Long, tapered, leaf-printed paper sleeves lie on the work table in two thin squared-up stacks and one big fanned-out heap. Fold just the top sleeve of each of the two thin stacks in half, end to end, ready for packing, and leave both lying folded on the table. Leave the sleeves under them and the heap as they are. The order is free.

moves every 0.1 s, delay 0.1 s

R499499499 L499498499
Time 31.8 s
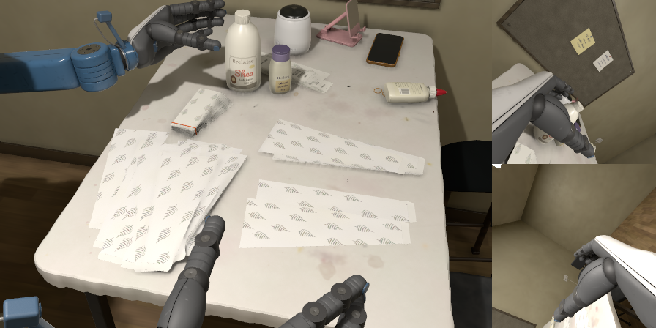C540 R509609341552495585585503448136t521485675i530648677m506649678r482650673l460647646e364661259 L485635527600498497497507400136t521515675i530352677m506351678r482350673l460353646e316651508

L495493490503503497500t500497501i500503501m500504500r500504500l500503501
L490484476507507493500t500493501i500507501m500507500r500507500l500505503
L489479466510510491500t500490501i500510501m500510500r500510500l500507504
L492479462512511491500t500489500i500510500m500511500r500510500l500506503
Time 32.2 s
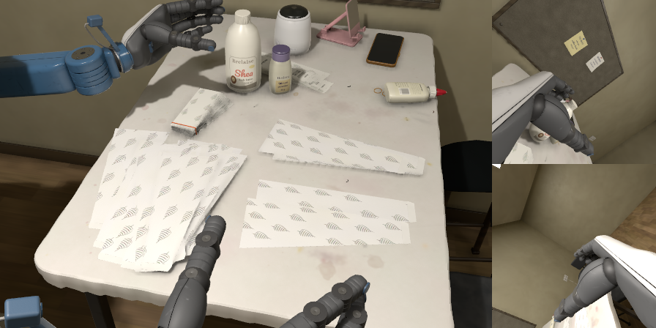C540 R509609342552495585585503448136t521485675i530648677m506649678r482650673l460647646e364660259 L483630520599493490491514401132t521510677i530357678m506356678r482356673l460356648e313651504

L497482462512512492500t500490500i500510500m500511500r500511500l500506503
R499499500 L501484461513512493500t500490500i500510500m500511500r500511500l500506503e500504493
L503486461513512495500t500490500i500510500m500511500r500511500l500506503
L506487462514512496500t500489500i500510500m500511500r500511500l501507503
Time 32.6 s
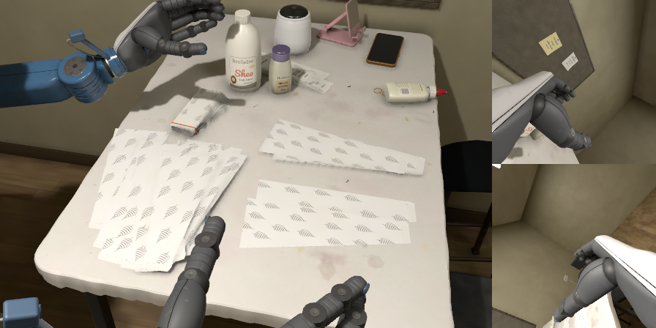C540 R509609341552495585585503448136t521485675i530648677m506649678r482650673l460647646e364660259 L482623503595486471477534409105t522497677i530371678m506370678r482370673l460365652e310654496

L509488462514512497500t500489500i500511500m500511500r500511500l501508503
L511490462514512498500t500489500i500511500m500511500r500511500l500509502
L512491462515512499500t500490500i500511500m500511500r500511500l500510501
L514492462516511500500t500490500i500511500m500511500r500511500l500510500e525485539
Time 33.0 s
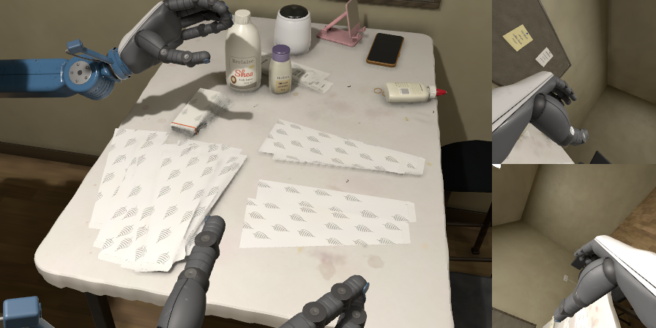C540 R509609341552495585585503448136t521485675i530648677m506649678r482650673l460647646e364660259 L486619485588491454465553423078t522484677i530384678m506384678r482384673l461376656e315650507

L515494463516510500500t500490500i500511500m500511500r500511500l500510499e528489534
L516495463516510501500t500491500i500506500m500505500r500505500l500510500e529494527
L517496464516509502500t500492500i500505500m500505500r500505500l500510500e530499519
L517497464517509503500t500499500i500503500m500502500r500504500l500505500e530506509
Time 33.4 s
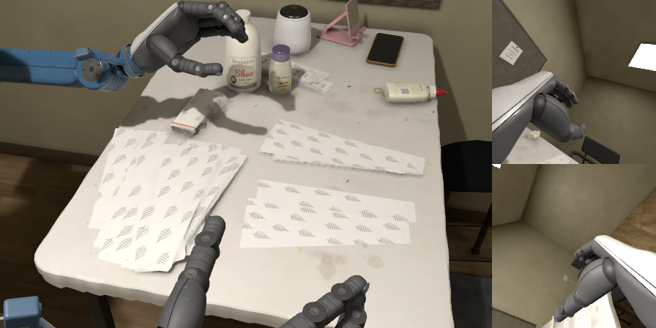C540 R509609342552495585585503448136t521485675i530648677m506649678r482650673l460647646e364661259 L493618468580505441454569443055t521472677i530396678m506395678r482395673l461389655e326647520

L518498465517508503500t501488498i500511498m500506499l500505500e529519493
L518498465517507503500t500499500i500502500m500502500l500501500e530538467
L518499465517506503500t500497500i500502500m500501500l500502500e532550446
L518501466517506504500t499504501i500496501e538545445
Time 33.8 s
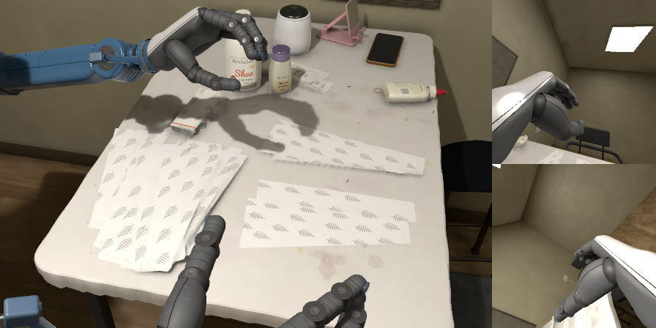C540 R509609342552495585585503448136t521485675i530648677m506649678r482650673l460647646e364661259 L500619453573524436446578468043t522465676i530402678m506400678r482399673l461394655e338656515

L519503467517505505500e542532459
L520504468518503505500
L520506469518502505500
L520507470517502506500
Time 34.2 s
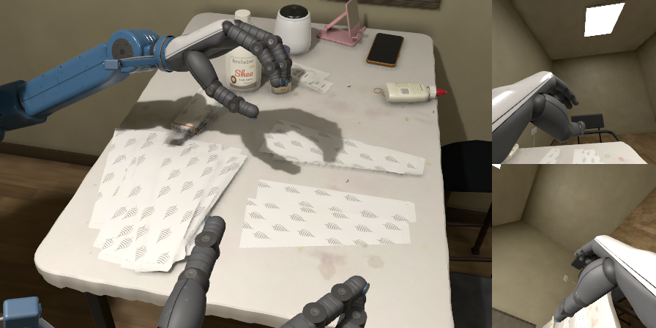C540 R509609341552495585585503448136t521485675i530648677m506649678r482650673l460647646e363661259 L509623439566545441439579492047t521468677i530400678m506399678r482399673l461395655e355671496

L520509470517500507500
L521512470517499507500
L521515471516497507500
L520518474516495508500
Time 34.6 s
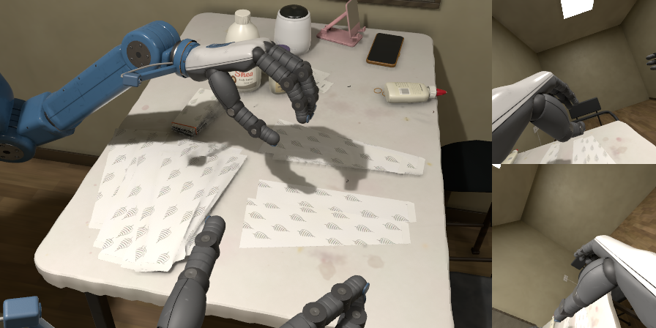C540 R509609341552495585585503448136t521485675i530648677m506649678r482650673l460647646e363661259 L518630426561565454431572511047t521468677i530400678m506399678r482399673l461395655e374675487

L519520477515493509500
L518522480513491510500
L516524484511490510500e528502468
L513525488511489509500e525499482
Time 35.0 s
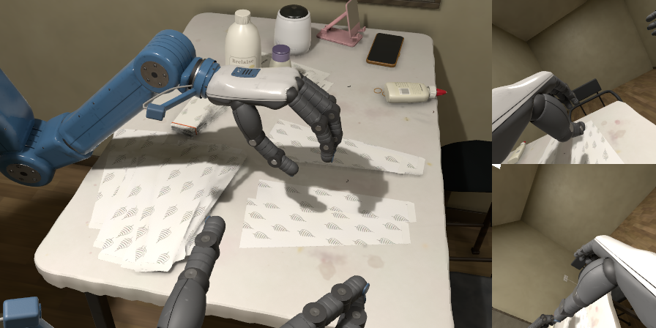C540 R509609341552495585585503448136t521485675i530648677m506649678r482650673l460647646e363661259 L527641418554581476420558515047t521468677i530400678m506399678r482399673l461395655e389678472

L509521493510490508500e519499485
L506516497507492506500e515498490
L503509498504495503500e510497499
Le505498503
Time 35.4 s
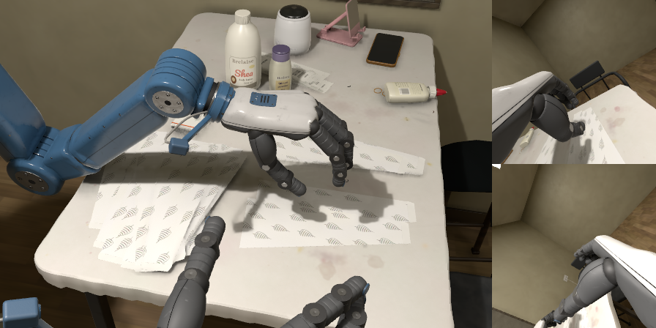C540 R509609341552495585585503448136t521485675i530648677m506649678r482650673l460647646e363661259 L530650416547588493413548510047t521468677i530400678m506399678r482399673l461395655e397678465

L499499500501500500500
hold
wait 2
L499499501
L499498501
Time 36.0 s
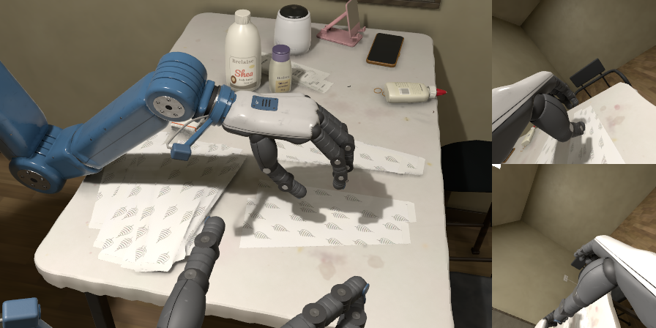C540 R509609341552495585585503448136t521485675i530648677m506649678r482650673l460647646e363660259 L530650416547588495412547510047t521468677i530400678m506399678r482399673l461395655e398677466

hold
hold
hold
Le504498509
Le508493523
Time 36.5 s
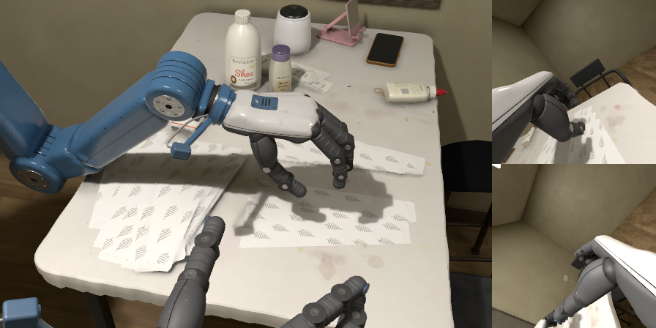C540 R509609341552495585585503448136t521485675i530648677m506649678r482650673l460647646e363660259 L530650417547588495412547510047t521468677i530400678m506399678r482399673l461395655e398677466

L499499501e511490532
Le512488533
L499499501e512486533
Le513484532
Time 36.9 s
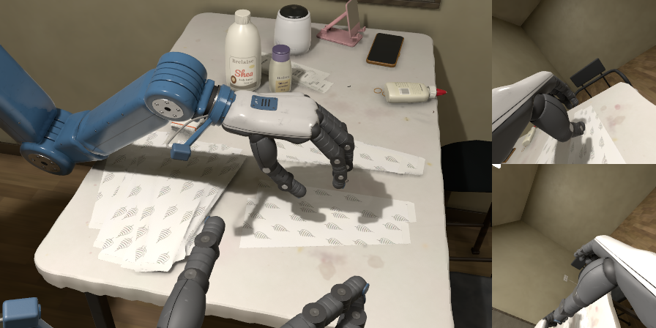C540 R509609341552495585585503448136t521485675i530648677m506649678r482650673l460647646e363661259 L530650417547588495412547510047t521468677i530400678m506399678r482399673l461395655e402673478

Le513484531
Le513483530
L499499501e514481529
Le514480528
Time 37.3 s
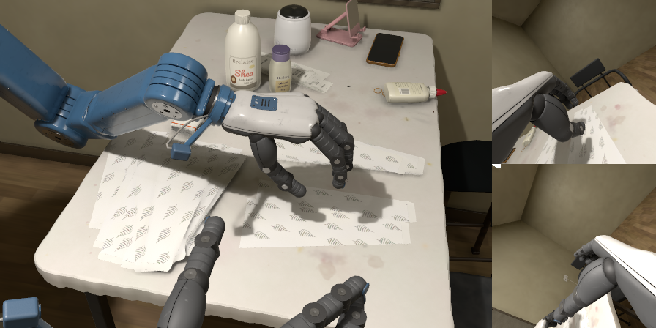C540 R509609341552495585585503448136t521485675i530648677m506649678r482650673l460647646e363661259 L530650417547588495412547510047t521468677i530400678m506399678r482399673l461395655e407667491

Le514480526
Le515479525
Le515478524
Le514477522
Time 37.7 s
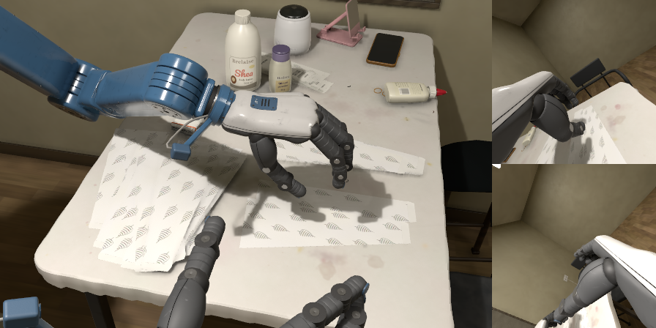C540 R509609341552495585585503448136t521485675i530648677m506649678r482650673l460647646e363661259 L530650417547588495413547510047t521468677i530400678m506399678r482399673l461395655e413658503

Le514477521
L499499501e511482515
Le506492506
hold
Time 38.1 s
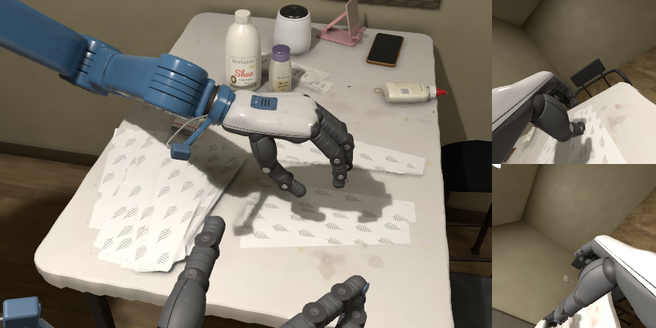C540 R509609341552495585585503448136t521485675i530648677m506649678r482650673l460647646e363661259 L530650417547588495413547510047t521468677i530400678m506399678r482399673l461395655e418649512

hold
L500500500500500501500
L506508499501500508500
L512518498502500515500
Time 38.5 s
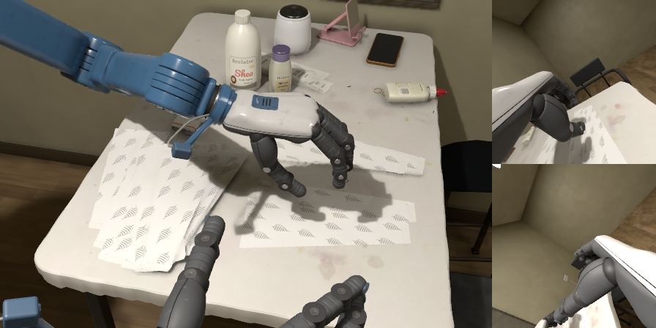C540 R509609341552495585585503448136t521485675i530648677m506649678r482650673l460647646e363661259 L531651417545589495411545510047t521468677i530400678m506399678r482399673l461395655e418648513

L515523498502500518500
L514526498502500519500
L513532499502501517500
L511536499501501515500
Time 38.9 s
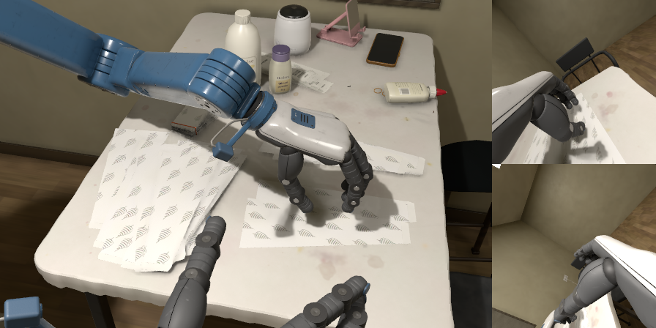C540 R509610341552495585585503448136t521485675i530648677m506649678r482650673l460647646e363661259 L535662416522598498403522511047t521468677i530400678m506399678r482399673l461395655e429646506

L505529499501500509500e507501491
L500517500
L498509500
L499505500
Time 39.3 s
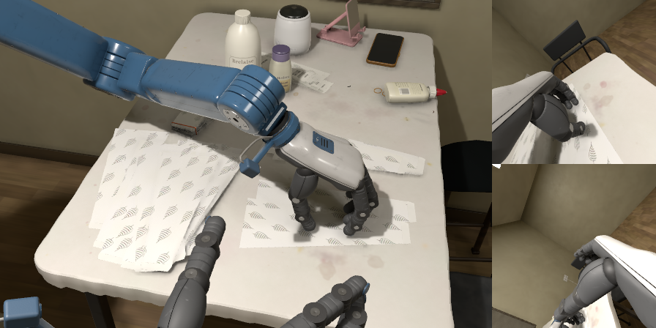C540 R509609341552495585585503448136t521485675i530648677m506649678r482650673l460647646e363661259 L538675416507600500401507512047t521468677i530400678m506399678r482399673l461395655e433646502

L499504500
R500500500
Lt501500500
hold
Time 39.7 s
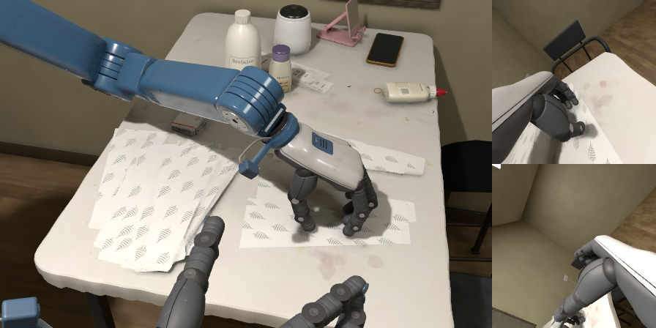C540 R509609341552495585585503448136t521485675i530648677m506649678r482650673l460647646e363661259 L537675416507600499401507512047t521468676i530400678m506399678r482399673l461395655e432646502

L500503500500500500500
L502502500501500507500
L503500500501500513500
L502498499501500509500t500501501
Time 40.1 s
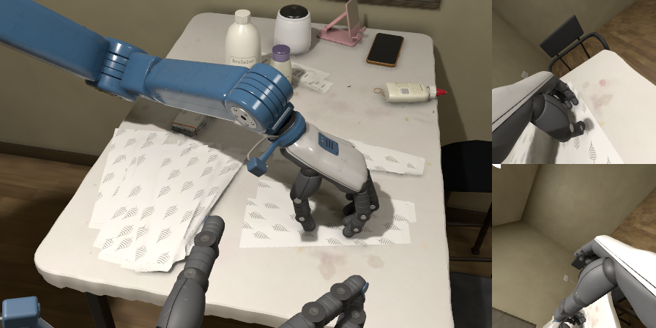C540 R509609341552495585585503448136t521485675i530648677m506649678r482650673l460647646e363661259 L538676416499600500401499512046t522467676i530400678m506399678r482399673l461395655e435646500

hold
Li500498500
hold
Lt500497499i500502500m500501500r500502500l499501500
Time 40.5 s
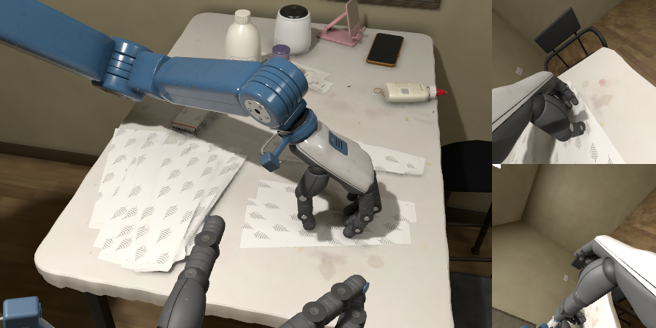C540 R509609342552495585585503448136t521485675i530648677m506649678r482650673l460647646e363661259 L538675416493600501401493512048t521468677i530399678m506399678r482399673l461395655e438644498

L498500500500500496500t500493499i500504500m500505500r500505500l499505500
L497500500499500493500i500505500l500505500
L497500500499500495500t500496500i500505500m500505500r500505500l500505500
Lt500497500i500505500m500505500r500505500l500505500
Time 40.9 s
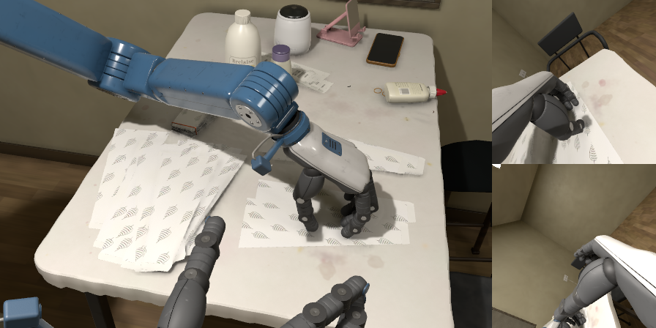C540 R509609341552495585585503448136t521485675i530648677m506649678r482650673l460647646e363661259 L538676416500600500401500512037t522462676i530403678m506404678r482403673l461400655e436645499

L499498500500500499500i500505500r500505500l500505500
Lt500497500i500505500m500505500r500505500l500505500
L499499500t500497500i500505500m500505500r500505500l500505500
Lt500496500i500505500m500505500r500505500l500505500
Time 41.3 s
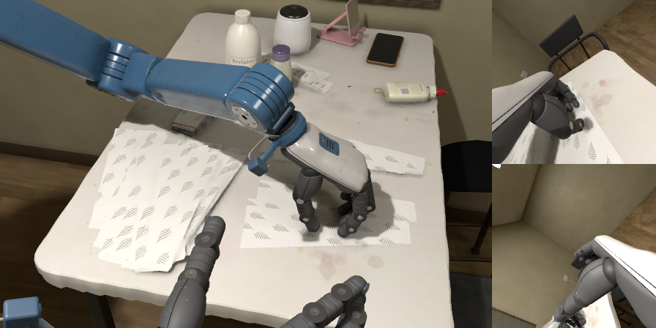C540 R509609341552495585585503448136t521485675i530648677m506649678r482650673l460647646e363661259 L538676416501600500401501512029t522460676i530409678m506409678r482409673l461406655e435646500

Lt500496500i500505500m500505500r500505500l500505500
Lt500496500i500505500m500505500r500505500l500505500
Lt499496500i500505500m500505500r500505500l500505500
Lt499496500i500505500m500505500r500505500l500505500
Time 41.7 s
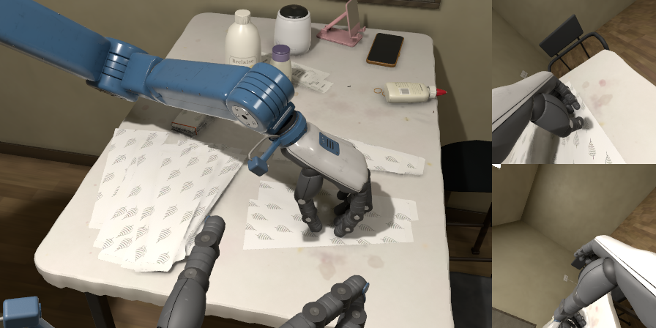C540 R509609341552495585585503448136t521485675i530648677m506649678r482650673l460647646e363661259 L538676416501600500401501512018t522455676i530416678m506416678r482416673l461412655e435646500

Lt500496500i500505500m500505500r500505500l500505500
Lt500496500i500505500m500505500r500505500l500505500
Lt500496500i500506500m500505500r500505500l500505500
Lt500495500i500506500m500505500r500505500l500505500
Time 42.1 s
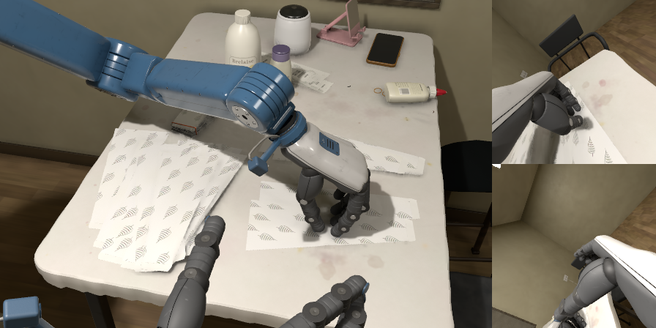C540 R509609341552495585585503448136t521485675i530648677m506649678r482650673l460647646e363661259 L538676416501600500401501512008t521451677i530421678m506422678r482422673l461418655e435646500

Lt500495500i500506500m500505500r500505500l500505500
L499498500t500495500i500506499m500505500r500505500l500505500
L500493500t500495500i500505499m500505500r500504500l500505500
L500485500500500501500t500495500
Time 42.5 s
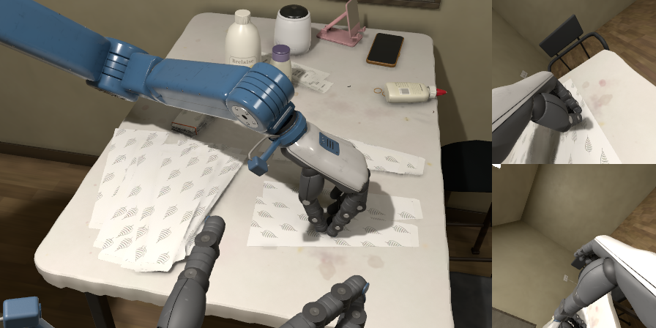C540 R509609341552495585585503448136t521485675i530648677m506649678r482650673l460647646e363661259 L538675416501600500401501512000t521445677i530428678m506428678r482428673l461425655e435646500

L501473500501500506500t500494500
L501464499502500512500t500493500i500503499
L501455499502500516500t500492499
L498451499502500519500t500497499i500500499m500497500r500496500l500496500
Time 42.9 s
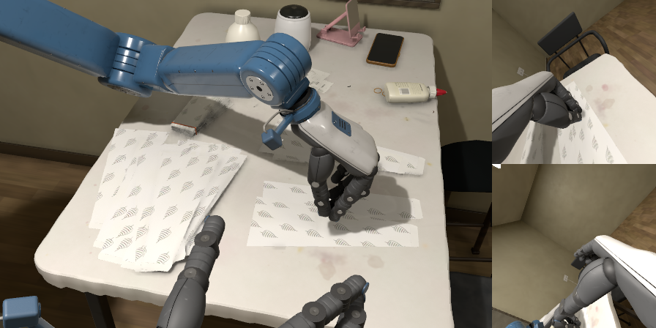C540 R509609341552495585585503448136t521485675i530648677m506649678r482650673l460647646e363661259 L538663416489599501401489511000t521443678i530427679m506430678r482430673l461427655e442641497

L494450500502500520500e541466477
L489453500503501520500r500497500e538457489
L481460501503501520500e532454499
L475469503503500520500t500495498i499503499m500500499e523459504
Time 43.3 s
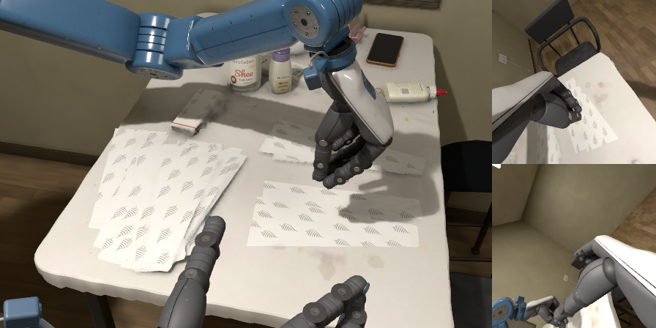C540 R509609341552495585585503448136t521485675i530648677m506649678r482650673l460647646e363661259 L533644416461592504409461511000t521442677i530425679m506427678r482426673l461423655e458627490

L469482504502500520500t500497499e515463511
L467492504502500518500e509465516
L479497504501500512500t501497499e505477511
L493497502
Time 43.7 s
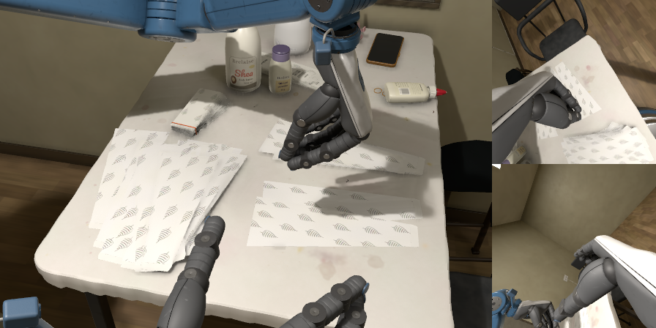C540 R509609341552495585585503448136t521485675i530648677m506649678r482650673l460647646e363661259 L519637418439579508422438509000t521441677i530425679m506427677r482426673l461423655e465611495

L498499500i500503499
hold
hold
hold
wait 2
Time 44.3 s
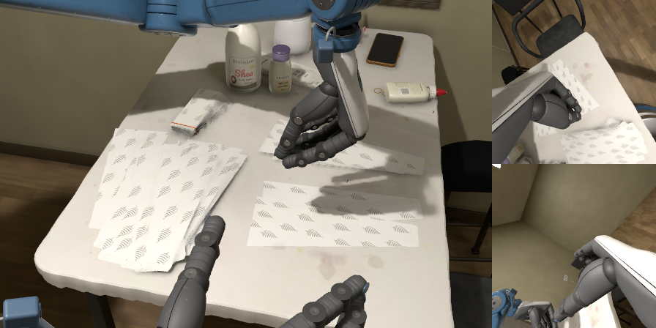C540 R509609341552495585585503448136t521485675i530648677m506649678r482650673l460647646e363661259 L518636418437577507423436509000t521441677i530425679m506427677r482426673l461423655e465608496

L498499499
hold
hold
hold
hold
hold
Lt500497499
Li500503499
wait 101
L507505499499500493500e499494507
L515512498499500486500t500503500i500498500m500495501r500495500l499495500e495489517
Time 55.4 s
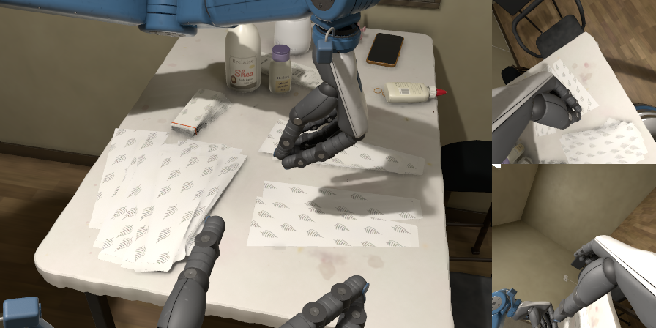C540 R509609341552495585585503448136t521485675i530648677m506649678r482650673l460647646e363661259 L518637418437577507423436509000t521441677i530425679m506427677r482426673l461423655e465609496

L517515499498501483500t500515501i500486502m499482503r500490500l499487501e493486522
L516516499497501483500t500524500i501477500m500478501r500475500l499482501e491492521
L516517499497500482500t500524500i500481500m500484499r500479500l501479500
L515519498497500482500t500515499i499486498m500487498r500485500
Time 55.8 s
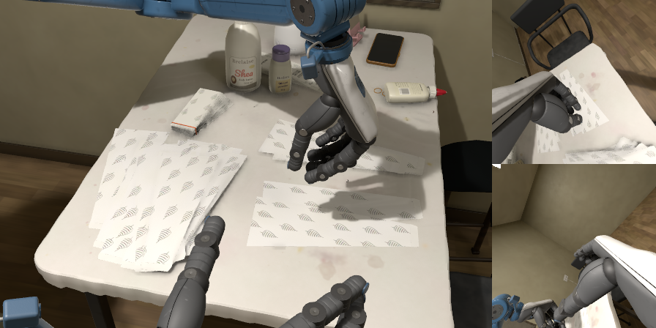C540 R509609341552495585585503448136t521485675i530648677m506649678r482650673l460647646e363661259 L526644417455589506412455512019t521453677i530413680m505412680r482415673l460411656e462604505

L514521498497501482500i499494499r500494500l501491499
L513522498497501482500r500497500e483520509
L512524499498500482500i500499500
L510527499498500483500
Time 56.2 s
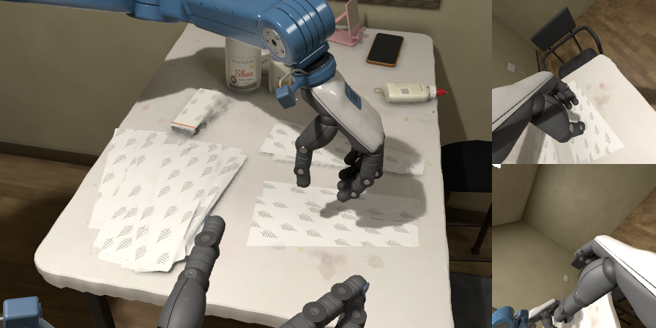C540 R509609341552495585585503448136t521485675i530648677m506649678r482650673l460647646e363661259 L535653416480598503403480515047t521468676i530400678m505399678r482399673l461396655e456609511

L508530499497500483500
L506532499497500483500
L502528499498500489500
L499521499
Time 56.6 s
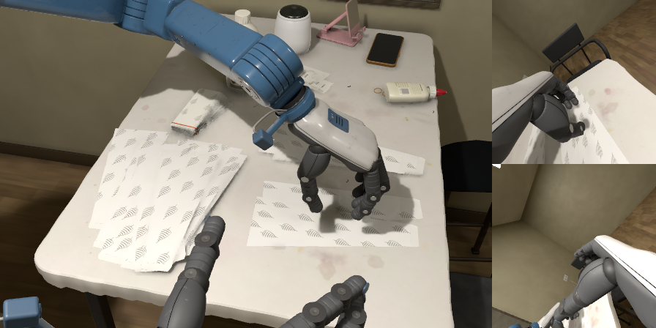C540 R509609341552495585585503448136t521485675i530648677m506649678r482650673l460647646e363660259 L541666416504600500401504515048t521468676i530399678m505399678r482398673l461396655e447617516

L499514499
L499511499
L499508500
L499505500
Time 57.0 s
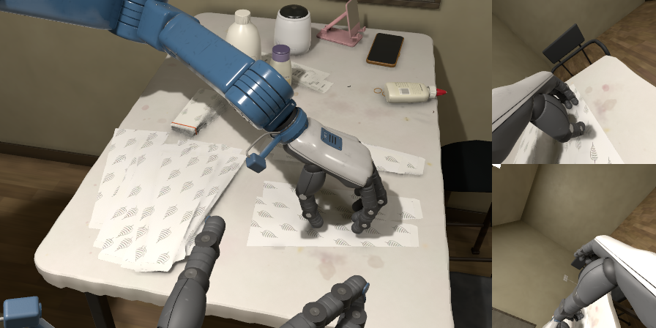C540 R509609341552495585585503448136t521485675i530648677m506649678r482650673l460647646e363660259 L541674416507600499401508515048t521468676i530399678m505399678r482398673l461396655e445620516

L499502500
hold
hold
L501500500501500508500
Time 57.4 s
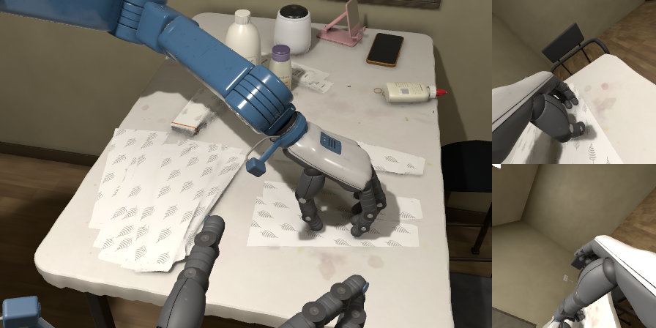C540 R509609341552495585585503448136t521485675i530648677m506649678r482650673l460647646e363660259 L541675416507600499401508515048t521468676i530399678m505399678r482398673l461396655e445621516

L503500499502500514500t501499501
L503499498502500510500
L499498499501500504500
hold
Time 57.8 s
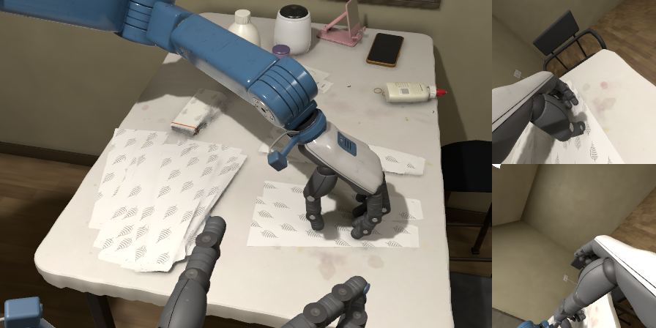C540 R509610341552495585585503448136t521485675i530648677m506649678r482650673l460647646e363661259 L541675415493600501401493515047t521468677i529400678m505399678r482398673l461396655e449619511

Lt500501499
L499500500500500499500t500497499i500502500m500501500r500502500l500502500
L499501500500500496500t500494499i500505500m500504500r500505500l500505500
L498501500500500494500t500496500r500505500e495501506
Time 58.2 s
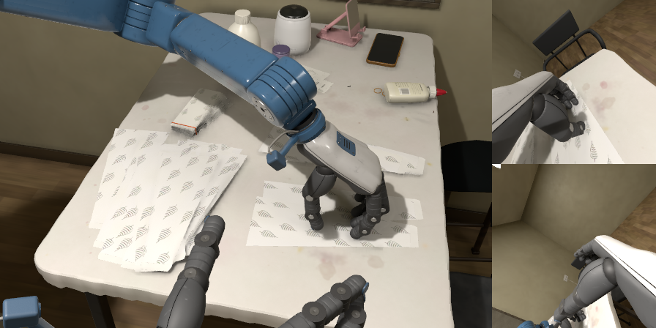C540 R509609341552495585585503448136t521485675i530648677m506649678r482650673l460647646e363661259 L541675416494600501401494515045t522466676i530400678m505399678r482399673l461397655e449619511

L497500500500500495500t500497500i500505500m500504500r500505500l500505500
Lt500498500i500505500m500504500r500505500l500505500
Lt500497500i500505500m500504500r500505500l500505500
Li500505500m500504500r500505500l500505500
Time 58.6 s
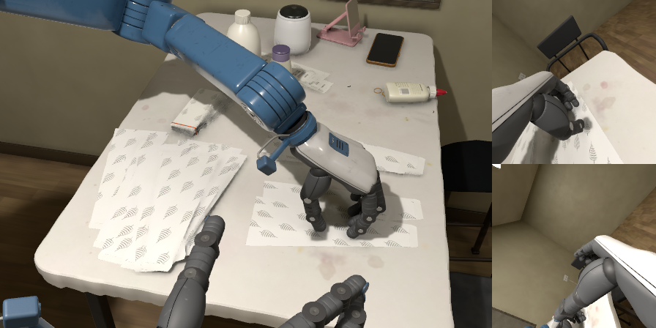C540 R509609341552495585585503448136t521485675i530648677m506649678r482650673l460647646e363661259 L541676416500600500401500515035t522462676i530406678m505405678r482406673l461404655e448620513

Lt500497500i500506500m500504500r500505500l500505500
Lt500496500i500506500m500504500r500505500l500505500
Li500506500m500504500r500505500l500505500
Lt500496500i500506499m500504500r500505500l500505500
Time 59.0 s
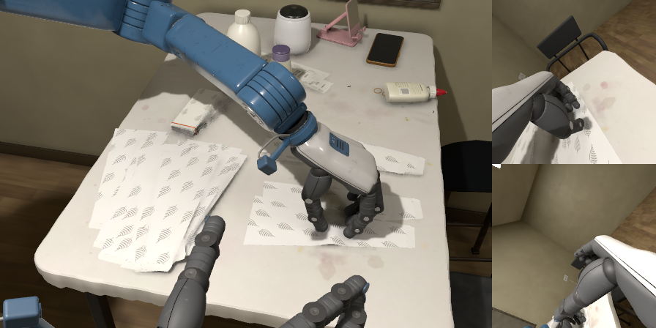C540 R509609341552495585585503448136t521485675i530648677m506649678r482650673l460647646e363661259 L541676416500600500401500515026t522459676i530413678m505410678r482412673l461410655e448620513

Lt500496500i500506499m500504500r500505500l500505500
Lt500495500i500506500m500504500r500505500l500505500
L499499500t500495500m500504500r500505500l500505500
Lt499495500i500504500m500504500r500506500l500505500
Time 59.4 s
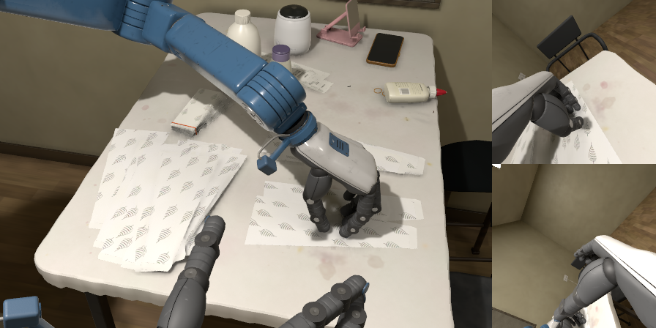C540 R509609341552495585585503448136t521485675i530648677m506649678r482650673l460647646e363661259 L541676416500600500401500515016t522455677i530419678m505415678r482419673l461416655e448620513

Lt499495500i500506500m500504500r500506500l500505500
Lt500495500i500506500m500505500r500506500l500505500
Lt500494500i500506500m500505500r500506500l500505500
L499498500t500494500i500507499m500505500r500505500l500506500
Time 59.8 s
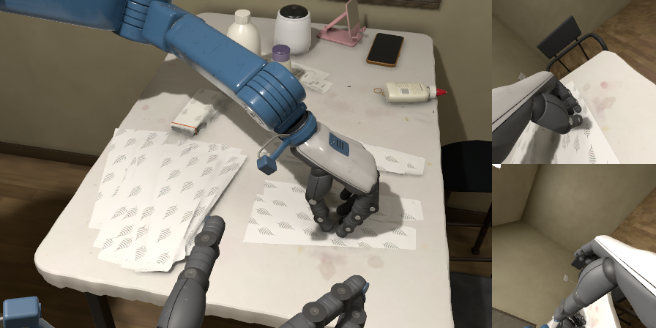C540 R509609341552495585585503448136t521485675i530648677m506649678r482650673l460647646e363661259 L541676416500600500401500515005t521449677i530425679m505420678r482426673l461422655e448620513

L499493500t500494500i500505499m500505500
L500484500500500501500t500494500m500505500
L501473499500500505500t500493499m500505500
L501464499501500511500t500492499m500505500
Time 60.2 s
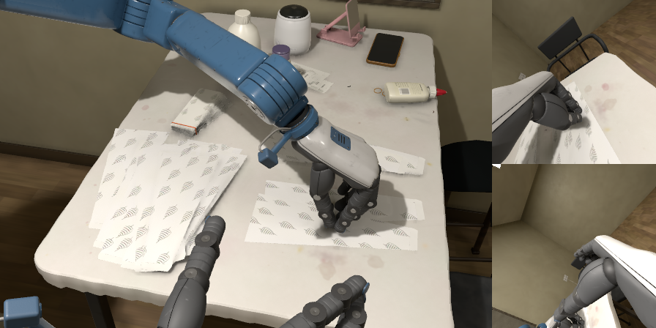C540 R509609342552495585585503448136t521485675i530648677m506649678r482650673l460647646e363661259 L541671416498600500401498515000t521444678i530428678m505426678r482430673l461427655e448619514

L500456499503500516500t500496499i500503499m501500500
L498451499503500519500i500499499m500498500r500496500l500496500
L494450499503501520500
L489452500503501520500e527474476
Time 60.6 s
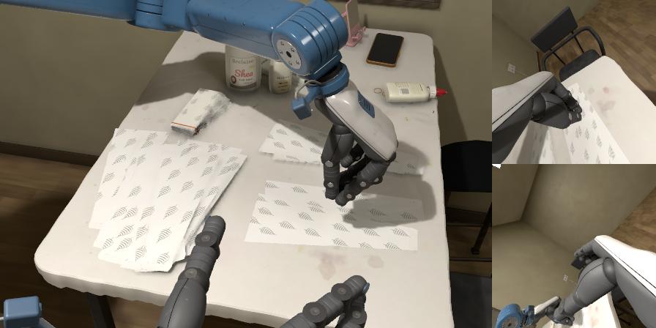C540 R509609341552495585585503448136t521485675i530648677m506649678r482650673l460647646e363661259 L540656416479598503403478514000t521443678i530427679m506428678r482429673l461427655e457611507

L482460502503500519500t502479492i499511495m500505497
L475469503504500519500t502479492e517477486
L468482504504501520500t502484494i499510496m501504498e513474494
L468491504503501519500t502490497i499507498m501502500e508477499
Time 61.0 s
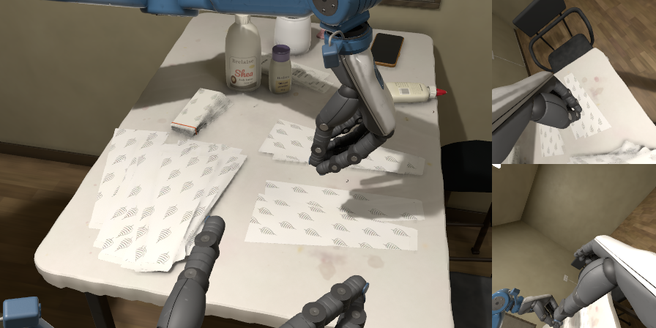C540 R509609341552495585585503448136t521485675i530648677m506649678r482650673l460647646e363661259 L530638417449586507415449513000t521438676i531425678m505428677r482426673l461424655e466601501

L479496504502500512500t501499499i499503499m500500501e505486499
L492497502501500505500t500500499i499502499
Lm500499500
Lm500500499
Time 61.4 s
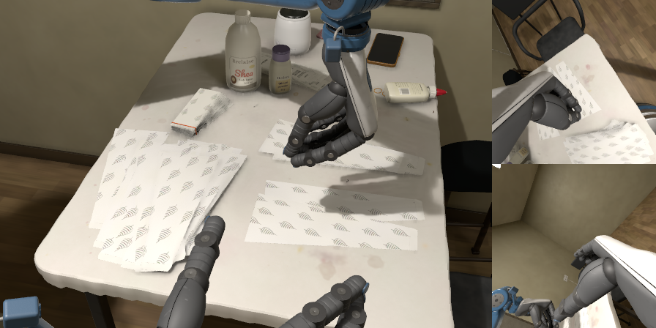C540 R509609341552495585585503448136t521485675i530648677m506649678r482650673l460647646e363661259 L522636419437577510423437512000t521441676i530425678m505428678r482426673l461424655e467594502

L500500499500500499500i500502500l500499500
L505506499499501494500t500505501i501495501m500493501r500493500l499493501
L510512498498501488500t500520501i500486501m500482502r500486500l499485501
L512515498497501485500t501524500i501474500m500476501r500473500l500477500
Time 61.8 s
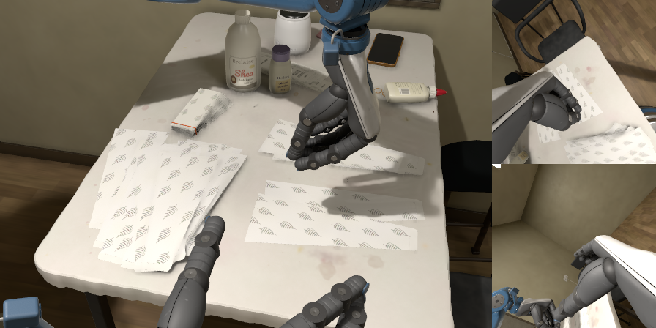C540 R509609341552495585585503448136t521485675i530648677m506649678r482650673l460647646e363661259 L524639418442581510420441513000t520443676i530423679m506424678r482423673l460419656e467595502

L512516498497501485500t500524500i499480500m500484499l501480499
L512517499497501485500t500514500i500485499m500486499r500485500l500486499
L511518498497502484500l500493499
L511520498497502484500
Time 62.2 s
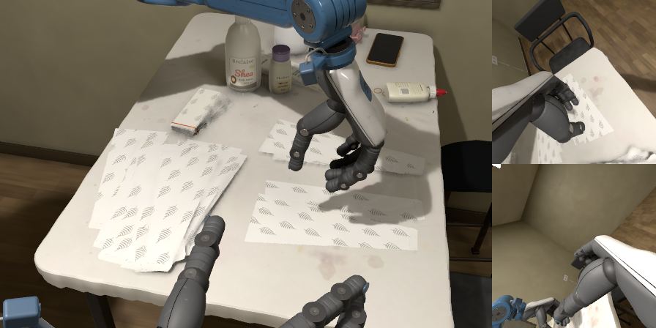C540 R509609341552495585585503448136t521485675i530648677m506649678r482650673l460647646e363661259 L530645417459591507411458516045t521468676i530400679m506403677r482398673l461397655e463598507

L510521498497501484500t501500500i499500500
L509523498497500484500
L509527499497500484500
L508531498497501484500e484515511
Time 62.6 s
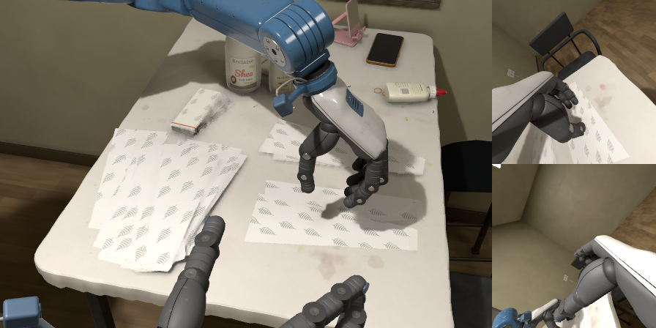C540 R509609341552495585585503448136t521485675i530648677m506649678r482650673l460647646e363661259 L537657416484599504403483520051t521470676i529398678m505398678r482397673l461394655e457603513

L506534499497501486500
L502528499498500491500
L499522499
L499515499
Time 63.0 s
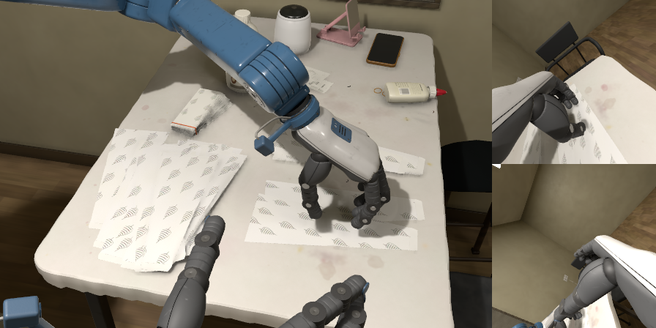C540 R509609342552495585585503448136t521485675i530648677m506649678r482650673l460647646e363661259 L541670416499600501402499521050t521470676i529398678m506398678r482397673l461394655e451609517

L499512500
L499509500
L498507499
L499503499
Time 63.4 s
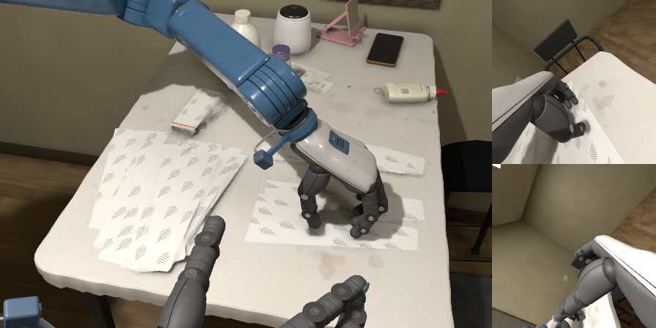C540 R509609342552495585585503448136t521485675i530648677m506649678r482650673l460647646e363661259 L540675416500600501402499521050t521470676i529398678m505398678r482397673l461394655e450612517

L499500500i501500500
hold
Li501499500
Lt500498500i500501500m500501500r500503500l500503500
Lt500495500i500504500m500505500r500506500l500506500
hold
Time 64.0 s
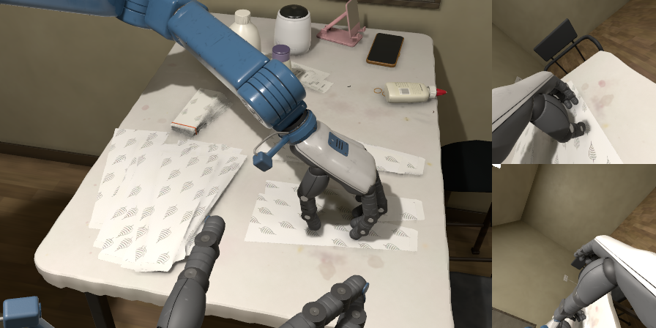C540 R509609341552495585585503448136t521485675i530648677m506649678r482650673l460647646e363661259 L540676416500600500402500521049t522469676i530398678m506398678r482398673l461396655e449612517

Lt500496500i500505500m500505500r500506500l500505500
Lt500496500i500505500m500505500r500506500l500505500
Lt500496500m500505500r500506500l500505500
Lt500495500i500505500m500505500r500506500l500505500
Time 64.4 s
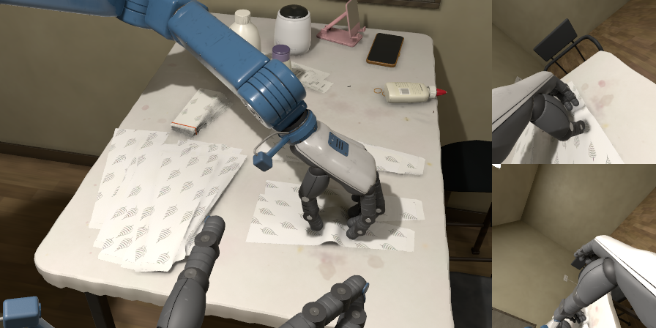C540 R509609341552495585585503448136t521485675i530648677m506649678r482650673l460647646e363661259 L540676416500600500402500521039t522465677i530404678m505404678r482406673l461403655e449612517

Lt500495500i500505500m500505500r500506500l500505500
Lt500495500m500505500r500506500l500505500
Lt500494500i500505500m500505500r500506500l500505500
Lt500494500i500505500m500505500r500506500l500505500
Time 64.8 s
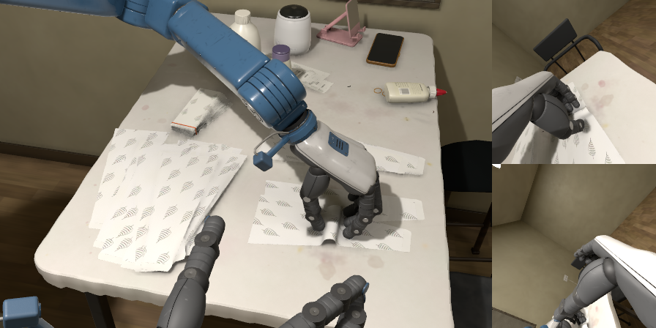C540 R509609341552495585585503448136t521485675i530648677m506649678r482650673l460647646e363661259 L540676416500600500402499521030t522461677i530410678m505410678r482414673l461409655e450612517

Lt500493500i500505500m500505500r500506499l500505500
Lt500493499i500505500m500505500r500506499l500505500
Lt499492499i500505500m500505500r500506500l500505500
Lt499492499i500505500m500505500l500505500
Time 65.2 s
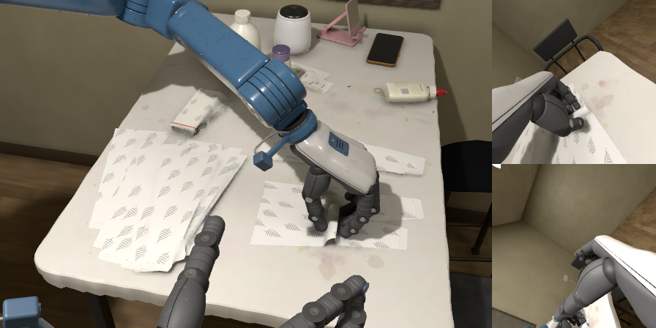C540 R509609341552495585585503448136t521485675i530648677m506649678r482650673l460647646e363661259 L540676416500600500402500521019t522456677i530416678m505416678r482420673l461415655e450612517

Lt499498499i500506500m500505500r500506499l500505500
Li500506500m500505500r500507499l500505500
Li500506499m500504500r500507499l500505500
Li500507500m500504501r501506499l500505500
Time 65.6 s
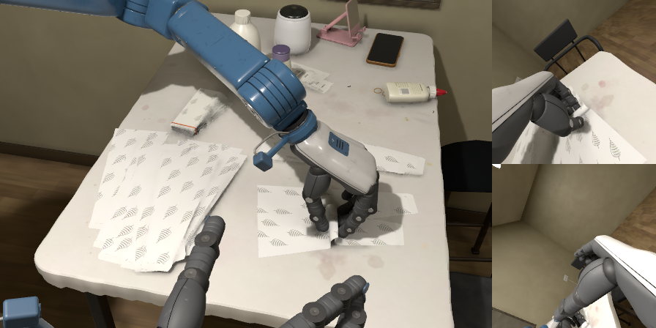C540 R509609341552495585585503448136t521485675i530648677m506649678r482650673l460647646e363661259 L541675416500600500402500521012t523456677i530422679m505423677r482425673l461421655e450612517

Li500506500m500504501l500505500
Li500507499m500504501
Lt499494499i500505498m500501499
Lt500480495i499512496m501503498
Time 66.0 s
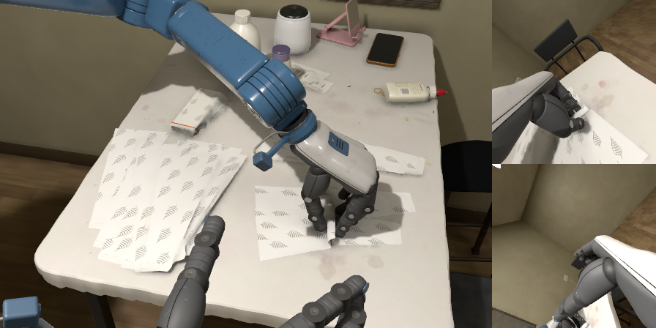C540 R509609341552495585585503448136t521485675i530648677m506649678r482650673l460647646e363661259 L541675416500600500402500521011t523460677i530427679m505428678r482428673l461427655e450612517

Lt502466489i498517493m501506496
Lt504457484i498518492m501509496r500501500
Li498517492
L499501500500500500500
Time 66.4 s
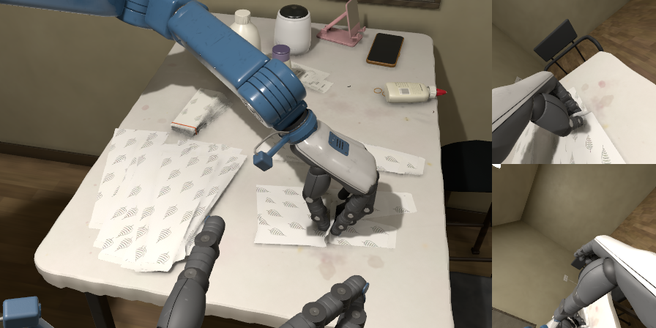C540 R509609341552495585585503448136t521485675i530648677m506649678r482650673l460647646e363661259 L541675415500600500402500521000t520453676i526432677m506431676r482429673l461427655e450612517

L499502501t506461485m500508497
hold
hold
L498502500t506461484m501509496
hold
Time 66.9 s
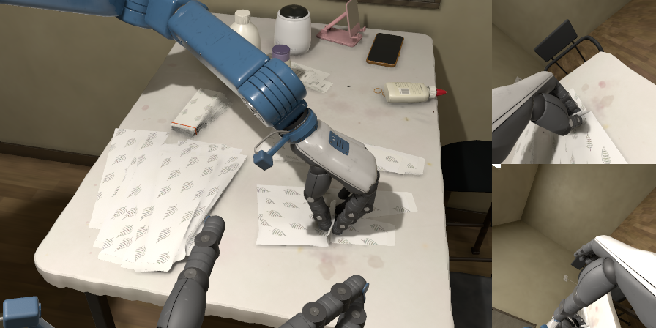C540 R509609341552495585585503448136t521485675i530648677m506649678r482650673l460647646e363661259 L541675416500600500402500521000t520451676i527431677m505431677r482430673l461427655e449612517

hold
hold
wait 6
L498494500
L498486500
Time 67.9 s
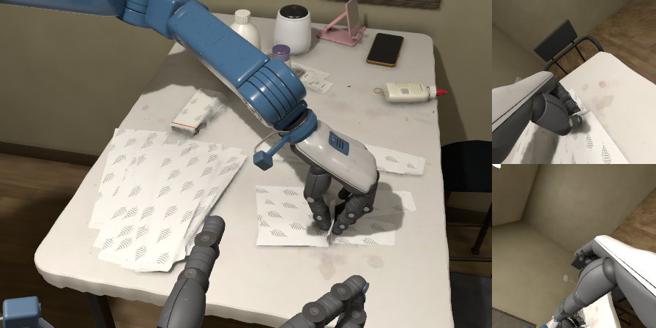C540 R509609341552495585585503448136t521485675i530648677m506649678r482650673l460647646e363661259 L541675416500600500402500521000t520451676i527431677m505432677r482430673l461427655e450612517

L501473500501500505500
L501464499502500511500e521481487
L501455499503500516500
L498451499504500519500
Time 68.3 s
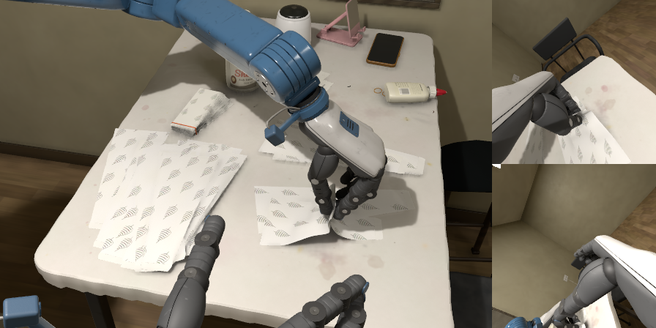C540 R509609342552495585585503448136t521485675i530648677m506649678r482650673l460647646e363661259 L540664416489599502403489520000t520451676i527431677m505432677r482430673l461427655e453607515

L494449500504501519500
L489452501505501519500
L481460503505501520500
L475469504504501520500
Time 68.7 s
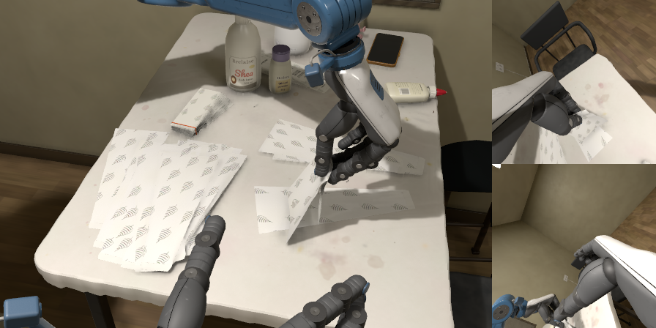C540 R509609342552495585585503448136t521485675i530648677m506649678r482650673l460647646e363661259 L536644417462592508410462519000t520451676i527431677m505432677r482430673l461427655e463598507

L469481505504500520500
L468491506504500519500e508488492
L479497504503501512500
hold
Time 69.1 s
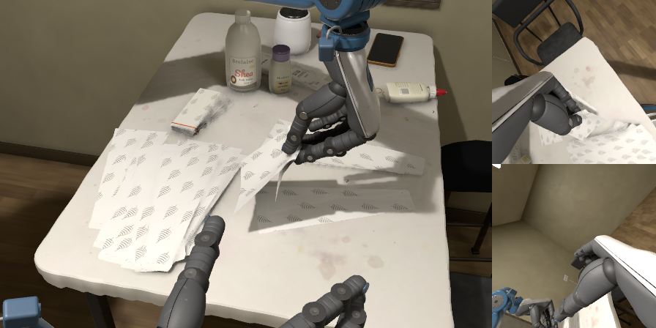C540 R509609341552495585585503448136t521485675i530648677m506649678r482650673l460647646e363661259 L523637419441580512422440517000t520451676i527431678m505431677r482430673l461427655e467593503

L498498499
L499498499501500501500
hold
hold
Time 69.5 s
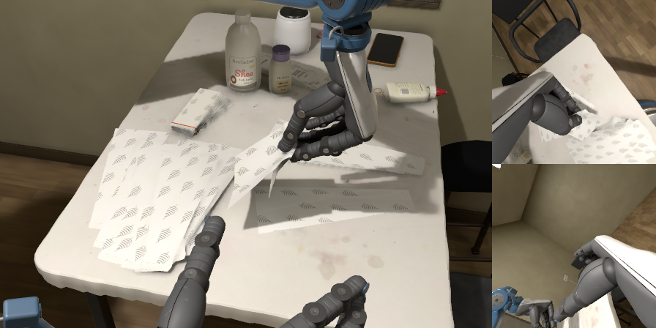C540 R509609341552495585585503448136t521485675i530648677m506649678r482650673l460647646e363661259 L522636420438577514424436516000t520451676i527431678m505431677r482430673l461427655e468592502

hold
L482500485501499504500e506490494
L466501471501499509500e510479491
L460502465502499511500e512477487
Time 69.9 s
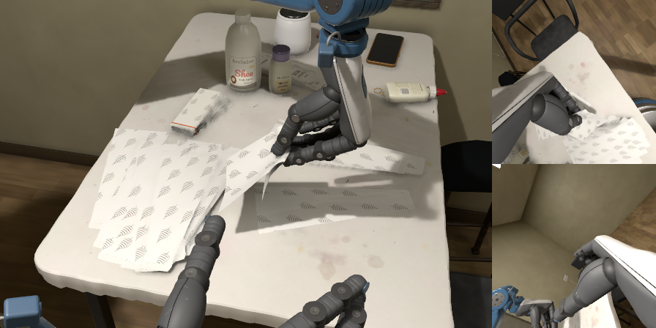C540 R509609342552495585585503448136t521485675i530648677m506649678r482650673l460647646e363661259 L516637416434574514427433515000t520450676i527431678m505431677r482430673l461427655e468590502

L461505466502498512500e512487482
L464514469502498513500e511494480
L472521474502499513500e511505475
L501520482501499509500e511509472
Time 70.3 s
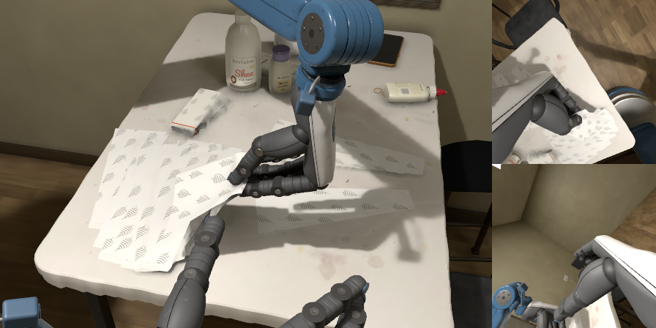C540 R509609341552495585585503448136t521485675i530648677m506649678r482650673l460647646e363661259 L500641402422561515440420511000t520450676i527430678m505431677r482430673l461427655e473583496

L532517488e513507466
L547514492500499499500e513502465
L547515492500500497500
L545518492499500495500
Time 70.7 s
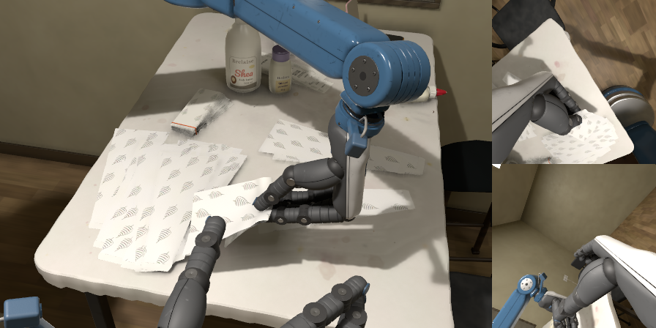C540 R509610341552495585585503448136t521485675i530648677m506649678r482650673l460647646e363661259 L513648397418556515445417510000t520450676i527430678m505431677r482430673l461427655e478585483

L542523493499500494500
L537527495499500492500
L531528495499500489500
L525527496498500487500
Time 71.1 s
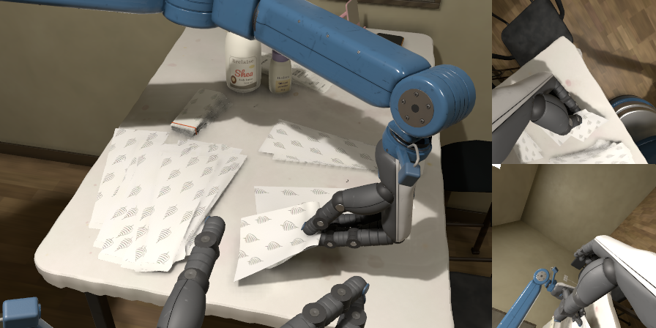C540 R509610341552495585585503448136t521485675i530648677m506649678r482650673l460647646e363661259 L531659393422562514439421511000t520450676i527430678m505431677r482430673l461427655e481588469

L519524498498500487500
L512519500498499488500
L506513500498499491500
L502506500499500494500
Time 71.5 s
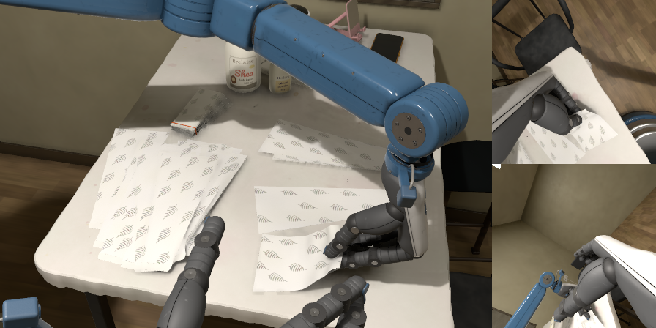C540 R509609341552495585585503448136t521485675i530648677m506649678r482650673l460647646e363661259 L539670392433573512428432513000t520450676i527430678m505431677r482430673l461427655e480591468

L501501500
hold
hold
L499496500500500499500t505463485
L500493500500500498500t504472490i501512495m501502497r500496500l500496501
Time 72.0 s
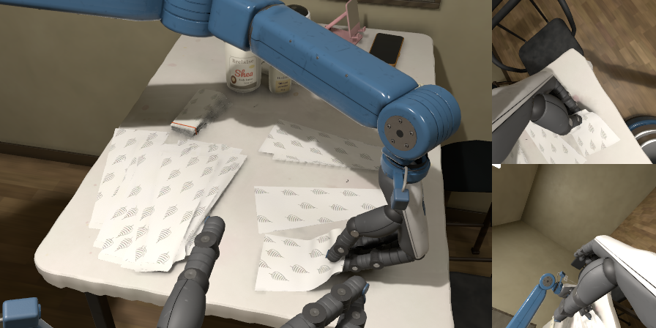C540 R509609341552495585585503448136t521485675i530648677m506649678r482650673l460647646e363661259 L540671392436576512426434513000t520450676i527430678m505431677r482430673l461427655e480592470

L502490500499500496500t502490497i503495500m500491500r500490500l501491500
L504489499498500493500t501503500i502492499m500486500r500488500l500484500
L508486499498500490500t501506501i502483501m500484501r500490499l500489500
L509483499498500488500t501509502i501484500m500487501r500491500l500491500
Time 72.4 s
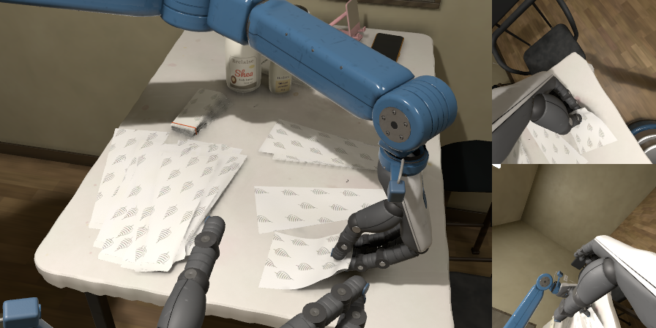C540 R509609341552495585585503448136t521485675i530648677m506649678r482650673l460647646e363661259 L542668391441580511422440514002t521447675i529425678m506423677r482421673l461418655e479591473

L501479500498500485500t500505501i500489500m500494501l500496500
L490477502497499483500t500501500i500498500m500499500
L478482504497500482500i500502500m500502500
L471491506497500482500
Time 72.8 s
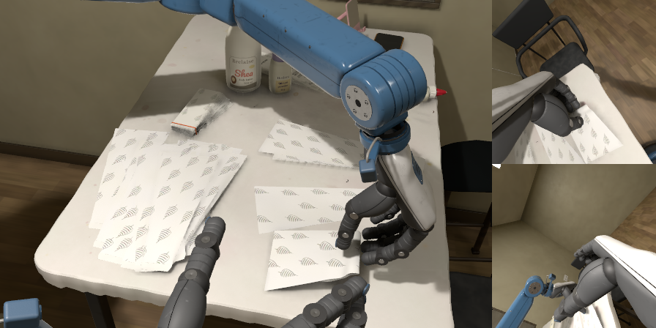C540 R509610341552495585585503448136t521485675i530648677m506649678r482650673l460647646e363661259 L544660391460591508410459516023t521455677i530410678m506411678r482413672l461409655e477588485

L470501505497500484500
L474508504497500485500e484507528
L481515503497500485500
L486520502497500486500
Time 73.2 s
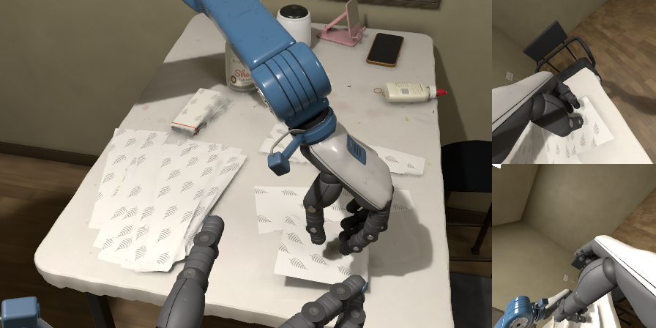C540 R509609341552495585585503448136t521485675i530648677m506649678r482650673l460647646e363661259 L534659393486599503402486517021t521455677i530412678m506413678r482412673l461409655e469589501

L492525501498500491500
L497528500
L499525500
L499518500
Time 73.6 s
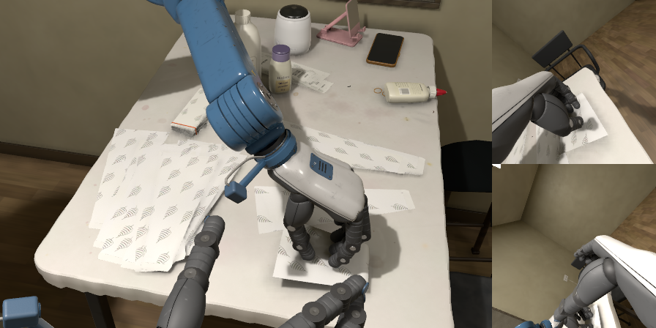C540 R509609341552495585585503448136t521485675i530648677m506649678r482650673l460647646e363661259 L531670393501600500402501517020t521455677i530413678m506413678r482412673l461409655e465596506

L498510500
hold
L499491500e503494498
L499478500500500499500
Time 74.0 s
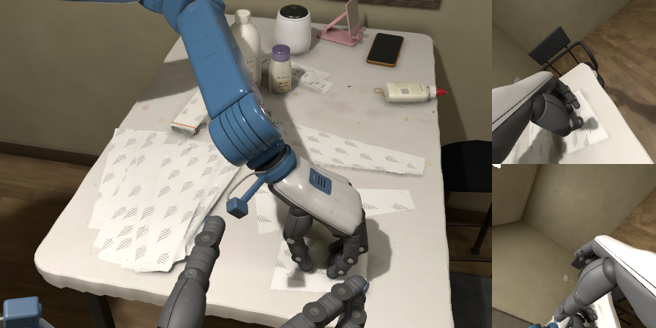C540 R509609341552495585585503448136t521485675i530648677m506649678r482650673l460647646e363661259 L531675393500600500402500517020t521455677i530413678m506413678r482412673l461409655e464598505

L496462500499500494500
L493456501498500490500
L494470501499500493500
hold
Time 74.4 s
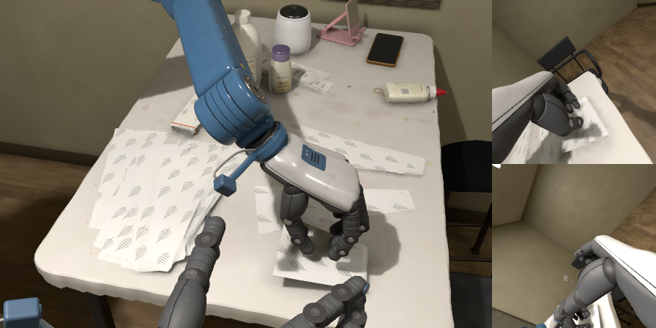C540 R509609341552495585585503448136t521485675i530648677m506649678r482650673l460647646e363661259 L530661394509600498402509517020t521455677i530413678m506413678r482412673l461409655e463594509

L500500500
hold
hold
hold
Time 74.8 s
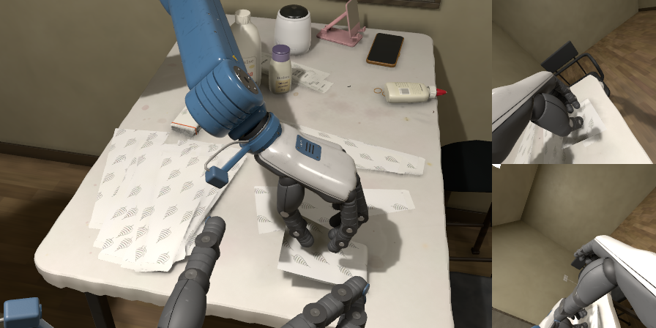C540 R509610341552495585585503448136t521485675i530648677m506649678r482650673l460647646e363661259 L530659393510599498402511517020t521455677i530413678m506413678r482412673l461409655e463593509

hold
hold
hold
hold
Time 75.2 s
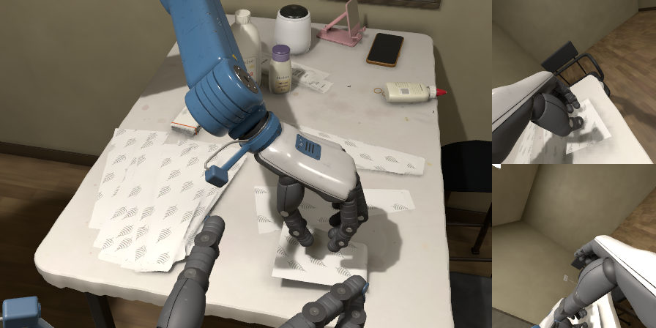C540 R509609341552495585585503448136t521485675i530648677m506649678r482650673l460647646e363661259 L530659394510599498402510517020t521455677i530413678m506413678r482412673l461409655e463593509

hold
hold
hold
hold
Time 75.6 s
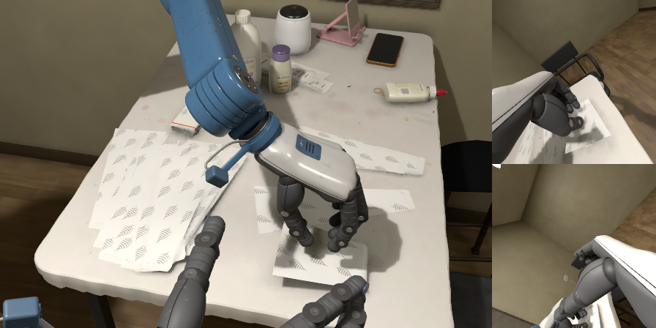C540 R509609341552495585585503448136t521485675i530648677m506649678r482650673l460647646e363661259 L530659394510599498402510517020t521455677i530413678m506413678r482412673l461409655e463593509

hold
L514510501501502505500e507497490
L526522501502503510500
L520526501501502508500
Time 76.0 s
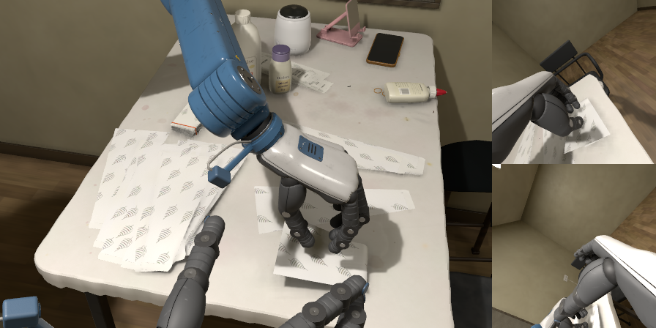C540 R509609341552495585585503448136t521485675i530648677m506649678r482650673l460647646e363661259 L532661394507600499402507518020t521455677i530413678m506413678r482412673l461409655e464593508

L506526501
L499521501
L498516500
L498511499
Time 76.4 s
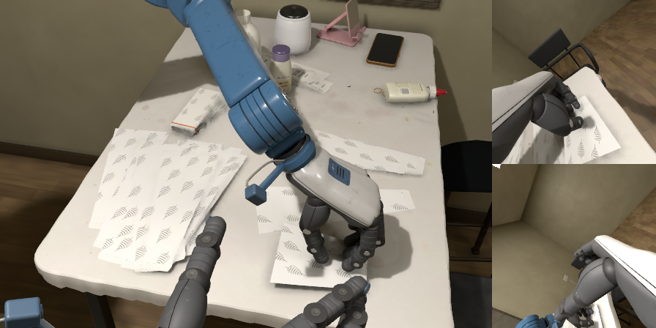C540 R509610341552495585585503448136t521485675i530648677m506649678r482650673l460647646e363661259 L537672394499600500402499520020t521455677i530413678m506413678r482412673l461409655e465596505

hold
L499491500e503495498
L499476500500500499500e503489501
L496460500499500494500e500487506
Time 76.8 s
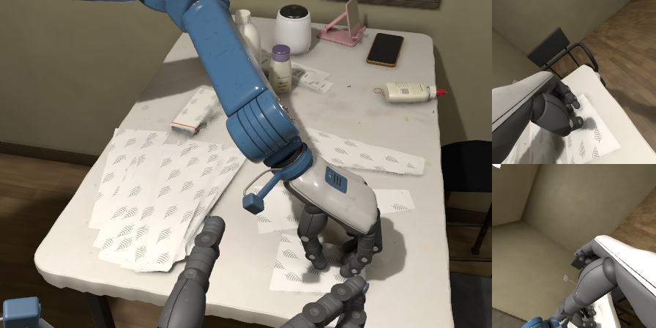C540 R509610341552495585585503448136t521485675i530648677m506649678r482650673l460647646e363661259 L537674394500600500402500520020t521455677i530413678m506413678r482412673l461409655e465596505

L493454501498500490500e496488511
L494469501499500493500
hold
hold
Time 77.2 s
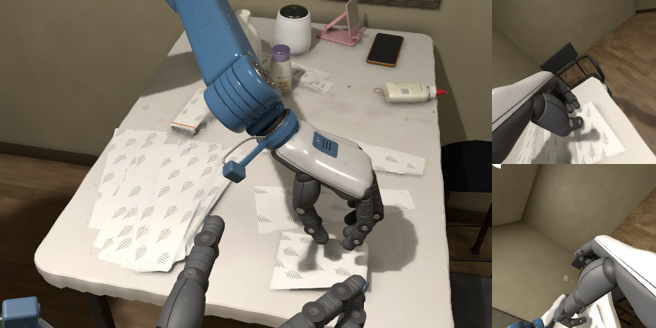C540 R509609341552495585585503448136t521484675i530648677m506649678r482650673l460647646e363661259 L535658394511599498403511520020t521455677i530413678m506413678r482412673l461409655e464591509

L500500500
hold
hold
hold
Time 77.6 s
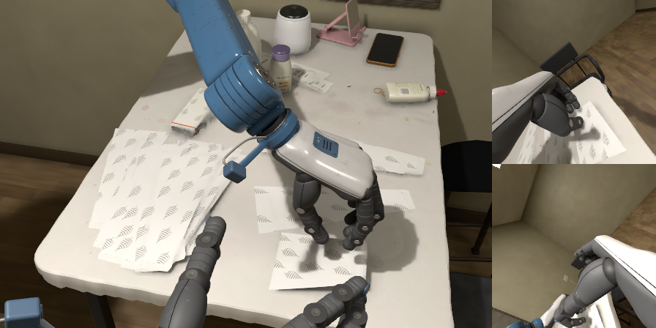C540 R509610341552495585585503448136t521485675i530648677m506649678r482650673l460647646e363661259 L536659394510599498403510520020t521455677i530413678m506413678r482412673l461409655e464591509

L499498500
hold
hold
hold
L497492509498500492500t500503500i500497500m500496500r500496500l500496500
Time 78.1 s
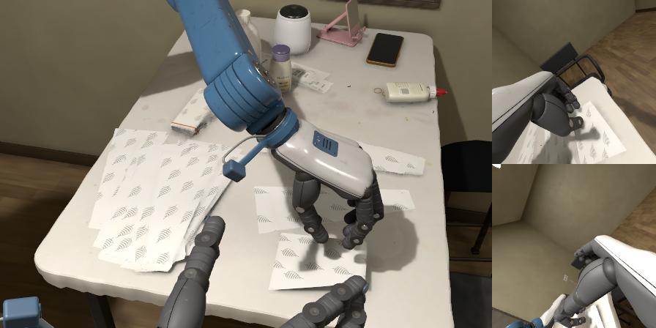C540 R509609341552495585585503448136t521485675i530648677m506649678r482650673l460647646e363661259 L536658394510599498403510520020t521455677i530413678m506413678r482412673l461409655e464591509

L495485518497501485500t500507500i500493500m500493500r500492500l500493500
L493482524496501482500t500510500i500490500m500490500r500490500l500490500
L493482526496501482500t500511500i500489500m500489500r500489500l500489500
L494484529496501483500t500509500i500492500m500492500r500492500
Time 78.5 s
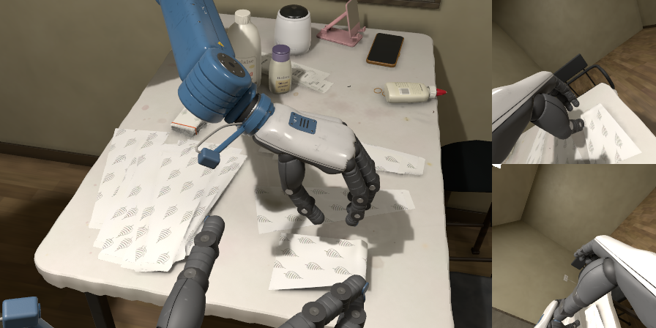C540 R509609341552495585585503448136t521484675i530648677m506649678r482650673l460647646e363661259 L535652402531595493407532520037t521462677i530404678m506404678r482403673l461401655e457592518

L495484533496502483500m500495500l500495500e467497534
L496485539496503483500e462493536
L496485544495503484500e457491537
L497487548496503486500e456488535
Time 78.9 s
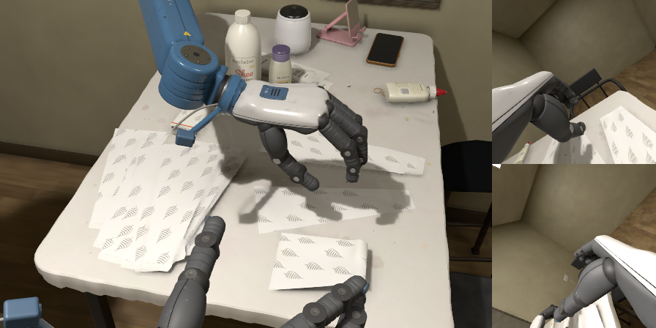C540 R509609341552495585585503448136t521485675i530648677m506649678r482650673l460647646e363661259 L535644417554583487419555520050t521469677i530398678m506398678r482397673l461394655e442591534

L498490550497503488500e457486531
L500492551497503491500e459483527
L502495551498503494500e463480523
L503498551500503497500e469477518
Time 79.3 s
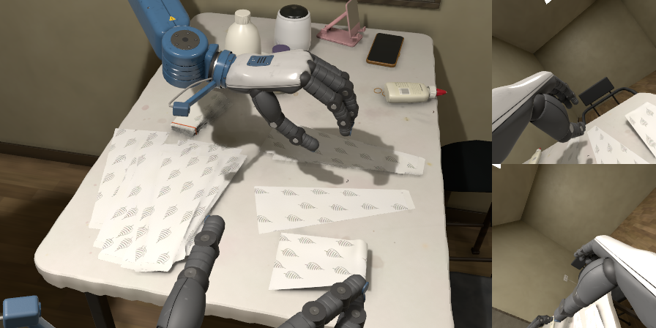C540 R509609342552495585585503448136t521484675i530648677m506649678r482650673l460647646e363661259 L536640438566573480430569521050t521469677i530398678m506398678r482397673l461394655e423584548

L504501551501503500500
L506504550501503504500
L507507547502503508500
L507509538504503510500
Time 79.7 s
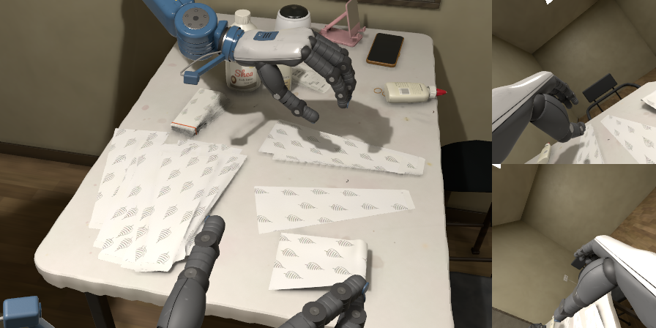C540 R509609342552495585585503448136t521484675i530648677m506649678r482650673l460647646e363661259 L539642460563575478430566525050t521469677i530398678m506398678r482397673l461394655e409574556

L506509527504502510500
L506508521504501510500
L505507516504501509500
L504506511503501508500
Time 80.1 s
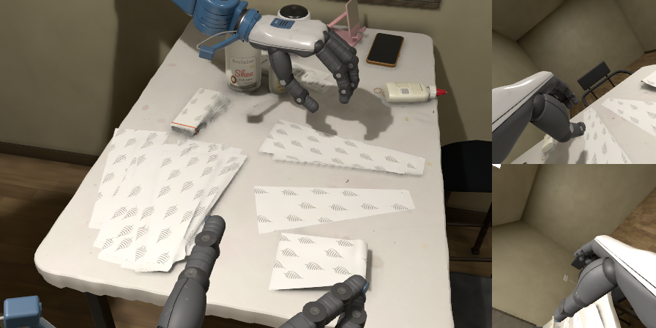C540 R509609342552495585585503448136t521484675i530648677m506649678r482650673l460647646e363661259 L541647473549585481421553532050t521469677i530398678m506398678r482397673l461394655e406571557

L502504506502500505500
hold
hold
hold
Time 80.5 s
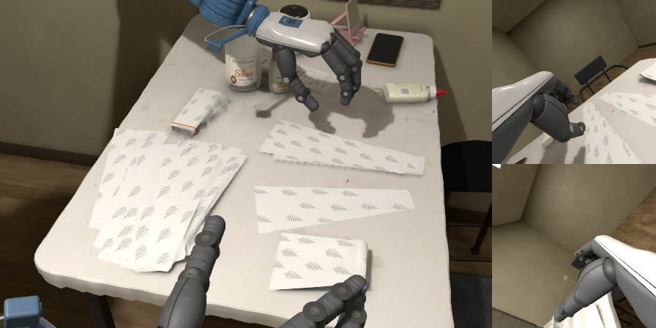C540 R509609342552495585585503448136t521484675i530648677m506649678r482650673l460647646e363661259 L542649475544588482418547533050t521469677i530398678m506398678r482397673l461394655e407571557

hold
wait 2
L499499498
hold
hold
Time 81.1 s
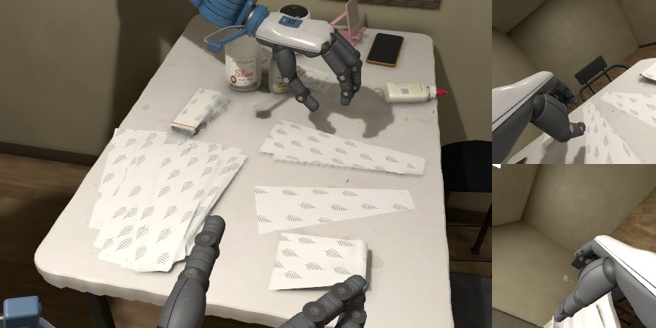C540 R509609342552495585585503448136t521484675i530648677m506649678r482650673l460647646e363661259 L542649475544588482418547533050t521469677i530398678m506398678r482397673l461394655e407571557

hold
L502503498502500504500
L505508496503500507500
L506509494503500508500
L506510495504500509500e521503492
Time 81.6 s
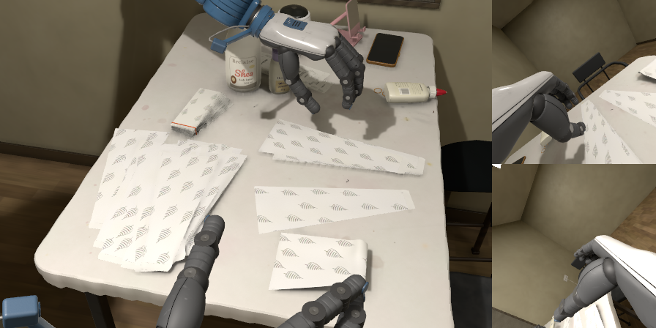C540 R509609342552495585585503448136t521484675i530648677m506649678r482650673l460647646e363661259 L543651474539591484416542534050t521469677i530398678m506398678r482397673l461394655e410572556

L508514494505501512500e528503488
L510520491506501515500e536506483
L510530491507501516500e539508480
L509536492507500514500e539509478
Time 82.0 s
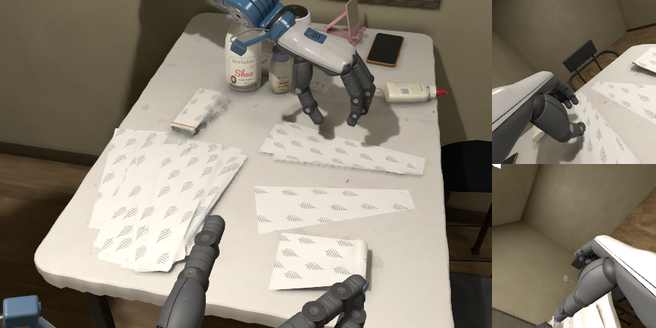C540 R509609342552495585585503448136t521484675i530648677m506649678r482650673l460647646e363660259 L546659472521597491410523537050t521470677i530398678m506398678r482397673l461394655e420574551

L505530496504500509500
L501518499
L498509501
L498505500
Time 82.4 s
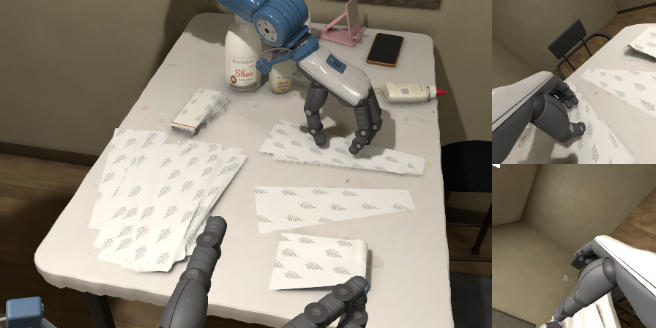C540 R509610342552495585585503448136t521485675i530648677m506649678r482650673l460647646e363661259 L549673471506600497408507539050t521470677i530398678m506398678r482397673l461394655e431577545

L499502499
hold
hold
hold
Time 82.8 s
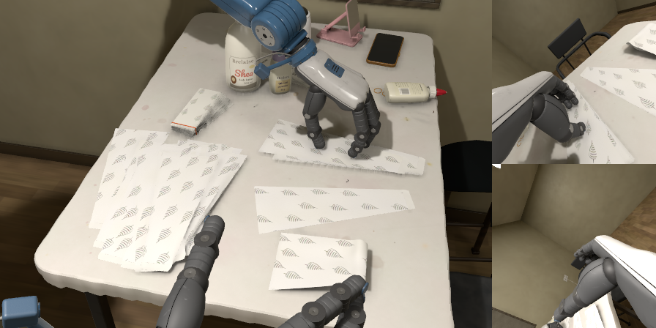C540 R509609341552495585585503448136t521484675i530648677m506649678r482650673l460647646e363661259 L548674470507600497408508539050t521470677i530398678m506398678r482397673l461394655e431577544

L501500499504500507500
L503500498506500513500
L502499497504500510500
hold
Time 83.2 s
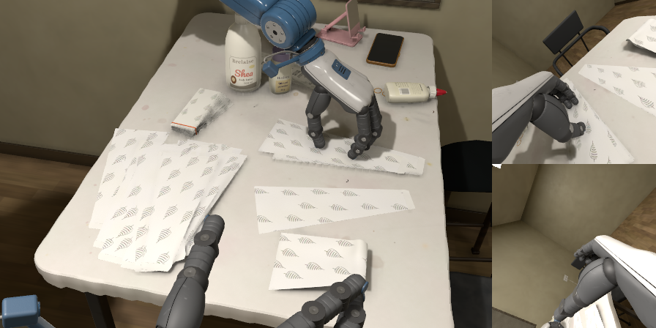C540 R509609342552495585585503448136t521484675i530648677m506649678r482650673l460647646e363661259 L549675470497600501408497539050t521469677i530398678m506398678r482397673l461394655e436577541

L498499500i500499500
hold
hold
L499501499i499499501
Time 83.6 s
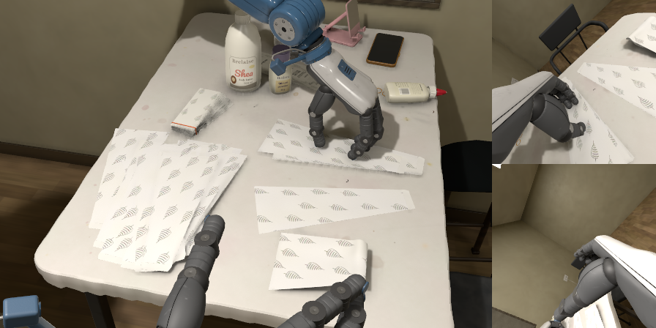C540 R509609342552495585585503448136t521484675i530648677m506649678r482650673l460647646e363661259 L549675470494600502408494539050t521470677i530398678m506398678r482397673l461394655e437577540

hold
L498501500
hold
Li500498500
hold
Lt500498500i500502500m500501500r500502500l500501500
L498501500499500498500t500495500i500505500m500505500r500505500l500505500
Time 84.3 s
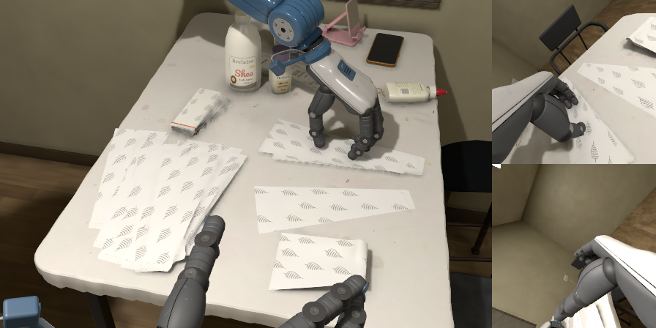C540 R509609342552495585585503448136t521484675i530648677m506649678r482650673l460647646e363661259 L549675470495600502408494539050t521470677i529398678m505398678r482397673l461394655e437577540

L497501501498500495500t500495500
L497501501499500496500t500495500i500505500m500505500r500505500l500505500
Lt500496500i500505500m500505500r500505500l500505500
Lt500495500i500506500m500505500r500505500l500505500
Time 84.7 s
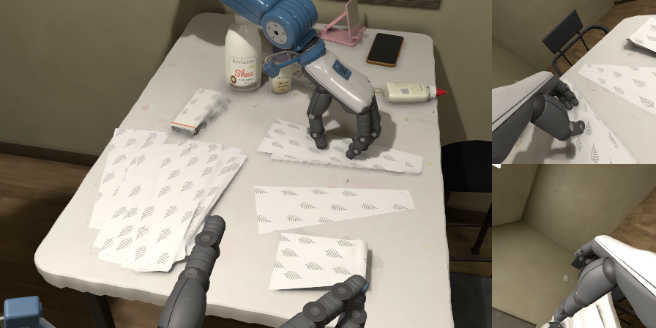C540 R509609342552495585585503448136t521484675i530648677m506649678r482650673l460647646e363661259 L549675471500600500408500539041t521465677i530402678m505402678r482402673l461399655e435577542

L499500499500500500500t500495500i500506500m500505500r500505500l500505500
Lt500495500i500506500m500505500r500505500l500505500
Lt500494500i500507500m500505500r500505500l500505500
Lt500493500i500507500m500505500r500505500l500506500
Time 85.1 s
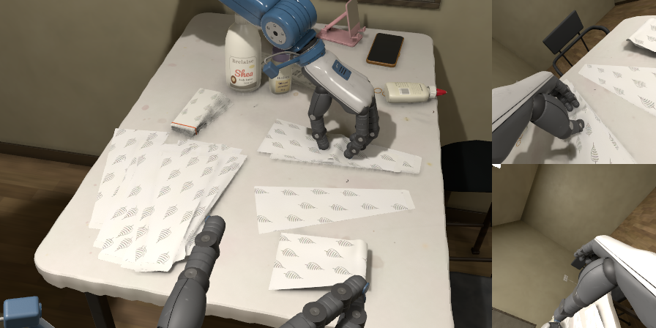C540 R509609342552495585585503448136t521484675i530648677m506649678r482650673l460647646e363661259 L549675470500600500408500539032t521462677i530408679m505408678r482409673l461405655e435577542

Lt500493499i500507499m500505500r500505500l500506500
Lt500492499i500508499m500505500r500505500l500506500
Lt500492499i500508499m500505500r500505500l500506500
Lt500499500m500505500r500505500l500506500
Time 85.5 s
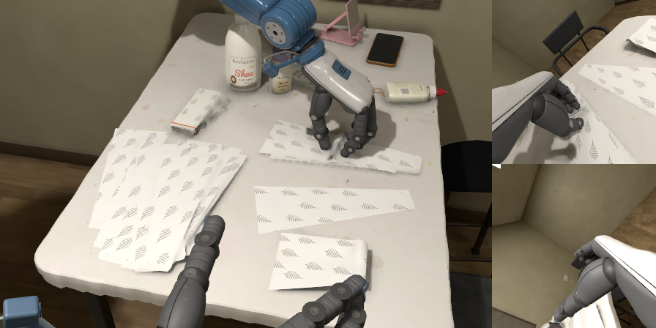C540 R509609342552495585585503448136t521484675i530648677m506649678r482650673l460647646e363661259 L549675471500600500408500539023t521458677i530414679m505413678r482414673l461412655e435577542

Li500506500m500505500r500505500l500506500
Li500506500m500505500r500505500l500506500
Li500506500m500505500r500505500l500506500
Li500508499m500506500r500505500l500506500
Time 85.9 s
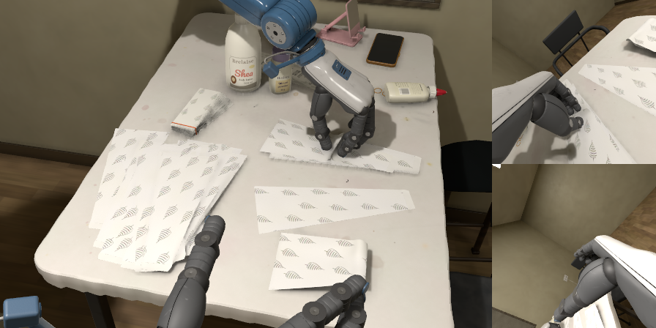C540 R509609342552495585585503448136t521484675i530648677m506649678r482650673l460647646e363661259 L549675470500600500408500539014t521456677i530421679m505419678r482421673l461420655e435577542

Li500508499m500506500r500505500l500505500
Lm500506500r500505500
Lm500506499r500505500
Lt501487497i500504498m501504498
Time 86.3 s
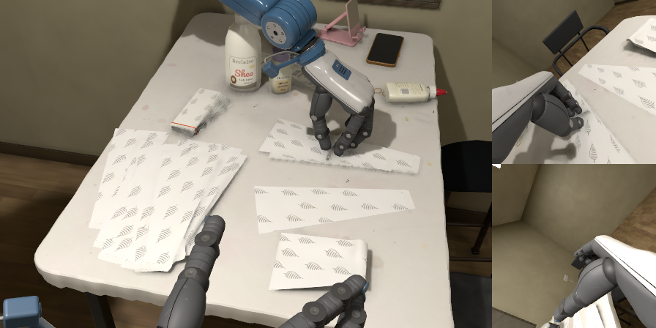C540 R509609342552495585585503448136t521484675i530648677m506649678r482650673l460647646e363661259 L549675470500600500408500539009t521457677i530429678m505424679r482427673l460427655e435577542

Lt502472492i499511496m501507496
Lt503460486i498517493m501510495
Lt503461484i498518492m501511494
Lt504462484i498519491
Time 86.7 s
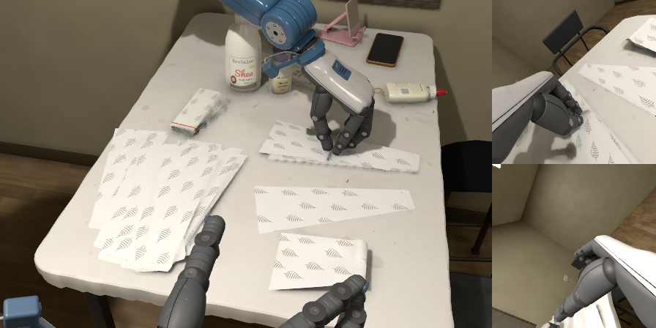C540 R509609342552495585585503448136t521484675i530648677m506649678r482650673l460647646e363661259 L549675471500600500408500539000t522451677i530431678m506430677r482430673l461427655e435577542

Lt504462484m501508496
hold
Lt505463485
hold
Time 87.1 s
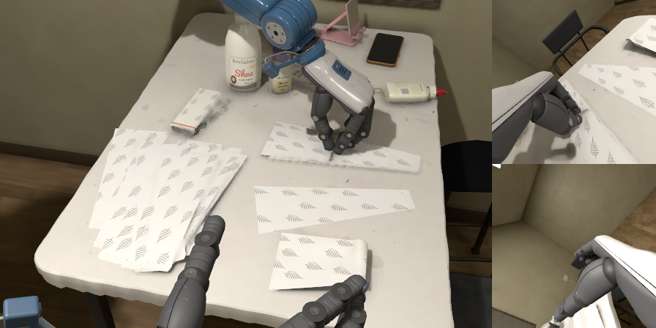C540 R509609342552495585585503448136t521484675i530648677m506649678r482650673l460647646e363661259 L549675471500600500408500539000t521449676i526429678m507430676r482430673l461427655e435577542

Li501522491
Lm500509496
hold
hold
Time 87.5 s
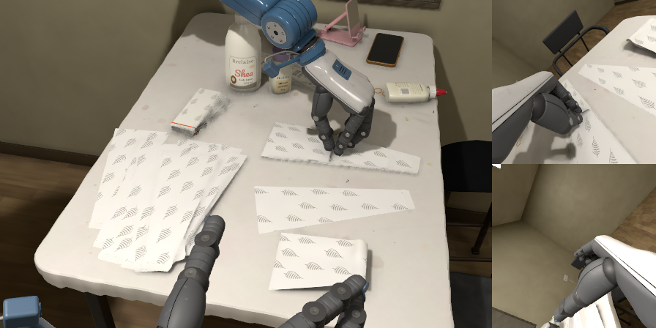C540 R509609342552495585585503448136t521484675i530648677m506649678r482650673l460647646e363661259 L549675471500600500408500539000t523449676i530429678m507430677r482430673l461427655e435577542

Lm500509496
Lt502463485i496521491
hold
hold
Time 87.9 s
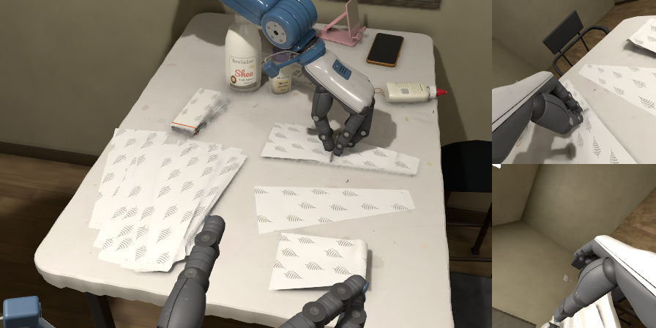C540 R509609342552495585585503448136t521484675i530648677m506649678r482650673l460647646e363661259 L549675470500600500408500539000t523449676i531429678m506431677r482430673l461427655e435577542

L498493499t503462484m501509495
L498485499
L500473499502499505500
L501463499504499511500
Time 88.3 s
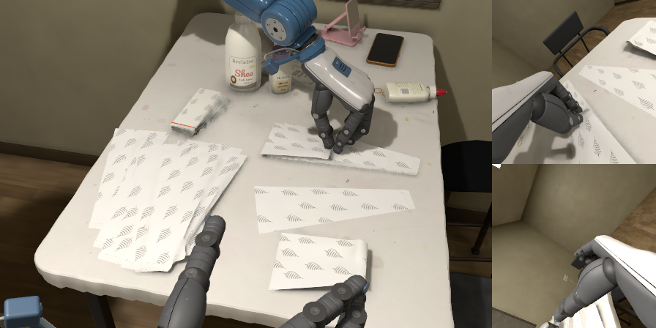C540 R509610342552495585585503448136t521484675i530648677m506649678r482650673l460647646e363661259 L549673470500600500408500539000t523449677i531429678m505431677r482430673l461427655e434577543

L501454498506500515500m501509496e524485484
L498451498507501517500e527482481
L495449500508501518500
L489453502508501519500
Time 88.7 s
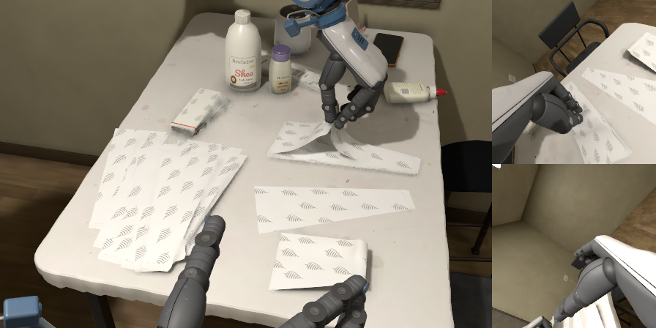C540 R509609342552495585585503448136t521484675i530648677m506649678r482650673l460647646e363661259 L548658471483598507409482538000t523448676i531429678m506431677r482430673l461427655e441571538

L482460505508500519500
L476469508508500519500
L471481511508501519500
L470491511508501518500
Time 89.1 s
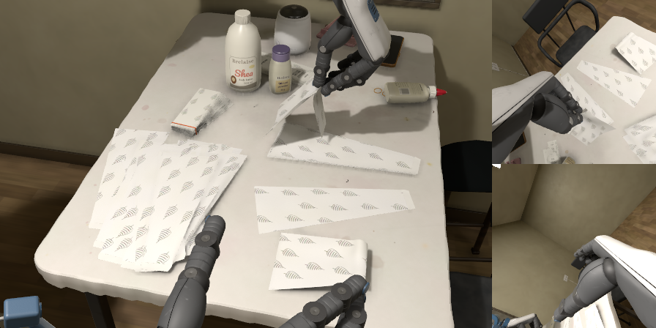C540 R509609342552495585585503448136t521484675i530648677m506649678r482650673l460647646e363661259 L539638474455588518419452534000t523448676i531429678m506432677r482430673l461427655e448565532

L480496507505500512500
Le507497493
hold
hold
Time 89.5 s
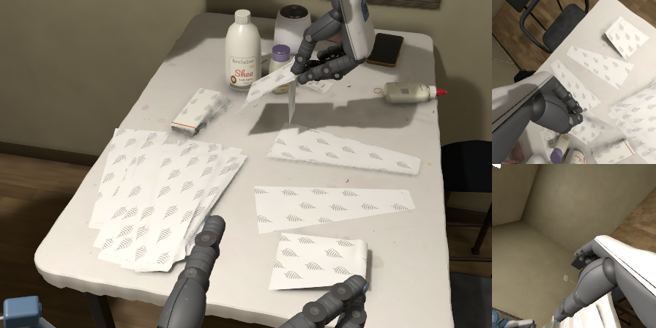C540 R509609342552495585585503448136t521484675i530648677m506649678r482650673l460647646e363661259 L531636478442578524428437530000t523448676i531429678m506432677r482430673l461427655e450564530

hold
L498499499501501500500
hold
hold
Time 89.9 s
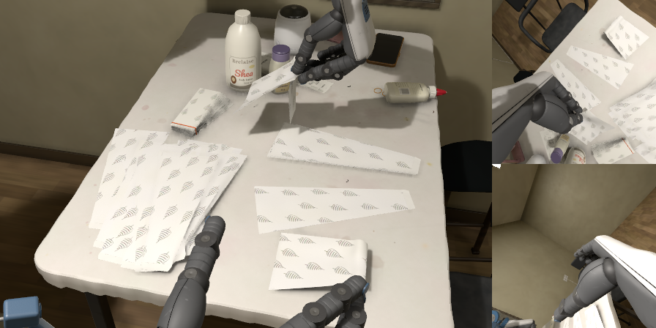C540 R509609342552495585585503448136t521484675i530648677m506649678r482650673l460647646e363660259 L531636478441577525429436530000t523448676i531429678m506432677r482430673l461427655e450563530

hold
L484499484501494505500
L469501468502489509500
L464504461503488511500
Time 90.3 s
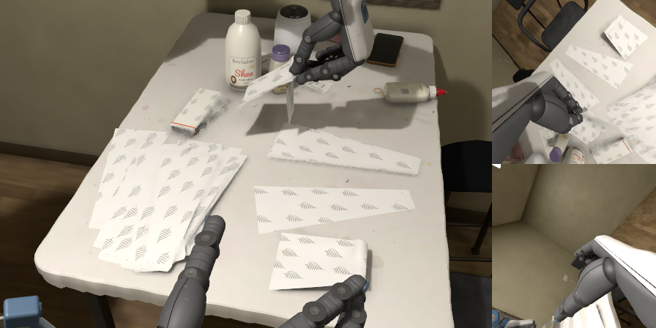C540 R509609342552495585585503448136t521484675i530648677m506649678r482650673l460647646e363660259 L528636476439575523430434527000t523448676i531429678m506432677r482430673l461427655e451563529

Re502501500 L464506463503488512500e512502488
L466515466503489514500
L474522471503490514500
L503521480502494509500
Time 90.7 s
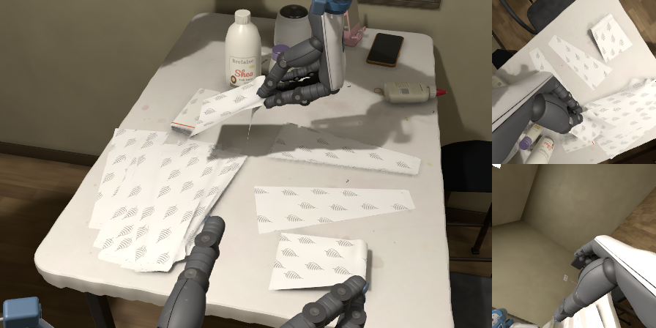C540 R509609341552495585585503448136t521484675i530648677m506649678r482650673l460647646e363661259 L512639460424563515438422512000t523448676i531429678m506432677r482430673l461427655e454565526

L533515489
L547513492e531507459
Re502499498 L547515493500500497500e528507460
L545518494500500495500e523508462
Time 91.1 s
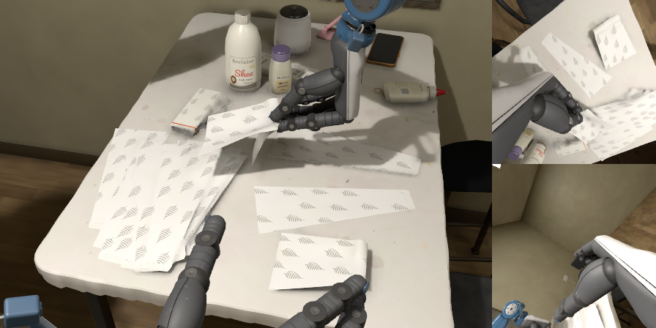C540 R509610342552495585585503448136t521484675i530648677m506649678r482650673l460647646e363661259 L522648453417555511445417508000t523448676i531429678m506432677r482430673l461427655e465569513

L542521494500500494500
L536527495500500492500
L531529496499500489500
L525527498499500488500
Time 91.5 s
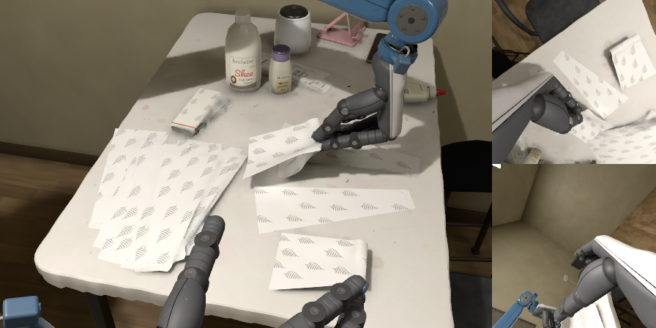C540 R509610342552495585585503448136t521484675i530648677m506649678r482650673l460647646e363660259 L541658450421561510440420508000t523448676i531429678m506432677r482430673l461427655e473574497

L519523498499500487500
L512518498499500488500
L506512499499500491500
L502505500500500494500
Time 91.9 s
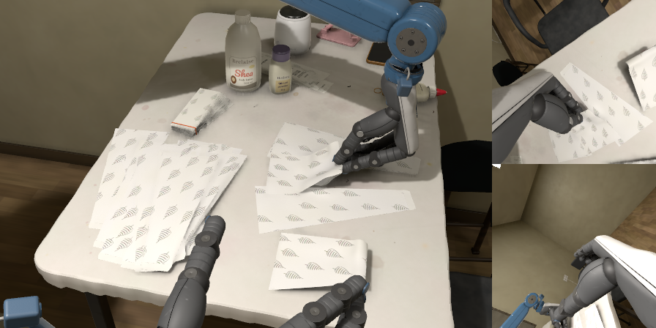C540 R509609342552495585585503448136t521484675i530648677m506649678r482650673l460647646e363660259 L550668449430571510430430510000t523448676i531429678m506432677r482430673l461427655e473578496

hold
hold
hold
hold
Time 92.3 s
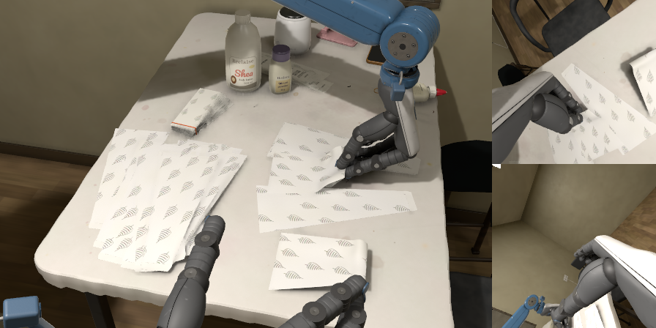C540 R509609341552495585585503448136t521484675i530648677m506649678r482650673l460647646e363660259 L551671449435575509425434510000t523448676i531429678m506432677r482430673l461427655e472579498

hold
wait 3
L499496500500500499500t502466486i497519492m501506496r500498500l500499500
L500493500500500498500t500481493i498505497m500496499r500491500l499493500
L502490500499500495500t498499499i498493500m500486500r500490500l499485500
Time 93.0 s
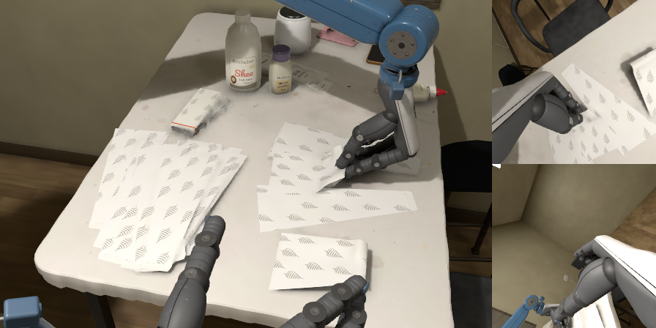C540 R509609342552495585585503448136t521484675i530648677m506649678r482650673l460647646e363660259 L551671449435576509425435511000t523448676i531429678m506432677r482430673l461427655e472578499

L504488499499500493500t498506500i499485501m500482501r500486500l500488500e499492506
L508485498499499490500t498510501i499482500m500484501r500489500l500492500
L509482498499499487500i500488499m500492501l501495500
L501478500498500485500t500503501i500497499
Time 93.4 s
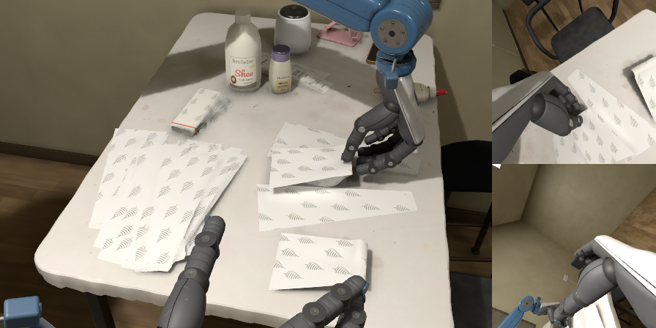C540 R509610342552495585585503448136t521484675i530648677m506649678r482650673l460647646e363661259 L554667449444582508419443511015t521452676i530415679m506414677r482415673l460413655e470575504

L489476501497500483500m500501500
L478481503497500482500i500502500
L472490503497500484500
L480497501498500490500i500501500
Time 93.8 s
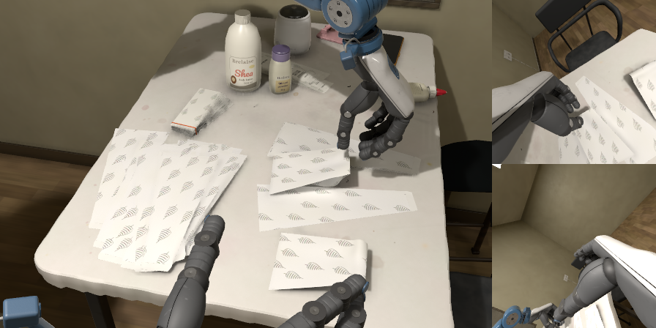C540 R509609342552495585586503448136t521484675i530648677m506649678r482650673l460647646e363661258 L551658450470595505406469513021t521455677i530412678m506412678r482412673l461410655e459570520

L492500499
L499501498
hold
L497499501
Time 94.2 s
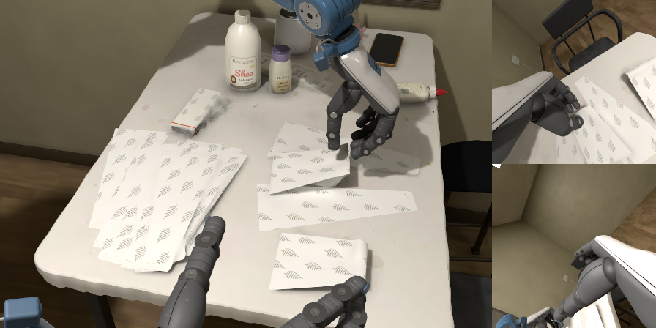C540 R509610341552495585585503448136t521484675i530648677m506649678r482650673l460647646e363661259 L549658450475597504404475513021t521455677i530413678m506412678r482412673l461410655e453571527

L491499504499498497500
L484501506499496493500
L481502508499495491500e482499517
L482504507499495491500
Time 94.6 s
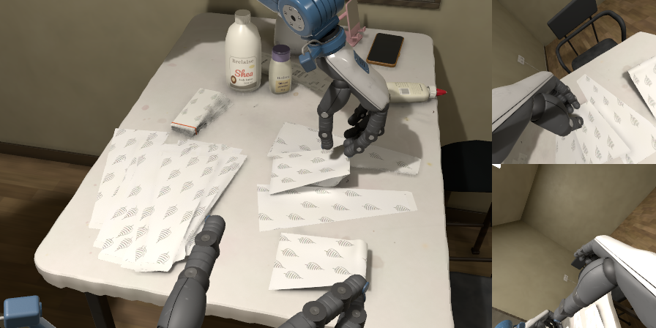C540 R509609342552495585585503448136t521484675i530648677m506649678r482650673l460647646e363661259 L546659452480598502403480510021t521455677i530413678m506412678r482412673l461410655e449571531

L484511504499497488500
L486521501500499487500
L491526499500500491500
L496526499
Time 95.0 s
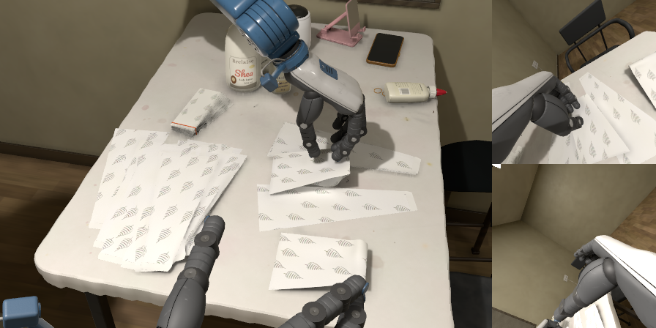C540 R509609341552495585585503448136t521484675i530648677m506649678r482650673l460647646e364661258 L539666454499600501400499506020t521455677i530413678m506413678r482412673l461410655e440573539

L499522499
L499516499
L499510500
L498505500
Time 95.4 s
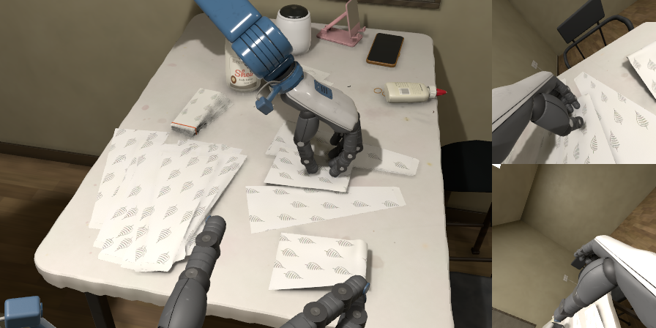C540 R509610342552495585585503448136t521484675i530648677m506649678r482650673l460647646e364661259 L539675453500600500400500506020t521455677i530413678m506413678r482412673l461410655e441577538

L499491499
L498477499500500499500
L496460499499500494500e490489508
L493454500499500490500e484489512
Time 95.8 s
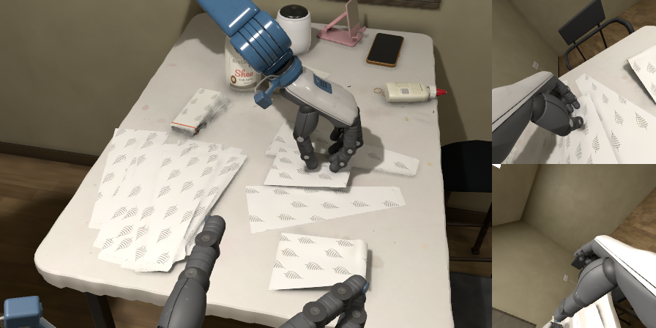C540 R509610342552495585585503448136t521484675i530648677m506649678r482650673l460647646e364661259 L539669453502600500400502506020t521455677i530413678m506412678r482412673l461410655e440576539

L494468500500500492500e490492508
Le499499501
hold
hold
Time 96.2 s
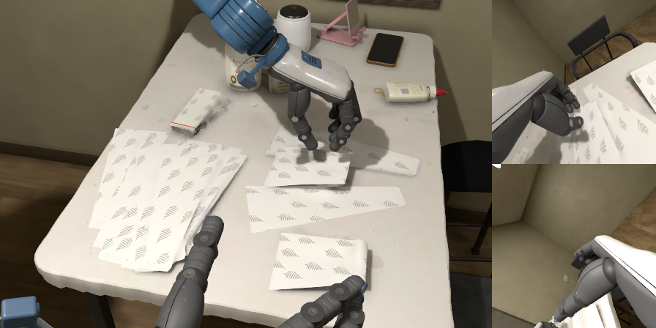C540 R509609341552495585585503448136t521484675i530648677m506649678r482650673l460647646e363661259 L538659453511599499401511506020t521455677i530413678m506413678r482412673l461410655e434573543

hold
hold
L498497500
hold
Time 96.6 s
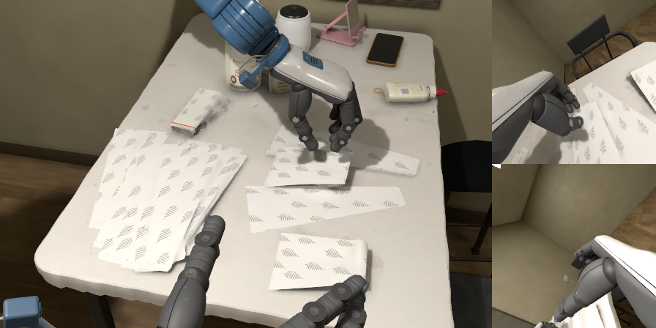C540 R509609342552495585585503448136t521484675i530648677m506649678r482650673l460647646e363660259 L538659454511599499401511506020t521455677i530413678m506412678r482412673l461410655e435573543

L499498499
hold
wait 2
L496479499500499493500t500503500i500497500m500497500r500496500l500496500
L493460499500498485500t500507500i500493500m500493500r500493500l500493500
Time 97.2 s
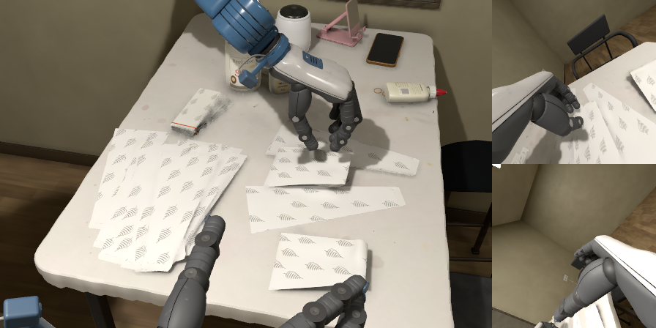C540 R509609342552495585585503448136t521484675i530648677m506649678r482650673l460647646e363660259 L538659453511599499401511506020t521455677i530413678m506413678r482412673l461410655e434573543

L489453500500498482500t500510499i500490500m500490500r500490500l500490500
L486458499500498483500t500511499i500489500m500489500r500489500l500489500
L485463498500498483500t500511500i500489500m500489500r500489500l500489500
L484466498501498483500t500511500i500489500m500489500r500489500l500489500
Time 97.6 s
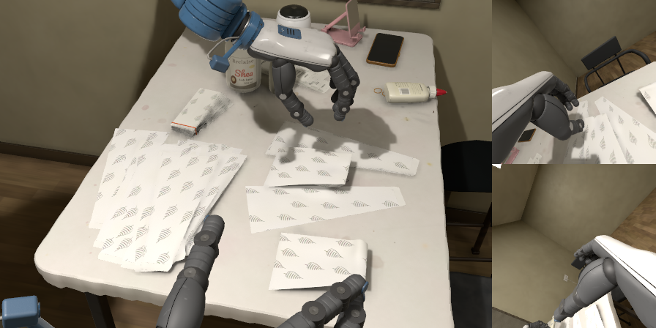C540 R509609342552495585585503448136t521484675i530648677m506649678r482650673l460647646e363660259 L535640454535594500406535502040t521464676i530403678m506403678r482402673l461399656e426572548

L481468498501498483500t500511500i500489500m500489500r500489500l500489499
L478470498500498483500t500511500i500489500m500489500r500489500l500489499
L475473498500498483500t500512500i500489500m500489500r500489500l501493500
L474476497500498483500t500512500i500489500m500490500r500489500l500490500
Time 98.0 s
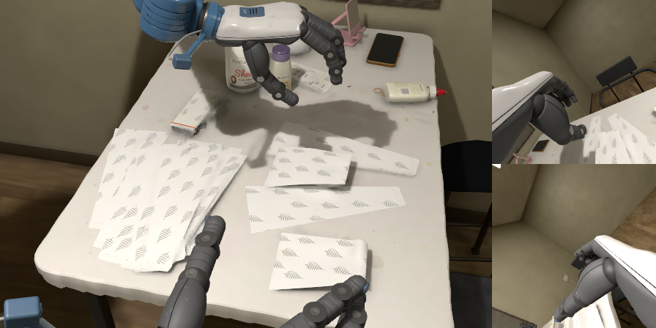C540 R509609342552495585585503448136t521484675i530648677m506649678r482650673l460647646e363660259 L530627453555583501417555500064t521476676i530391678m506390678r482390673l461387655e419572552

L478482498500498487500t500512500i500489500m500490500r500489500l501493501
L483489498500498491500t500511500i500489500m500489500r500489500l501493499
L491495498500499495500t500511500i500489500m500489500r500489500l501494498
Lt500511500i500489500m500489500r500490500l499488496
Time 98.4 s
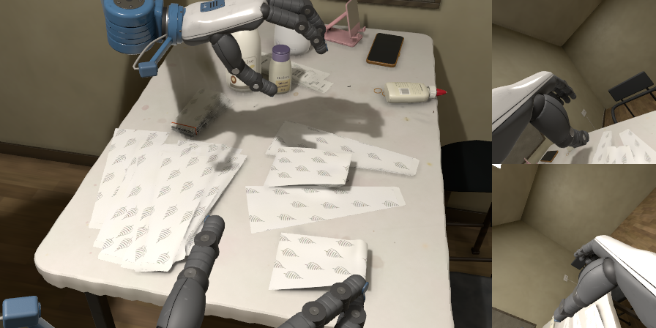C540 R509609342552495585585503448136t521484675i530648677m506649678r482650673l460647646e363660259 L520617453574568503432574497096t521492676i530375678m506375678r482374673l462374655e415573554

Lt500511500i500489500m500489500r500490500l498487495
Lt500511500i500490500m500489500r500489500l499488495
Lt500511499i500491500m500489500r500489499l500491496
Lt501509499i500495500m500490500r500490499l500493496
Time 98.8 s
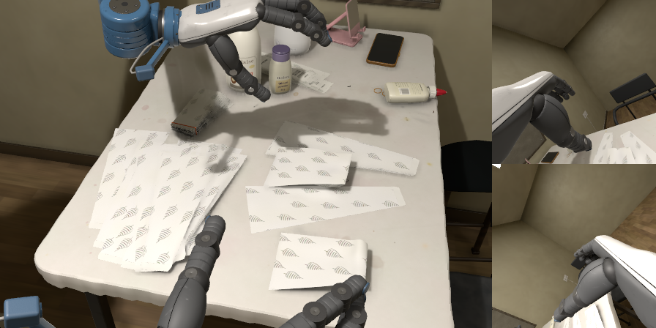C540 R509609342552495585585503448136t521484675i530648677m506649678r482650673l460647646e363660259 L520617453574567503433574497125t521506677i530360678m506361678r482360673l460360650e415573553

Li500495499
L499499499r500497500
Ll499496498
hold
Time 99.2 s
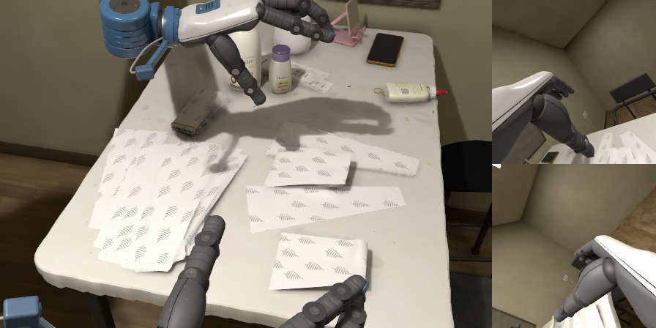C540 R509609342552495585585503448136t521484675i530648677m506649678r482650673l460647646e363660259 L520617453574567503433574497136t522515675i530353677m505351678r482350672l461357648e415573553

hold
hold
hold
hold
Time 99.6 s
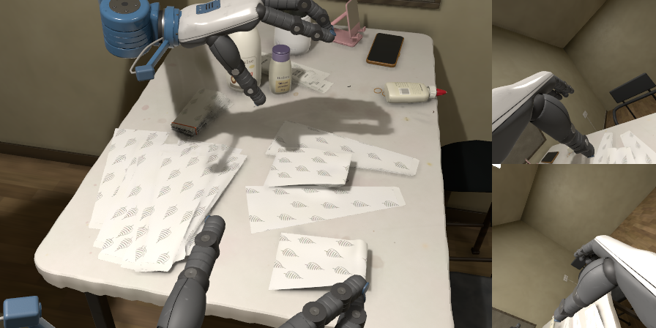C540 R509609342552495585585503448136t521484675i530648677m506649678r482650673l460647646e363660259 L520617453574567503433574497136t522515675i530352677m505351678r482350672l460353646e415573553

hold
hold
hold
hold
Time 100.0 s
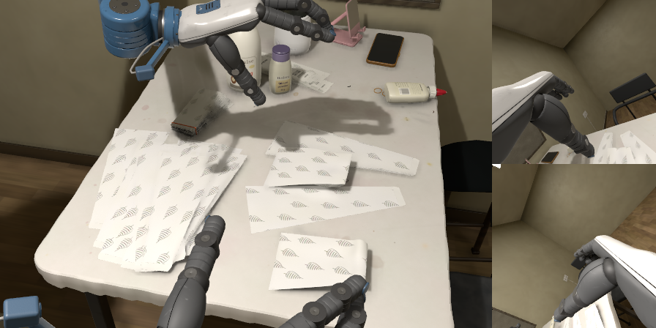C540 R509609342552495585585503448136t521484675i530648677m506649678r482650673l460647646e363660259 L520617453574567503433574497136t522515675i530352677m505351678r482350672l460353646e415573553

hold
hold
hold
hold
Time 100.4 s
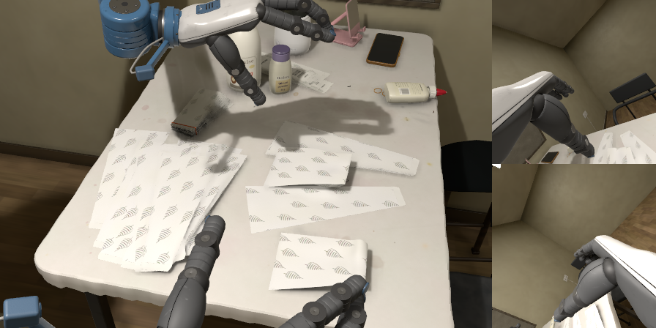C540 R509609342552495585585503448136t521484675i530648677m506649678r482650673l460647646e363660259 L520617453574567503433574497136t522515675i530352677m505351678r482350672l460353646e415573553

done
